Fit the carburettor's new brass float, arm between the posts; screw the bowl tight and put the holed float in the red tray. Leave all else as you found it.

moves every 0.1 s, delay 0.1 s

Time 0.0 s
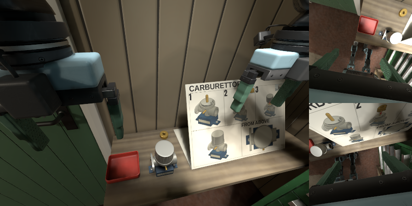C534 R564541307500600501598500520110e622492256 L471539279500600500598500519110e399504258

hold
L504503502500512500500
L509508505500530500500
L513512507500544500500
L516514509500551500500e514519520
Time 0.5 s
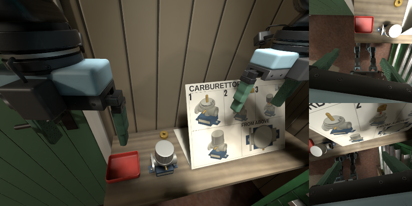C534 R564541307500600501598500520110e622492256 L474542281500600500598500480110e402509264

L517514509500554500500e516520520
L516514509500555500500e516521519
L516515509500555500500
L517515509500555500500
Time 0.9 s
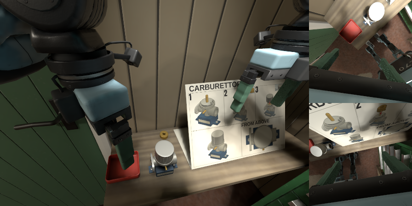C534 R564541307500600501598500520110e622492256 L480547285500600500561500421110e408515270

L517514509500555500500
L517514509500555500500e517518512
L516514509500555499500
L516514509501555499500
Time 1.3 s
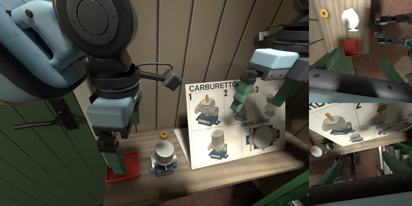C534 R564541307500600501598500520110e622492256 L488553289500600499482499402110e416525277

L516514509501555500500
L516514508501554500500e515505505
L516514509500553500500e512501503
L516514509500554500500e514506505
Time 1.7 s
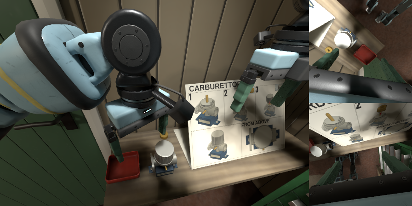C534 R564541308500600501598500520110e622492256 L495560293500600500411500454110e424531281

L516515509500555500500e516512505
L517514509501555499500e517513505
L516514509500554499500e516511504
L516514509500554500500e511499501
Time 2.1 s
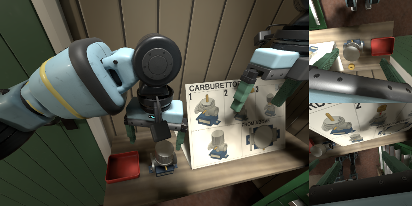C534 R564541307500600500598500520110e622492256 L502566297500600499403500525110e429535283

L515512508501550500500e510490500
L512511507501543499500e507489500
L509508505500531499500
L504502503500515500500
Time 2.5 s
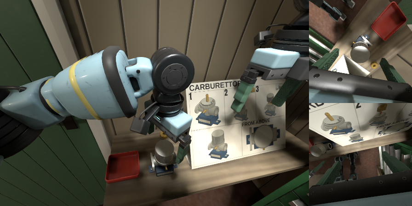C534 R564541307500600500598500520110e622492256 L508571300500600500441500581110e434533283

L501502500500504500500
L500500500
hold
L500503500500501500480
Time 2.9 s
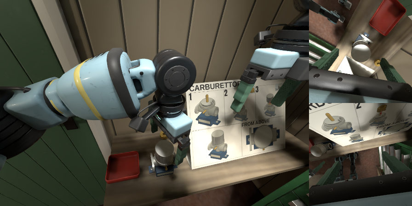C534 R564541307500600501598500520110e622492256 L508571301500600500448500585110e435533283

L500510501500503500500
L500517501500506500471
L500522501500508500500
L500522501500507500500
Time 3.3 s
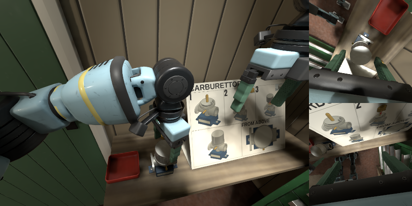C534 R564541307500600501598500520110e622492256 L508577301500600500454500589076e435536284

L500517500500506500500
L500511500500504500500
hold
L500501500
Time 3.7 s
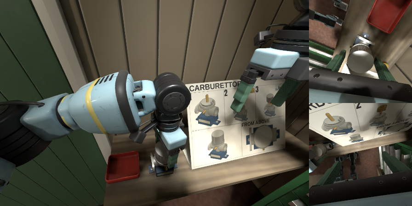C534 R564541307500600501598500520110e622492256 L508583301500600500460500592076e434541284

L500500500500500500472
hold
hold
hold
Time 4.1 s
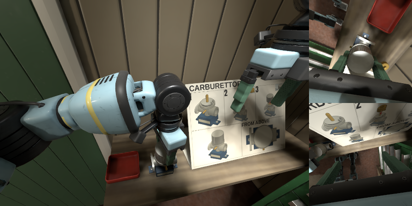C534 R564541307500600501598500520110e622492256 L508583301500600500461500592058e434541284

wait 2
L500500500500477500500e500497500
L500500500500454500500
L500500500500445500500e498494499
L500500500500445500500
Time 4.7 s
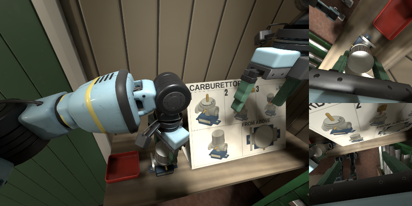C534 R564540307500600500598500520110e622492256 L508583301500600500433500574058e434539284

L500500500500445500500
L500500500500445500500
L500500500500445500500e501496500
L501500500500445500500
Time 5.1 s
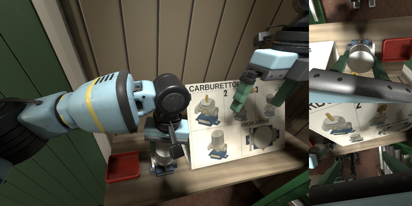C534 R564541308500600501598500520110e622492256 L508583301500600500400500501058e434539284

L501500500500445500500e499493499
L501500500500446500500
L501500500500446500500
L501500500500445500500
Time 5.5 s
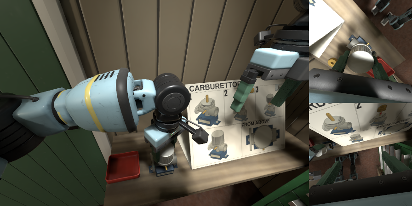C534 R564541307500600501598500520110e622492256 L508583301500600500431500427058e434536284

L501500500500445500500e500492499
L501500500500445500500
L501500501500445500500
L501500501500446500500
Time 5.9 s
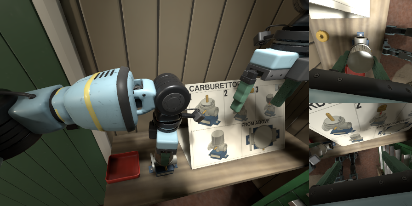C534 R564541307500600501598500520110e622492256 L508583301500600500507500400058e434534283

L501500501500446500500e501493500
L501500501500445500500
L501500501500445500500e500491498
L501500501500445500500
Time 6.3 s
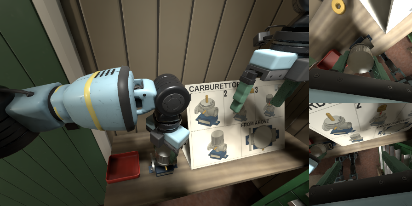C534 R564541308500600501598500520110e622492257 L508584301500600500578500437058e434532283

L501500501500445500500
L500500501500445500500e501490498
L500500501500445500500
L500500501500445500500
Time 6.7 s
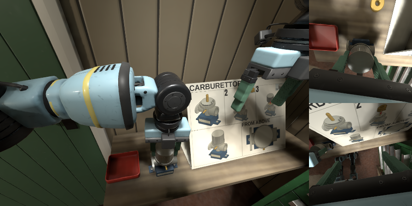C534 R564540307500600501598500520110e622492256 L508583301500600500597500524058e434527282

L500500501500446500500
L500500501500446500500e500489497
L500500501500445500500
L500500501500449500510
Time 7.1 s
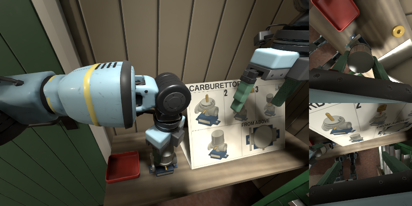C534 R564541307500600501598500520110e622492256 L508583301500600500557500582058e434524281

L500500501500468500509
L500500501500488500500
hold
L500499500500504500500
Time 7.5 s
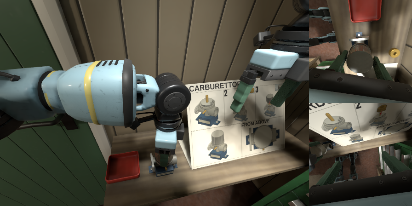C534 R564541307500600501598500520110e622492256 L508583301500600500511500599067e435522281

L500500500500524500500e499501500
L500500500500545500500
L500500499500554500500
L500500499500555500500
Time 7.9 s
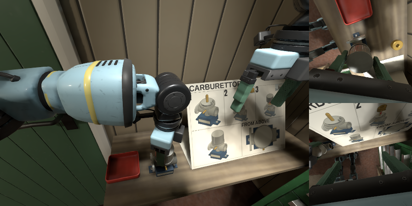C534 R564541307500600501598500520110e622492256 L508583301500600500544500590067e434523281

L500500500500555500500e499508502
L500500500500556500500
L500501500500556500500
L500501500500555500500e501508502
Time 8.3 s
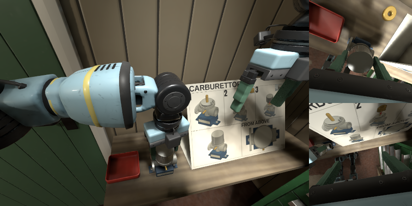C534 R564541308500600501598500520110e622492256 L508583301500600500596500528067e434528282

L500500501500555500500
L500499500500556500500
L500500499500556500500e501506501
L500501500500555500500
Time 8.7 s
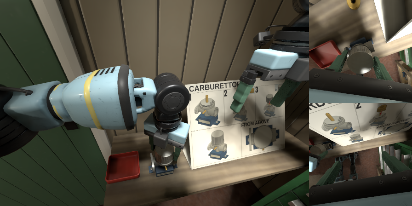C534 R564541308500600501598500520110e622492256 L508583301501600500585499447067e433532283

L500500500500555500500
L500500500501556500500e501505501
L500500500501556500500
L500500500500555500500
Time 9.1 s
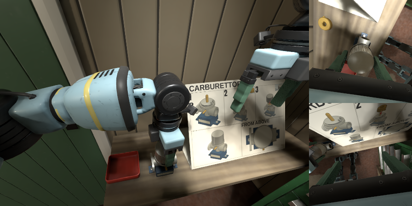C534 R564541307500600501598500520110e622492256 L508583301500600500518500402067e434534283

L500500500500555500500e502504501
L500500500500556501500
L500500500500556500500e500501500
L501500500500555500500
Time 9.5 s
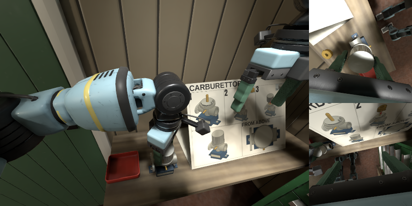C534 R564540307500600500598500520110e622492256 L508582301500600500439500421067e434536283

L500500500500555500500
L500501500500552500500
L500500500500533500500
hold
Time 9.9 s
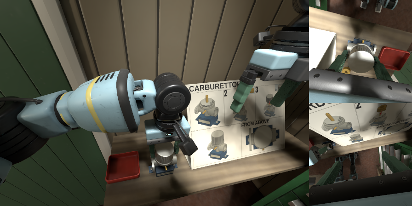C534 R564541308500600501598500520110e622492256 L508583301500600500400500496067e434539284

hold
L500500500500500500482
hold
hold
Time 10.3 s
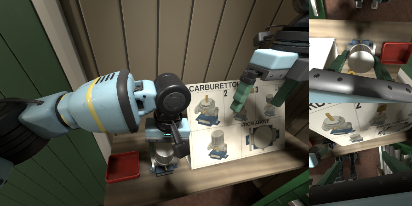C534 R564541307500600501598500520110e622492256 L509583301500600500400500501061e434539284

hold
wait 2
L501500500501476499500e500496500
L501500500501453499500
L501500500500445500500
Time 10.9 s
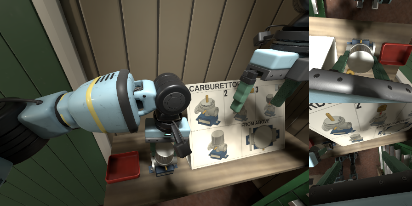C534 R564541307500600501598500520110e622492256 L508583301500600500401500487058e434538284

L501500500500444500500e499494499
L501500500500443500500
L501500500500444500500
L501500500500444500500e499494499
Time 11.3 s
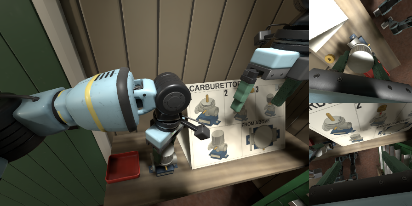C534 R564541307500600501598500520110e622492256 L508583301500600500443500418058e434536284

L501500501500444500500
L501500501501444500500
L501500501501444500500e499493499
L501500501500444500500
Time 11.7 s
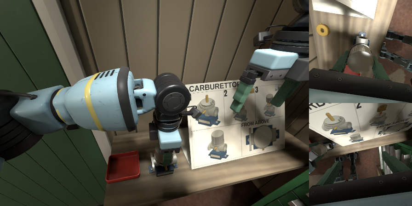C534 R564541308500600501598500520110e622492257 L508583301500600500522500402058e434535283

L501500501500444500500
L501500501501444500500e499491498
L501500501500444500500
L500500501500444500500
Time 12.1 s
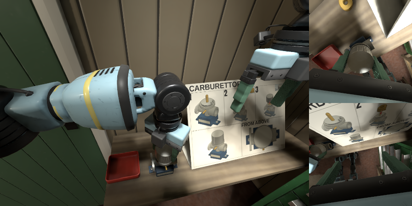C534 R564541307500600501598500520110e622492256 L508583301500600500592500460058e434531283

L500500501500444500500e500491498
L500500501500444500500
L500500501500444500500
L500500501500444500500e502490498
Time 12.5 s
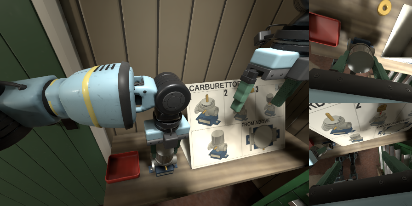C534 R564541307500600501598500520110e622492256 L508583301500600500595500532058e434528282

L500500501500444500500
L500500501500444500500e502488497
L500500501500448500510
L500500501500468500509
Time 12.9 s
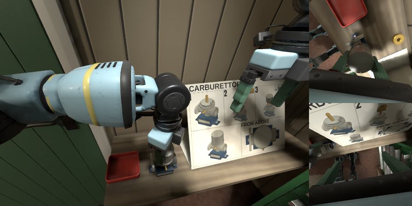C534 R564541308500600501598500520110e622492256 L508583301500600500539500592058e434524281

L500500500500489500500
hold
L500500500500504500500
L500500500500523500500
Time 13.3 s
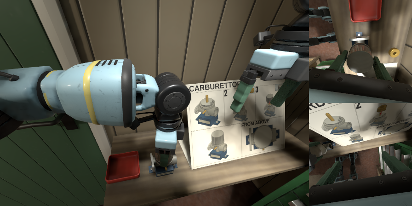C534 R564541307500600501598500520110e622492256 L509583301500600500511500599067e434522281

L500500500500544500500e499507502
L500500500500554500500
L500500500500556500500
L500500500500556501500e501508502
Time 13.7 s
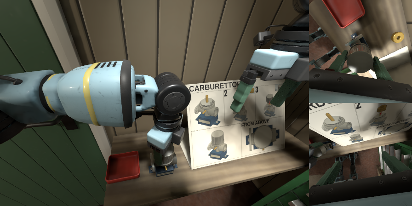C534 R564541308500600501598500520110e622492256 L509583301501600500561500579067e434525281

L500500500500555500500
L500500500500555500500
L500500500500556500500e500505501
L500500500500556500500
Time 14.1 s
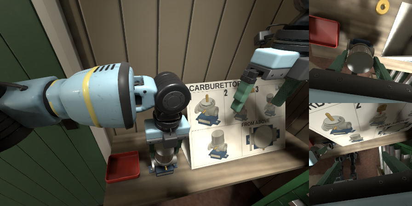C534 R564541307500600501598500520110e622492256 L508582301501600500600500508067e433529282

L500500500500555500500
L500500500500555500500
L500500500500556501500e501505501
L500500500500556500500
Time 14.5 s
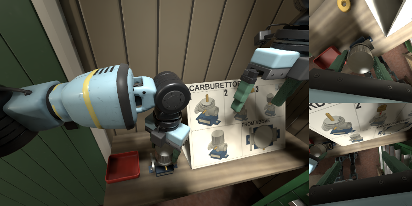C534 R564541307500600501598500520110e622492256 L508582301500600500565499424067e434533283

L500500500500555500500
L500501500500555500500e501505501
L501500500501556500500
L500500500501556500500
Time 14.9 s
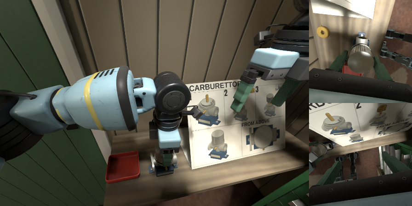C534 R564540307500600500598500520110e622492256 L508582301500600500487500401067e434535283

L500500499500555500500e499502500
L500500500500555500500
L500500500500556500500
L500501500500556500500
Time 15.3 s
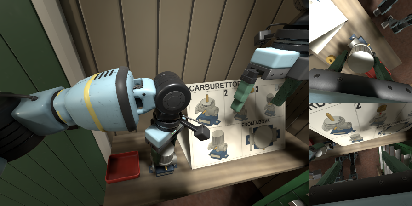C534 R564541307500600501598500520110e622492256 L508582301500600500417500443067e434537284

L500500500500552500500e500501500
L500500500500532500500
L500500500500511500500
hold
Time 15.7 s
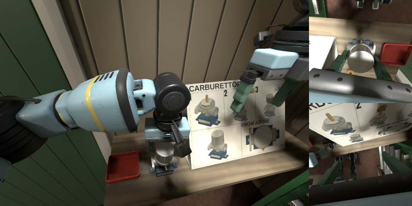C534 R564541308500600501598500520110e622492256 L508583301500600500400500499067e434538284

L500500500500500500481
hold
hold
hold
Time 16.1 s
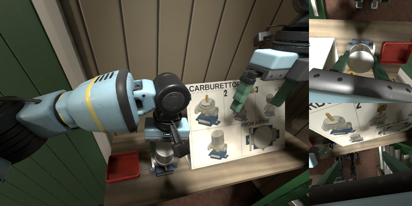C534 R564541307500600501598500520110e622492256 L508583301500600500400500501057e434538284

hold
hold
L501500500500477500500
L501500500500453500500
L501499500500445500500
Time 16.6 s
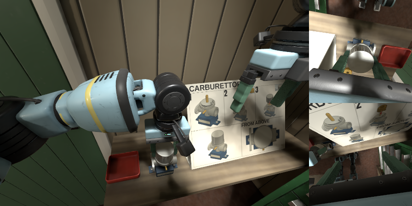C534 R564541307500600501598500520110e622492256 L508583301500600500403500478057e434538284

L501499500500444500500e499493499
L501499500500444500500
L501499500500444500500
L501499500500444500500e499493499
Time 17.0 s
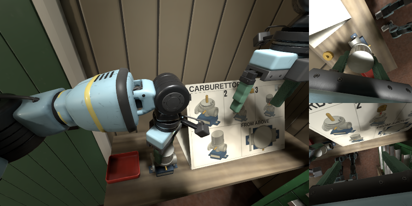C534 R564541308500600501598500520110e622492256 L508583301500600500451500413057e434537284

L501499500500444500500
L501499500500444500500
L501499501500444500500
L501499501500444500500e501493500
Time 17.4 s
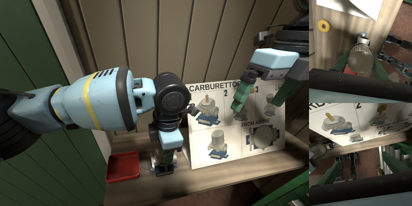C534 R564541307500600501598500520110e622492256 L508583301500600500532500405057e433534283

L501499501500444500500
L501499501500444500500e500490498
L501499501500444500500
L501499501500444500500
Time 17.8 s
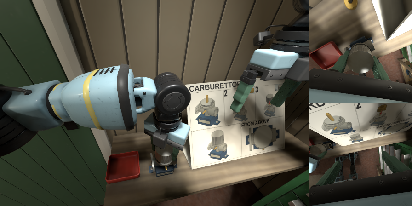C534 R564541308500600501598500520110e622492256 L508583301500600500592500460057e434531283

L501499501500444500500e500491498
L500499501500444500500
L500499501500444500500
L500499502500444500500e502491498
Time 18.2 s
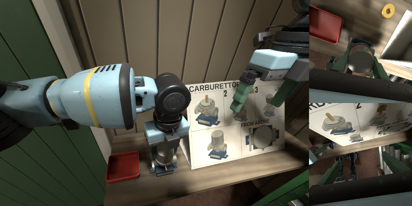C534 R564541308500600501598500520110e622492257 L508583301500600500591500542057e434528282

L500499501500444500500
L500499501500444500500e501489497
L500499501500448500510
L500499501500468500509
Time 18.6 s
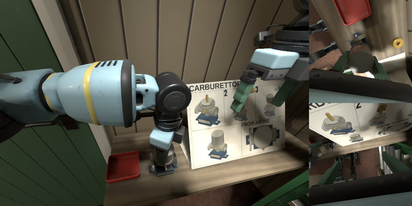C534 R564541307500600501598500520110e622492256 L509582301500600500521500598060e434523281

L500499501500489500500
L500501500500498500500
L500501500500504500500
L500500500500523500500e499501500
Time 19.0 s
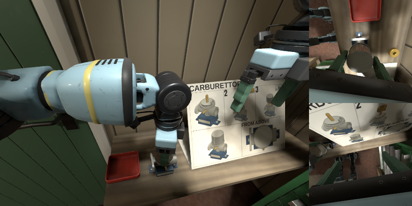C534 R564541307500600501598500520110e622492256 L509582301500600500512500599066e434523281

L500500500500542500500
L500500500500551500500
L500500500500553500500
L500500500500553500500e499508502
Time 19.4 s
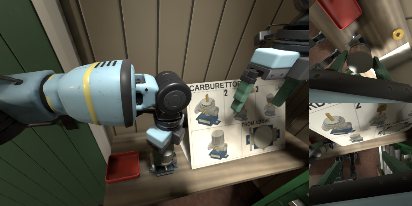C534 R564541307500600501598500520110e622492256 L509582301500600500567500574066e434525281

L499500499500553500500
L500500500500553500500
L500501500500553500500e500505501
L500500500500553500500
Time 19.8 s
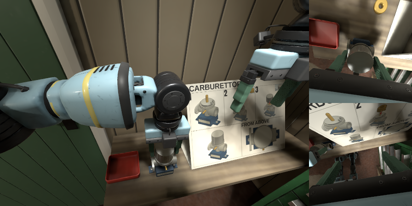C534 R564541307500600501598500520110e622492256 L508582301500600500600500503066e434529282

L500500500500553500500
L500500500500553500500
L500500500500553501500e501505501
L501500500500553500500
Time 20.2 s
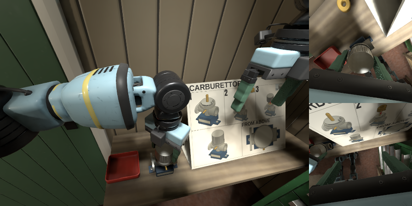C534 R564540307500600501598500520110e622492256 L508582301500600500572499431066e433532283

L500500500500553500500
L500501500500553500500e501505501
L500500500501553500500
L500500500501554500500
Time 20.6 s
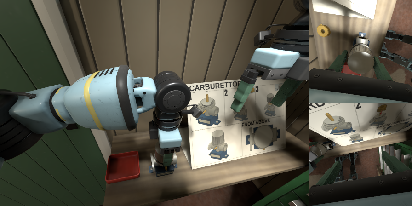C534 R564541307500600500598500520110e622492256 L509582301500600500501500400066e434534283

L500500500500554500500e499502500
L500500500500553500500
L500500500500553500500
L500501500500553500500
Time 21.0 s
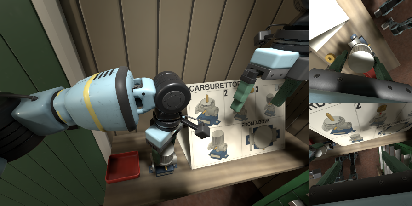C534 R564541307500600501598500520110e622492256 L508582301500600500428500430066e434536284

L500500500500553500500
L500500500500553500500e500501500
L500500500500549500500
L500500500500531500500
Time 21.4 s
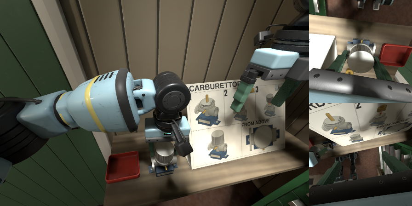C534 R564541307500600501598500520110e622492256 L508582301500600500400500502066e434539284

L500500500500511500500
hold
L500500500501500500482
hold
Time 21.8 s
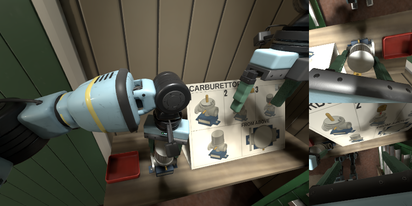C534 R564541307500600501598500520110e622492256 L508582301500600500402500520065e434539284

hold
hold
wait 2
L500500500500477500500
L500500500500455500500e501497500
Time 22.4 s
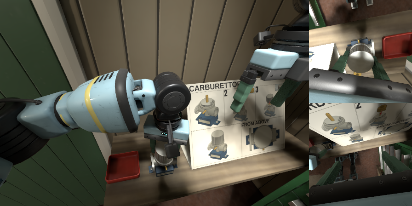C534 R564541307500600501598500520110e622492256 L508582301500600500401500517057e434539284

L501500500500447500500
L501500500500447500500e499494499
L501500500500447500500
L501500500500447500500
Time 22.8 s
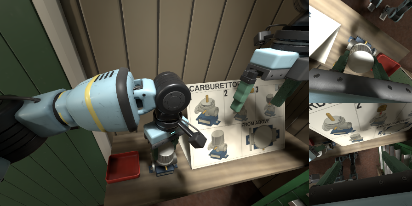C534 R564541308500600501598500520110e622492256 L508583301500600500419500442057e434538284

L501500500500447500500e498495499
L501500500500447500500
L501500500500447500500
L501500500500447500500e499494499
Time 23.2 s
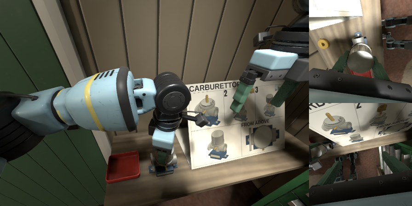C534 R564541308500600501598500520110e622492257 L508583301500600500485500401057e434536284

L501500501500447500500
L501500501500447500500
L501500501500446500500e500494500
L501500501501446500500
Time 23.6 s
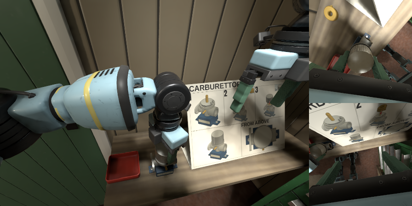C534 R564541308500600501598500520110e622492257 L508583301500600500560500420057e434534283

L501500501501447500500e499491498
L501500501500447500500
L501500502500447500500
L500500502501447500500e500491498
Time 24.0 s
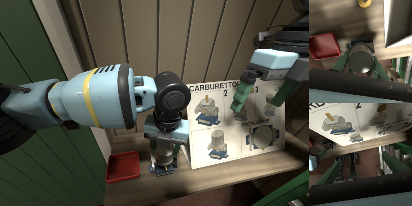C534 R564541307500600501598500520110e622492257 L508582301500600499599500488057e434530283

L500500502501447500500
L500500502500447500500
L500499502500446500500e502491498
L500499502500446500500
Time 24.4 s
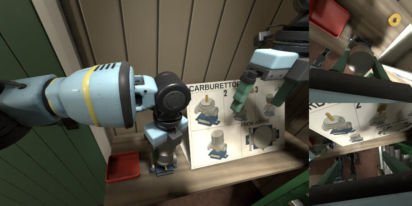C534 R564541307500600501598500520110e622492256 L508582301500600500578500563057e434528282

L500499501500447500500e501489497
L500499501500451500500
L500498501500469500500
L500496501
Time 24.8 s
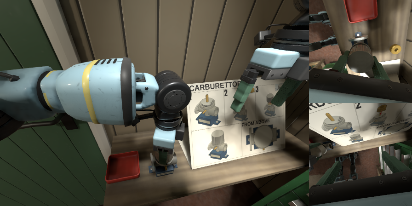C534 R564541307500600501598500520110e622492256 L509582301500600499515501599057e434523281

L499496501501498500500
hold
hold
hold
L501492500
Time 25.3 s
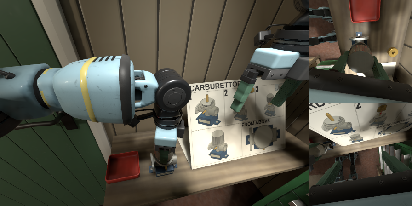C534 R564541307500600501598500520110e622492256 L508581301500600500511500599057e434522280

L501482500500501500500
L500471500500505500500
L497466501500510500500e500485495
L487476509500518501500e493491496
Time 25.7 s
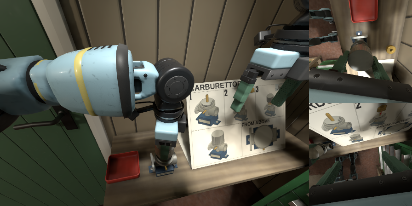C534 R564541307500600501598500520110e622492256 L509573301501600500514500599059e434519279

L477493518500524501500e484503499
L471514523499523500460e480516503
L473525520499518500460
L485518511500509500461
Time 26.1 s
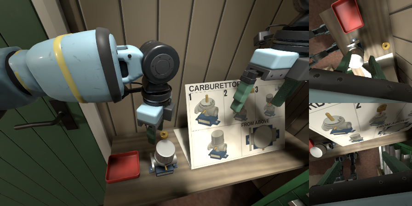C534 R564541307500600501598500520110e622492256 L500570308500600500544500590039e429520279

hold
hold
L507498494500501500540
L514496489500502500540
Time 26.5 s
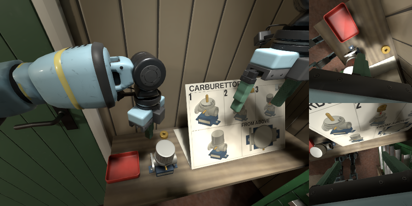C534 R564541307500600501598500520110e622492256 L496574310500600500551500586000e426523279

L522493483500504500540
L526492479500504500540
L523494482500503500540
L516496488500502500534
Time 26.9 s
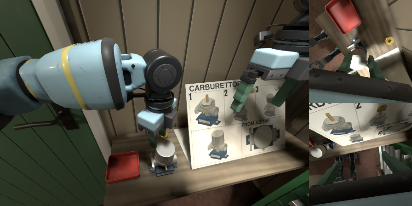C534 R564541307500600501598500520110e622492256 L505572304500600500555500584048e431521280

L507498494500501500500
L502499498
hold
hold
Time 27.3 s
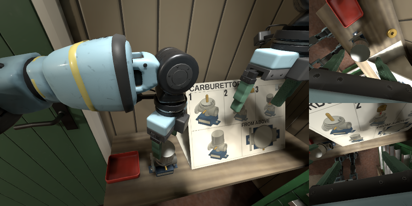C534 R564541307500600501598500520110e622492256 L509570300500600500556500583082e435520280

L500507500500500500494
L501515500
L501520500
L500521500e499507502
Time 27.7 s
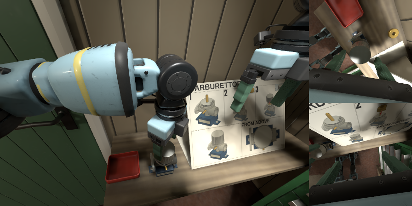C534 R564541307500600501598500520110e622492256 L509575300500600500556500583076e435522281

L500518500
L500512500
L500506500
L500502500
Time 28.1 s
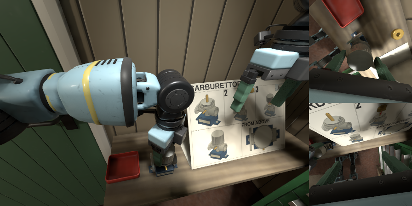C534 R564541307500600501598500520110e622492256 L509581300500600500556500583076e435525281

hold
L500500500500500500472
hold
hold
hold
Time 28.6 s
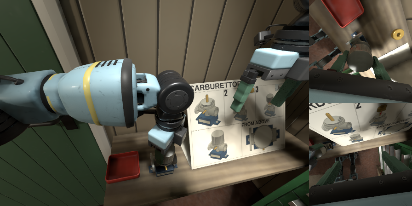C534 R564541307500600501598500520110e622492256 L509581300500600500556500583058e435525281

hold
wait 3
L500492500
L500482500500501500500
L499471500500503500500
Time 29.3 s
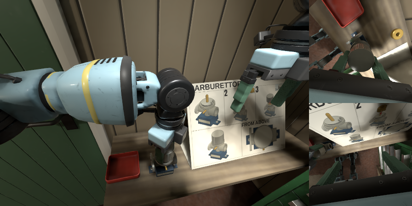C534 R564541307500600501598500520110e622492256 L509579300500600500557500582058e435524281

L498466502500506500500
L487475510500512500500
L476492518500517500500
L470513523500516500500
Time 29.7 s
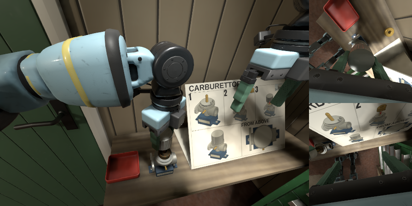C534 R564541307500600501598500520110e621492256 L505568303500600500567500574058e433520280

L469528524500513501500e477518501
L469535523500511501500e479519501
L469536523500511500500e478521500
L470536524500511500500
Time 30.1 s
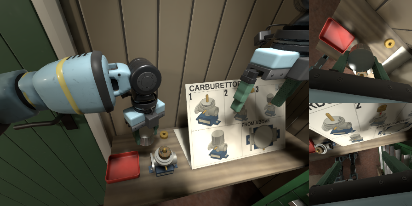C534 R564541307500600501598500520110e622492256 L492580313500600500581500559058e424527280

L470535523500511500500
L473532520500510500500
L478529517501509500500
L487524510501507501500
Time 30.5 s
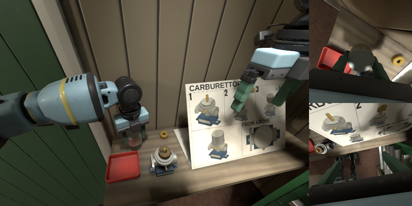C534 R564541307500600501598500520110e622492256 L480594322500600499589500546058e416537280

L495518504
L499512501500501500500
L500509500
L500505500
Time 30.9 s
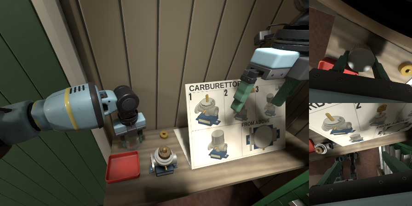C534 R564541307500600501598500520110e622492256 L477602324500600500591500541058e415542280

hold
hold
L500502499499500500513
hold
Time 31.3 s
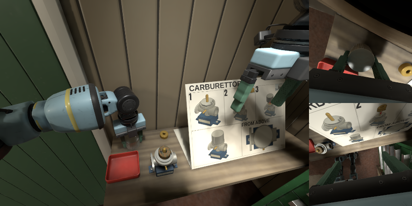C534 R564541307500600501598500520110e622492256 L477602324500600500591500541060e415542280

hold
hold
L500498500
L500492500e501492500
L501483500500502500500
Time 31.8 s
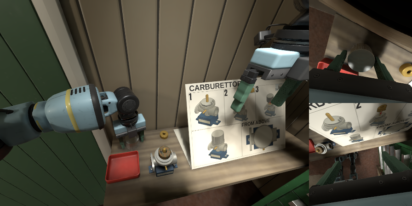C534 R564541307500600501598500520110e622492256 L477602324500600500591500541071e415543280

L503471498501511500500
L507463495500520500488
L516461489500527500500
L525465482500530500500
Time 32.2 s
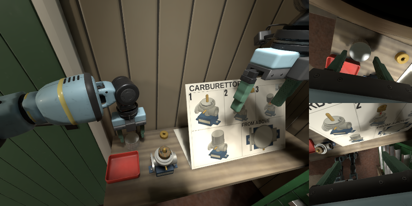C534 R564541307500600501598500520110e622492256 L479591323500600500596500526064e415536279

L532472476500530500500e517484502
L536477473500529500500e520484502
L537479472499528500500
L537481472499528500500
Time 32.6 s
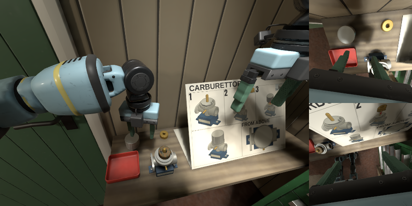C534 R564541307500600500598500520110e622492256 L494577312500600501597500476059e425528281

L534491474500531500500
L530503477500533500500
L519516486500526500500
L507523494500515500500
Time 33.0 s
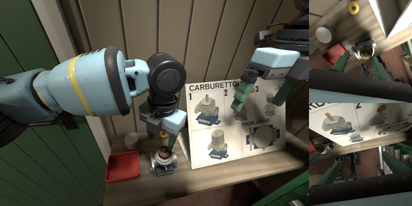C534 R564540307500600501598500520110e622492256 L507574302500600500579500439059e433528282

L500521499500506500500e500509502
L500513500500501500471e499504501
L500507500e499502500
hold
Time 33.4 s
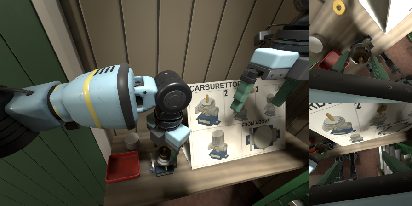C534 R564541307500600501598500520110e622492256 L509582301500600500570500429052e434532283

hold
hold
hold
L500491501
L500481501
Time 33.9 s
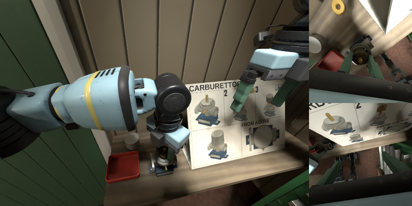C534 R564541307500600501598500520110e622492256 L508583301500600500570500429038e434533283

L500472501500499500500
L497468500500498500500
L484477499500496500500
L469492499500495500500e472495495
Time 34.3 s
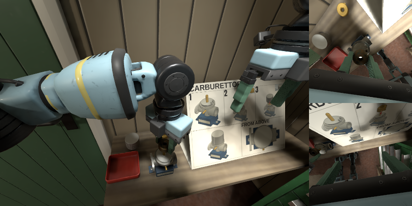C534 R564541307500600501598500520110e622492256 L507571301500600500572500431038e432527282

L461512499500495500500e462504494
L460528499499495500500
L460536499499496500500
L461536499500496500500
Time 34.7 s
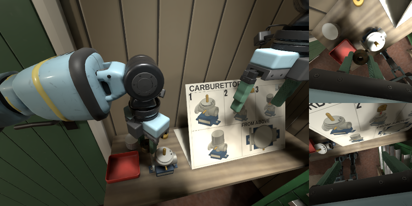C534 R564541307500600501598500520110e622492256 L493576301500600500577500436038e419529279

L464532499500497500500
L468528499500497500500
L477521499
L486514500500499501500
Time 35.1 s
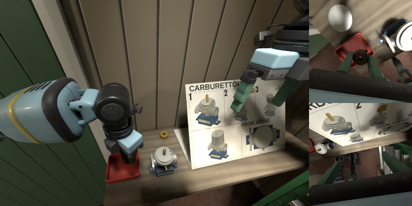C534 R564541307500600501598500520110e622492256 L476591300501600500580500440038e402540274

L494506500
hold
hold
hold
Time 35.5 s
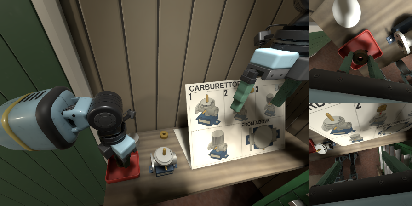C534 R564541307500600501598500520110e622492256 L473594300500600500580500440038e401540273

L500508501
L499516501e499506500
L499518500e499507500
L500515500e499507500
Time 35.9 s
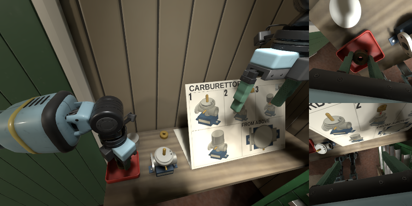C534 R564541307500600501598500520110e622492256 L473598300500600500580500440038e401542273

L500513500e500506500
L500510500
L500505500
hold
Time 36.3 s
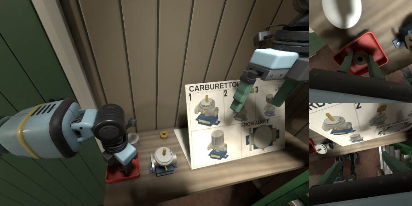C534 R564541308500600501598500520110e622492256 L473603300500600500580500440038e401545274

hold
L500501500500500500510
L500501500500500500509
hold
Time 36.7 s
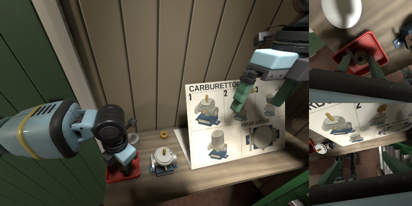C534 R564541307500600501598500520110e622492256 L473603300500600500580500440048e401545274

hold
L500495500501500499500
L501487501503500497500
L501476501506499495500
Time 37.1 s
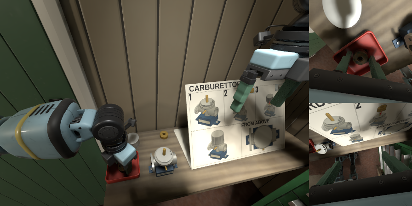C534 R564541307500600501598500520110e622492256 L473602300501600502580500440047e401545273

L501465502506498495500
L507461507506498496500
L516462515506497496500e508480503
L526475524506497496505e518487509
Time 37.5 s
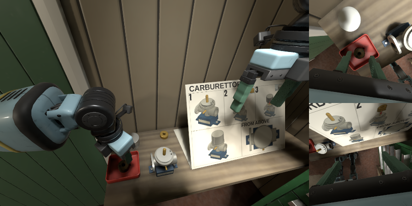C534 R564541307500600501598500520110e622492256 L476587303507599511582500443047e398539271

L535493531506497495500e527497514
L539506535507498495500
L539511537507498496500
L539512537507497496500
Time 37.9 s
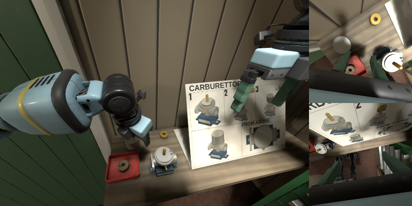C534 R564541307500600501598500520110e622492256 L490584316513597521584500446052e409536277

L539512537507497496500
L537512534506498497500e538506510
L533512530503498498500
L524511522
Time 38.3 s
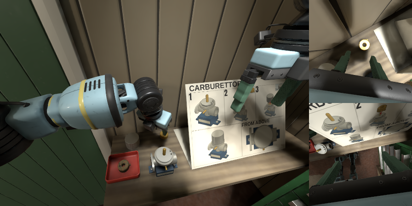C534 R564541307500600501598500520110e622492256 L506589331517594529586500449052e425540283

L514513512501499500500
L505511506
L501506502
hold
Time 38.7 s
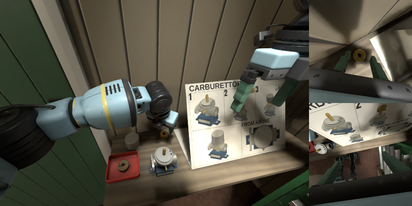C534 R564541307500600501598500520110e622492256 L512594337517594530587500450052e434543284

hold
L500506500
L500513500
L500517500
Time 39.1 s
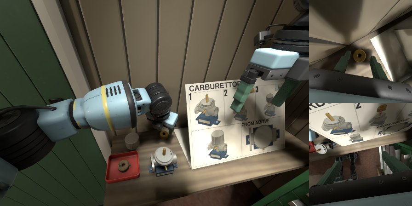C534 R564541307500600501598500520110e622492256 L512595336517594530587500450052e434544284

L500517500
L500515500
L500511500500500500477
L500506500
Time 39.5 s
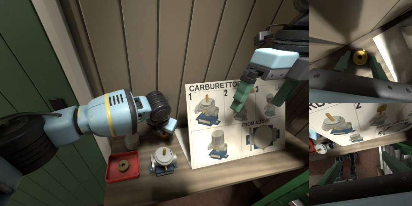C534 R564541307500600501598500520110e622492256 L512602337517594530587500450052e434548284

hold
hold
hold
hold
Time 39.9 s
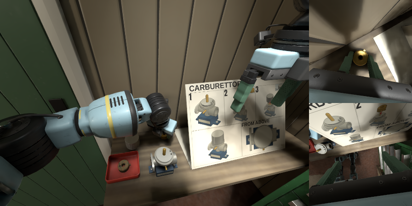C534 R564541307500600501598500520110e622492256 L512603337517594530587500450038e434549284

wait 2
L500492500
L500483500500501500500
L500472498500505500500e498483500
L500465495500509500500e495478499
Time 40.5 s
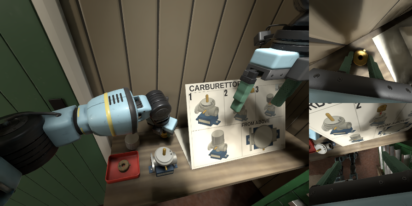C534 R564541307500600501598500520110e622492256 L512598336517594529586500449038e434545284

L499461486500512500500
L498463475500514500500
L496469465500514500500
L496477458499513500500
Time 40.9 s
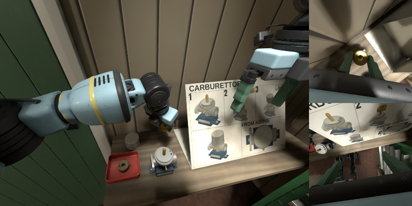C534 R564541307500600501598500520110e622492256 L511584330522594527577501436038e430538283

L497480456499513500500
L496482456499512500500e484490495
L497484460499511500500e486489495
L497488466499510500500
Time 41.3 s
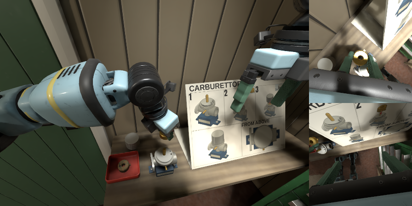C534 R564541307500600501598500520110e622492256 L510574312527594522563501422038e421534281

L498497478499508500500
L499505489499505500500
L500506496500503500500
hold
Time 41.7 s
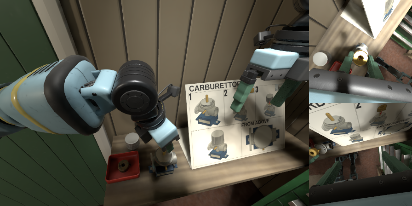C534 R564541307500600501598500520110e622492256 L509572302529594518553500415038e418533280

hold
hold
L500505500
L500511500
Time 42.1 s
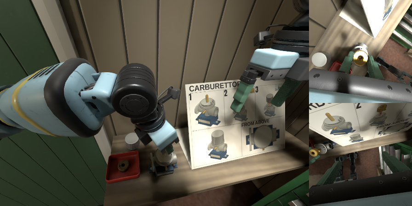C534 R564541307500600501598500520110e622492256 L509573301529594518553500415038e418534280

L500514500
L500514500
L500512500
L500510500
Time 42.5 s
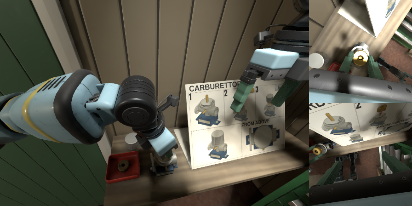C534 R564541307500600501598500520110e622492256 L509579301529594518553500415038e417537280

L500509500
L500508500
hold
hold
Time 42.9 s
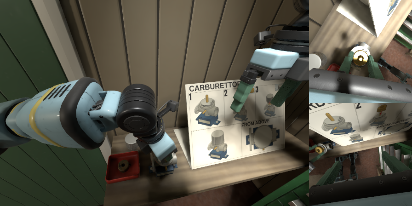C534 R564541307500600501598500520110e622492256 L509582301529594519553501415038e417539280

L500501500499500500513
hold
hold
L500500500
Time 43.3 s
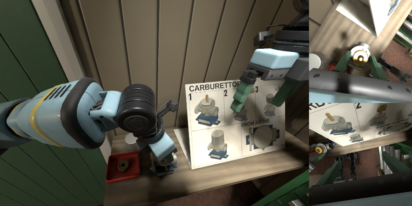C534 R564541307500600501598500520110e622492256 L509583301529594518553500415051e417539280

L500499500500500501500
L499492499498500503500
L497484500496498506500
L492476505495487507500e511475500
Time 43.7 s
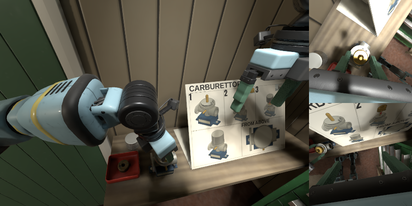C534 R564541307500600501598500520110e622492256 L509580301526595516553500415051e418538280

L485474511494474508532e508471497
L474486519494469507500
L466504527493468506500
L461513531492469505500
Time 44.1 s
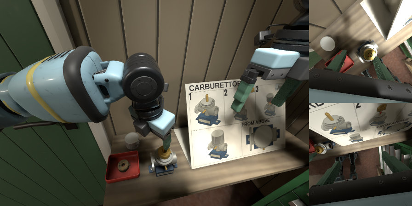C534 R564540307500600501598500520110e621492256 L500572307510599514580500440079e421528280

L461516530492471505500
L463517529492471504500
L466519527492471502500e494508500
L473524521495472501500e493509499
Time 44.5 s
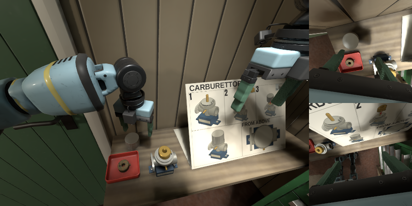C534 R564540307500600501598500520110e622492256 L484580320501600503598500482083e418532279

L482527514499475500500
L491524507500482500500
L497516503501489500500
L500507501
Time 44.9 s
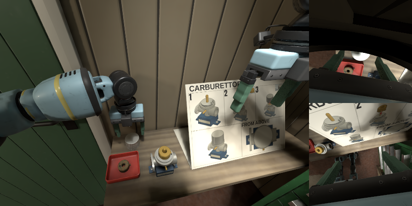C534 R564541307500600501598500520110e622492256 L477590325500600499599500514083e415537279

L500503500500499500500
hold
hold
L501507500500500500494
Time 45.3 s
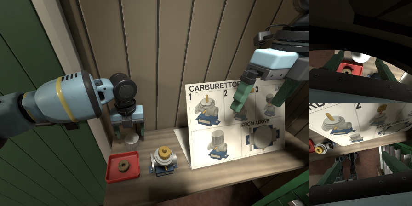C534 R564541307500600501598500520110e622492256 L477592325500600500599500517083e415538279

L502514500
L501520500
L500521500
L500519499
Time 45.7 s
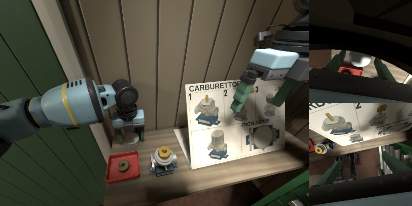C534 R564541307500600501598500520110e622492256 L477598326500600500599500517077e415541280

L500513500
L500506500
hold
L500500500500500500472
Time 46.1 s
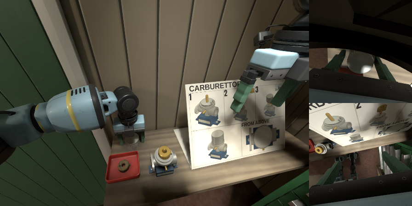C534 R564541307500600501598500520110e622492256 L477603325500600500599500517077e415544280

L500500500
hold
hold
hold
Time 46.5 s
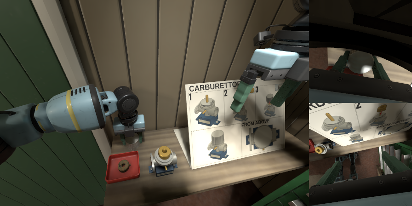C534 R564541307500600501598500520110e622492256 L477603325500600500599500517057e415544280

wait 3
L500492500500499500500e499492499
L501482499500496500500
L507472495501487500500
L515468489500478500500
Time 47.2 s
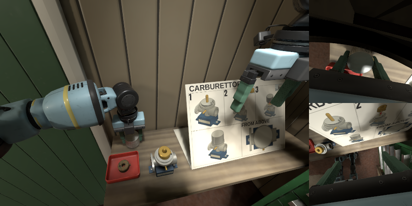C534 R564541307500600501598500520110e622492256 L478598325500600500597500522057e415542280

L524467482500473500500
L530469476500472500500e515479502
L532471474500472500500e518477501
L533471474499471500500e521479501
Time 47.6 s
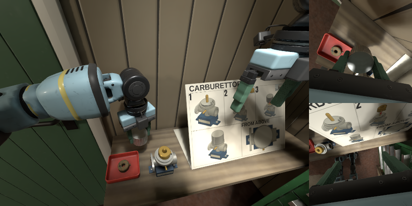C534 R564541307500600501598500520110e622492256 L488584317500600501581500558057e419534280

L533471474499471500500e522480500
L533473475500471500500e523480499
L530479477500471500500e522481498
L525488480500473499500e519485498
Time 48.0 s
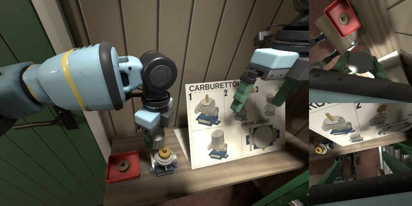C534 R564541307500600501598500520110e622492256 L504571304499600500544500590057e432522280

L515500487500479499500
L506508495500486500500
L501508499500493500500
L500503500
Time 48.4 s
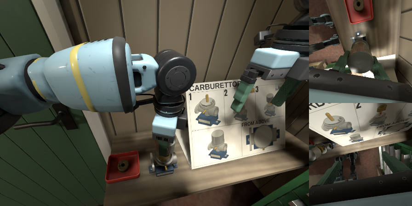C534 R564541307500600501598500520110e622492256 L508572301500600500523500597057e434521280

hold
hold
L500506500
L499513500
L499517499
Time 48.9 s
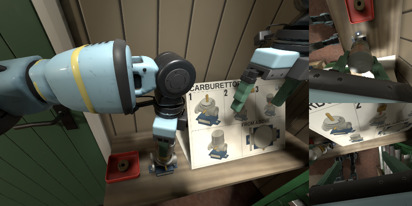C534 R564541307500600501598500520110e622492256 L508573301500600500522500597057e434521280

L500517500
L500513500
L500509500
L500507500
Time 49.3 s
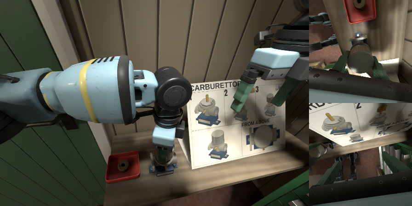C534 R564541307500600501598500520110e622492256 L508580301500600500522500597057e434525281

L500506500
hold
hold
L500503500500522500500
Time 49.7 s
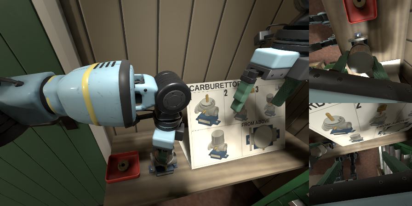C534 R564541307500600501598500520110e622492256 L508582301500600500522500597057e434526282

L500503500500545500500e498505501
L500503500500554500500
L500503500500554500500
L500503499500554500500
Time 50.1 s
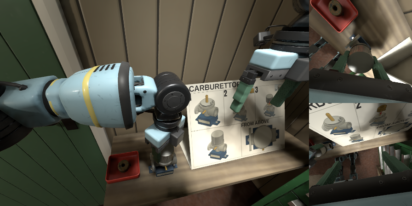C534 R564541308500600501598500520110e622492256 L508583301500600500575500566057e434528282

L500503499500554500500e500509502
L500503499500555500500
L500503499500555500500
L499503499500554500500e499505501
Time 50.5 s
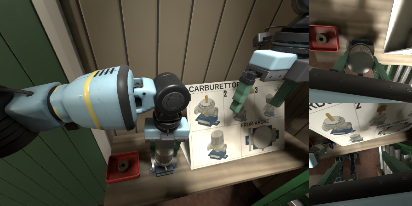C534 R564542308500600501598500520110e622492257 L508583301500600500600500491057e433532283

L499503499500554500500
L499503499500555501500
L499503499500555501500
L499503499500554501500e501506501
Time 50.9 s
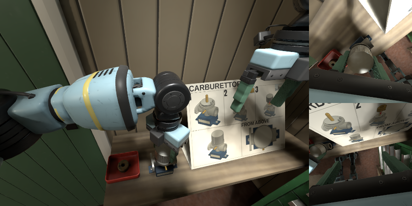C534 R564541307500600501598500520110e622492256 L508582301500600500563500422057e433534283

L499503499500554501500
L499503499500555501500
L499503500500555500500e499503500
L499503500500555500500
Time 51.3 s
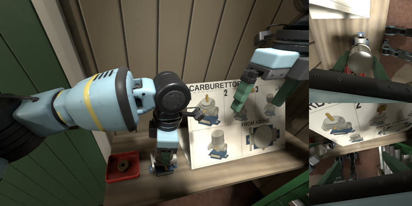C534 R564541308500600501598500520110e622492256 L508583301500600500477500403057e434537284

L499503500500554500500
L499503500500554500500
L499503500500554500500
L499503500500555500500e501503501
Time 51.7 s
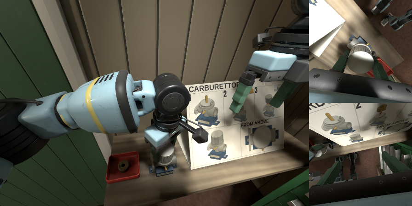C534 R564542308500600501598500520110e622492257 L508583301500600500414500449057e434540284

L499503500500555500500
L500503500500554500500
L500503500500554500500e500503500
L500503500500555500500
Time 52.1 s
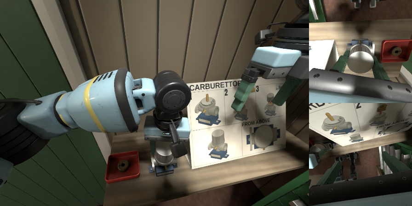C534 R564540307500600501598500520110e622492256 L508582301500600500401500517057e434539284

L500503500500555500500
L500503500500554500500
L500503500500550500510e499502500
L500503500500532500509
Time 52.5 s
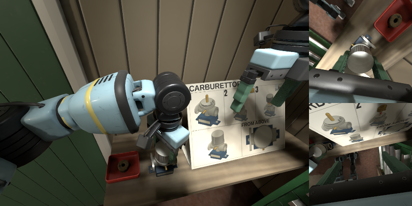C534 R564541307500600501598500520110e622492256 L508582301500600500444500583057e434541284

L500503500500512500500
hold
L500500500500496500500
L500499500500477500500
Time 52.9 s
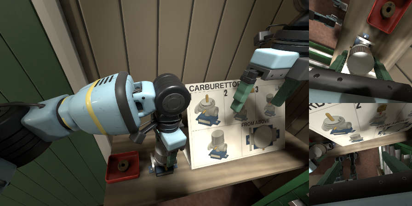C534 R564541307500600501598500520110e622492256 L508583301500600500460500592066e434541284

L500499500500456500500
L500500500500446500500e500497500
L500500500500445500500
L500500500500445500500
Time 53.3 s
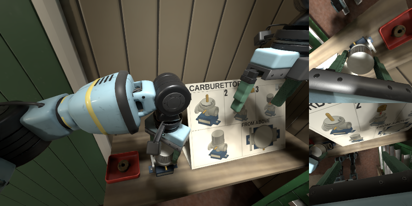C534 R564540307500600500598500520110e622492256 L508583301500600500408500540066e434540284

L500499500501444500500e498493499
L500500500500444500500
L500500500500445500500
L500500500500445500500
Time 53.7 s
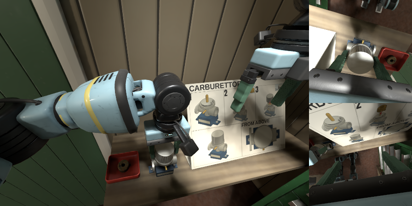C534 R564541307500600501598500520110e622492256 L508583301500600500409500459066e434539284

L500499500500444500500e498493499
L500500500500444500500
L500500500500445500500
L500500500500445500500
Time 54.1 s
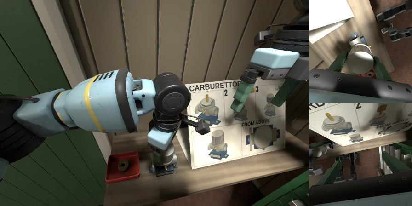C534 R564541307500600501598500520110e622492256 L508583301500600500470500405066e434537284

L500500500500444500500e499493499
L500500500500444500500
L500499500500445500500
L500499500500445500500
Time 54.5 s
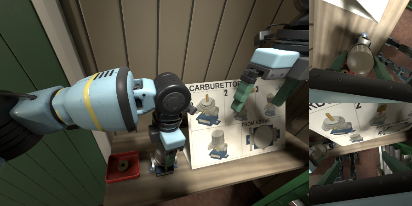C534 R564541307500600501598500520110e622492256 L508583301500600500550500414066e434535283

L500500500500444500500e499494499
L500500500500444500500
L500500500500445500500
L500500500500445500500e499491498
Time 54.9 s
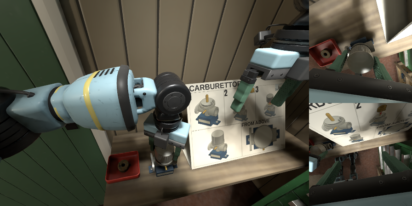C534 R564541307500600501598500520110e622492256 L508583301500600500595500470066e434533283

L500500500500448500500
L500499500501467499500
hold
L500500500500499500500
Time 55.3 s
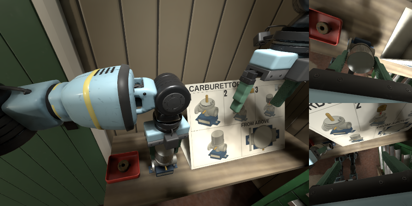C534 R564541308500600501598500520110e622492256 L508583301500600500596500529066e433531283

L500500500500500500482
hold
hold
hold
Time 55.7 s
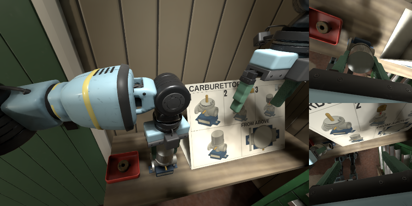C534 R564541308500600501598500520110e622492256 L508583301500600500596500529057e433531283

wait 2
L499500500500524500500
L499500500500547501500
L499500500500555501500e501506502
L500500500500555501500
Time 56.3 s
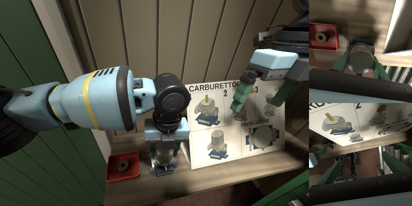C534 R564541308500600501598500520110e622492256 L508583301500600500600500495057e433533283

L500500500500555501500
L500500500500556501500e502504501
L500500500500556501500
L500500500500556501500
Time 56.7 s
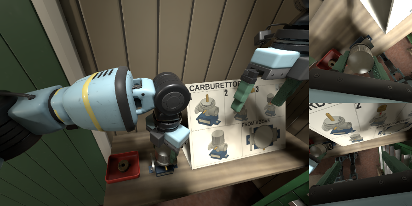C534 R564540307500600501598500520110e622492256 L508582301501600500564500423057e433534283

L500500500500556501500e500503500
L500500500500555501500
L500500500500555500500
L500500500500556500500e499502500
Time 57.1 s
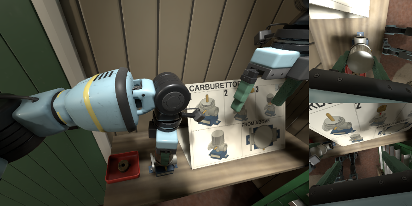C534 R564541307500600501598500520110e622492256 L508583301500600500485500401057e434537284

L500500499500556500500
L500500499500556500500
L500500499500556500500
L500500499500555500500e499503500
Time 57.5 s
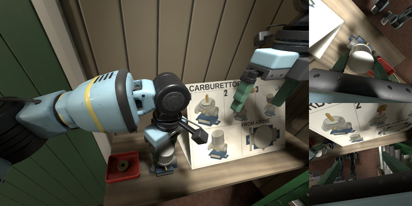C534 R564541307500600501598500520110e622492256 L508583301500600500417500445057e434539284

L500500499500555500500
L500500499500556500500
L500500499500556500500e499503500
L500500499500556500500
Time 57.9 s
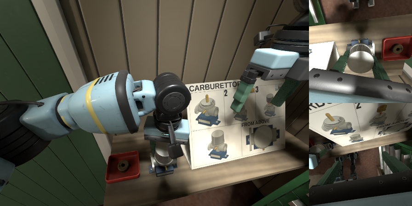C534 R564541307500600501598500520110e622492256 L508583301500600500406500535057e434541284

L499500499500556500500
L499500499500552500510e499501500
L499500499500532500509
L499500499500511500500
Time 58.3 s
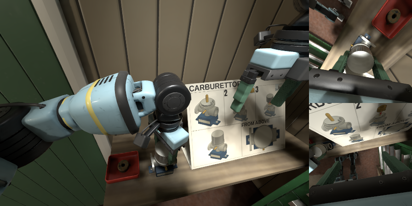C534 R564541307500600501598500520110e622492256 L508583301500600500452500588058e434541284

L500500500
L500500500500496500500
L500500500500477500500
L500500500500456500500
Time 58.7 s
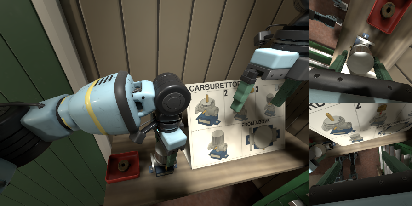C534 R564541307500600501598500520110e622492256 L508583301500600500459500591066e434541284

L500500501500446500500e501497500
L500500500500445500500
L500500500500444500500e500496500
L500500500500444500500
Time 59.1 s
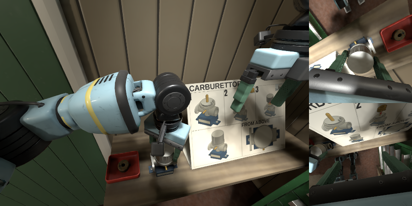C534 R564541307500600501598500520110e622492256 L508583301500600500408500540066e434541284

L500500500500444500500
L500499500501445500500e498495499
L500500500500445500500
L500500500500444500500e498494499
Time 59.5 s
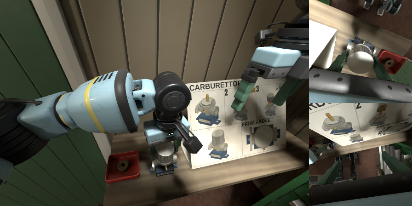C534 R564541307500600501598500520110e622492256 L508583301500600500414500450066e434539284

L500501500500444500500
L500500500500445500500
L500500500500445500500e499494499
L500500500500444500500
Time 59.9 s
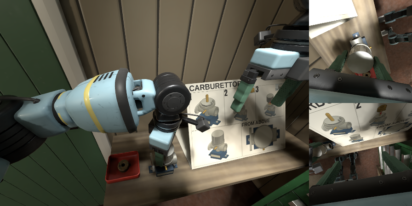C534 R564541307500600501598500520110e622492256 L508583301500600500470500405066e434538284

L500499500500444500500
L500501500500445500500
L500500500500445500500e498494499
L500500500500444500500
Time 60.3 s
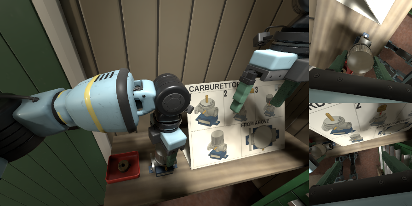C534 R564541308500600501598500520110e622492256 L508583301500600500550500414066e434536284

L500499500500444500500
L500499500500445499500e499493500
L500500500500445500500
L500500500500448500500
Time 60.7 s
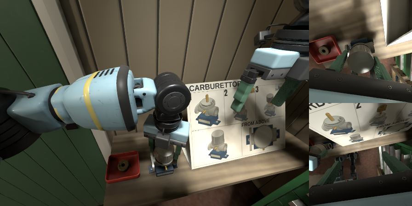C534 R564541307500600501598500520110e622492256 L508583301500600500598500480066e433533283

L501500500500467500500
hold
hold
L500500500500500500482
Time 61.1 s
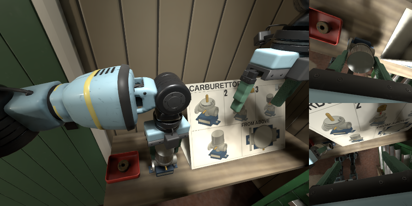C534 R564541307500600501598500520110e622492256 L508583301500600500596500529066e434532283

hold
hold
hold
hold
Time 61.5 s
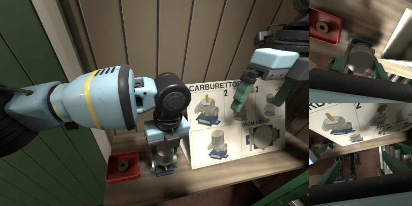C534 R564541307500600501598500520110e622492256 L508583301500600500596500529057e434532283

hold
L500501500500524500500e499501500
L500501500500547500500
L500501500500555500500
L500501500500555500500e500506501
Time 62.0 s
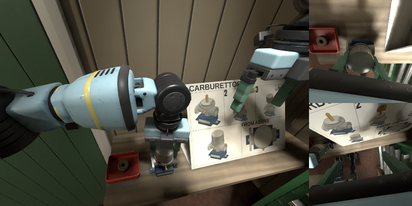C534 R564541307500600501598500520110e622492256 L508583301500600500599500485057e434533283

L500501500500556500500
L500501500500556500500e498504500
L500501500500555500500
L500501500500555500500
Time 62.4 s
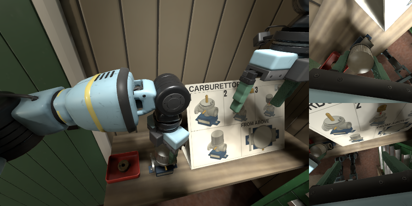C534 R564542308500600501598500520110e622492257 L508584301500600500555500417057e434536284

L500501500500556500500
L500501500500556500500e501504501
L500501499500556500500
L500501499500556500500
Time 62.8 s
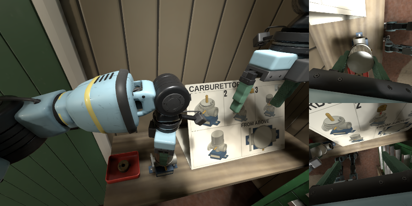C534 R564541307500600500598500520110e622491256 L508583301500600500475500403057e434537284

L500501499500556500500e499502500
L500501499500555501500
L500501499500555501500
L500501499500556501500
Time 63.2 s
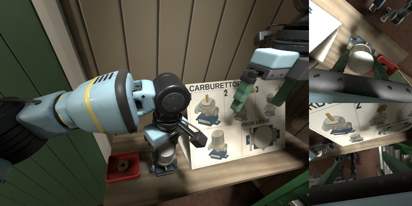C534 R564541307500600501598500520110e622492256 L508583301500600500412500453057e434539284

L500501499500556501500e500502500
L500501499500556501500
L500501499500556501500
L499501499500555501500
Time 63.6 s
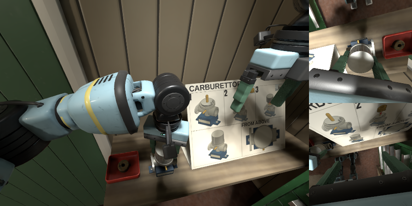C534 R564541307500600501598500520110e622492256 L508583301501600500406500535057e434541284

L499501499500555501500e500500500
L500501499500552501510
L500501499500533501509
hold
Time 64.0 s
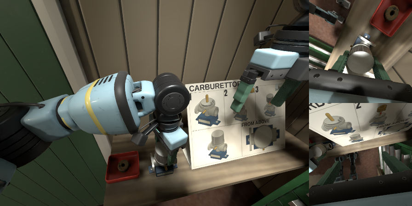C534 R564541307500600501598500520110e622492256 L508583301500600500459500591067e434542284

hold
L499499501500496500500
L499499501500477500500
L500500500501457500500
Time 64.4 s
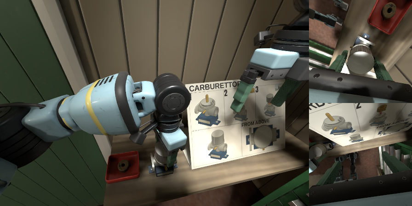C534 R564541307500600501598500520110e622492256 L508583301500600500455500589066e434542284

L500500500501448500500e500497500
L500500500500446500500
L500500500500446500500e498495499
L500500500500446500500
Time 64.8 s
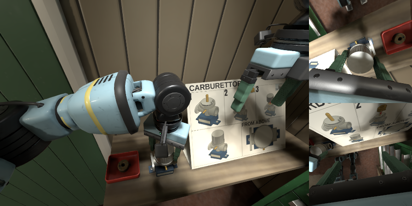C534 R564541307500600501598500520110e622492256 L508583301500600500405500532066e434541284

L500500500500446500500
L500501500500446500500e500497500
L500500500500446500500
L500500500500446500500
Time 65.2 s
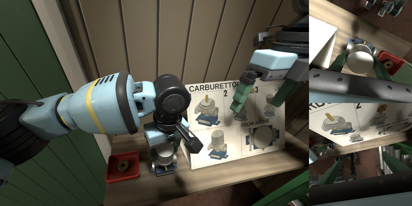C534 R564541307500600500598500520110e622492256 L508583301500600500412500453066e434540284

L500500500500446500500e498495499
L500500500500446500500
L500499500500446500500
L500500500500446500500e500497500
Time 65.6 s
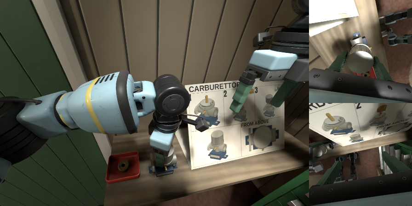C534 R564542308500600501598500520110e622492257 L508584301500600500473500404066e434538284

L500500500500445500500
L500500500500445500500e499493499
L500499500501446500500
L500500500500446500500
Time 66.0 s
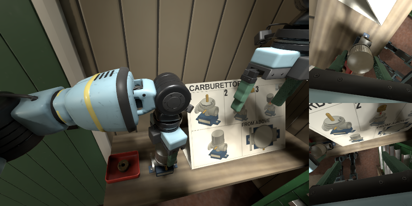C534 R564541307500600501598500520110e622492256 L508583301500600500552500415066e434536283

L500501500500446499500
L500500500500446500500e499493499
L500500500500446500500
L500500500500446500500
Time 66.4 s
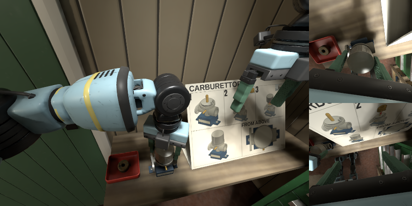C534 R564541307500600501598500520110e622492256 L508583301500600500599500490066e434533283

L500500500500446500500e498493498
L500499500500450500500
L500499500500469500500
L500500500500489500500
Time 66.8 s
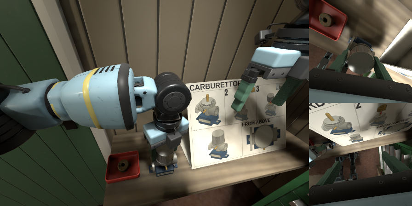C534 R564540307500600501598500520110e622492256 L508582301500600500586500552066e434530282

hold
L500500500500500500482
hold
hold
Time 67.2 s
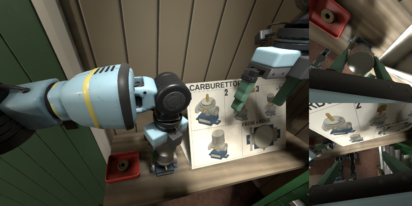C534 R564540307500600501598500520110e622492256 L508582301500600500583500555059e434530282

hold
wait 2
L500500500500523500500
L500500500500546500500
L500500500500554500500e500504501
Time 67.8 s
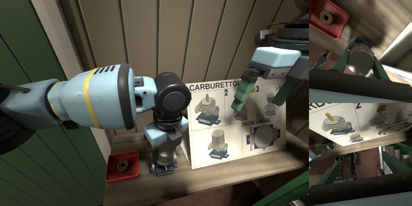C534 R564540307500600501598500520110e622492256 L508583301500600500590500544058e434531283

L500500499500554500500
L500500499500555500500
L500500499500555500500
L499500499500554500500e501505501
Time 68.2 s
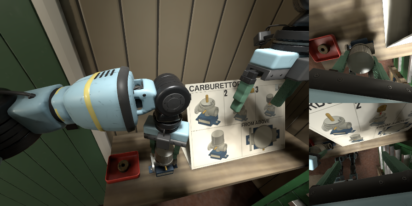C534 R564541307500600501598500520110e622492256 L508583301500600500589500455058e434535283

L499500499500554500500
L499500499500555500500
L499500499500555500500e502503501
L499500499500555500500
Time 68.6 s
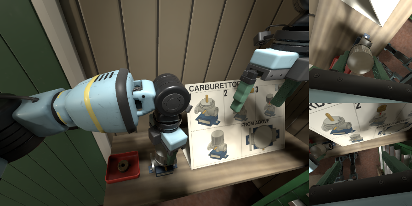C534 R564541307500600501598500520110e622492256 L508583301500600500538500407058e433537283

L499500499500555500500
L499500500500554501500e500503500
L499500500500554501500
L499500500500555500500
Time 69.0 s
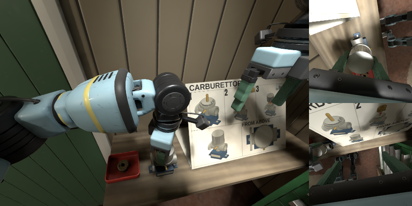C534 R564540307500600501598500520110e622492256 L508583301500600500458500409058e434538284

L499500500500555500500e499501500
L499500500500554501500
L499500500500554501500
L500500500500555500500
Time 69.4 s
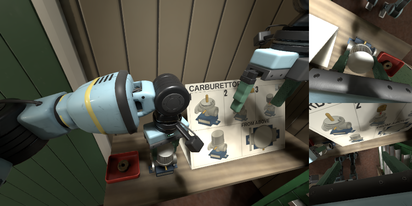C534 R564541307500600501598500520110e622492256 L508583301500600500405500469058e434540284

L500500500500554500500e500501500
L500500500500547500500
L500500500500540500500
L500500500500534500500
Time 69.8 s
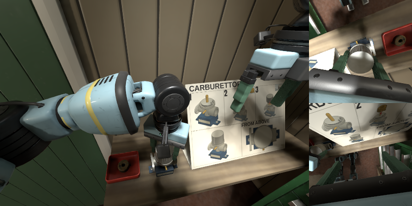C534 R564541307500600501598500520110e622492256 L508584301500600500410500544058e434541284

L500500500500528500500
L500500500500522500500
L500500500500517500500
L500500499500511500500
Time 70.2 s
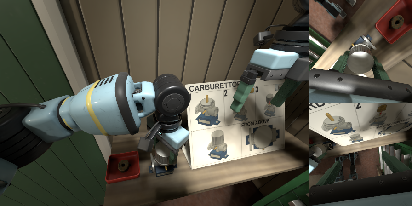C534 R564541307500600501598500520110e622492256 L508584301500600500437500577057e434542284

hold
hold
L500500500500503500515
hold
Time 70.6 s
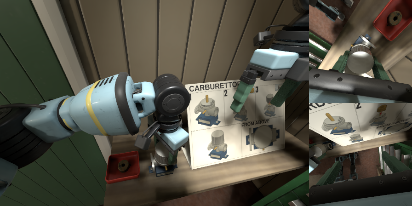C534 R564541307500600501598500520110e622492256 L508584301500600500441500580057e434542284

hold
hold
L500499500500500500518
L500491500
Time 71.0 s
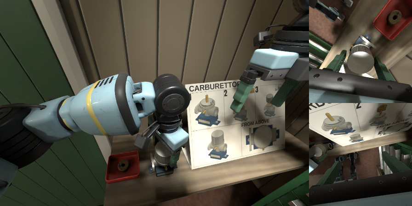C534 R564541307500600501598500520110e622492256 L508584301500600500442500582073e434542284

L500481500500500500524
L499469499e500479498
Re500501501 L498461496e499463495
L493457487e494462493
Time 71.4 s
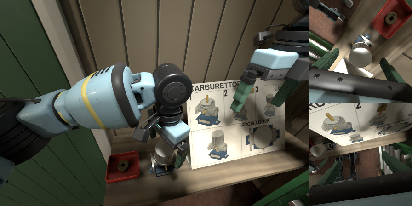C534 R564541307500600501598500520110e622492256 L508576301500600500442500582110e435537284

L489459478e489469492
L486467473e484471490
L485475472e482473489
L488483477
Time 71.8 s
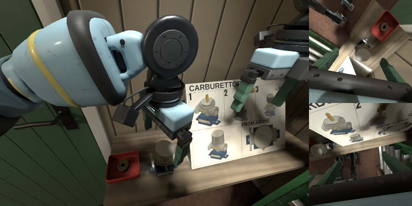C534 R564541307500600501598500520110e622492256 L504558292500600500442500582110e430522280

L493489485
L497495494
hold
hold
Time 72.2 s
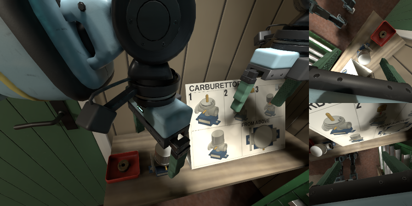C534 R564541307500600501598500520110e622492256 L500553285500600500442500582110e426517278

hold
hold
hold
hold
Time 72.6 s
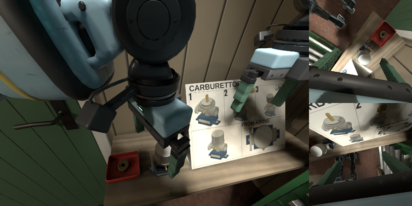C534 R564541307500600501598500520110e622492256 L500553285500600500442500582110e426517278

hold
hold
hold
hold
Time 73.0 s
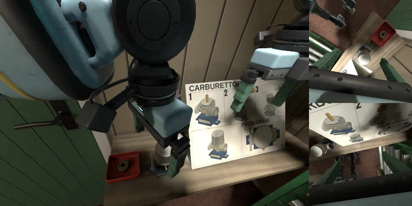C534 R564541307500600501598500520110e622492256 L500553285500600500442500582110e426518278

done
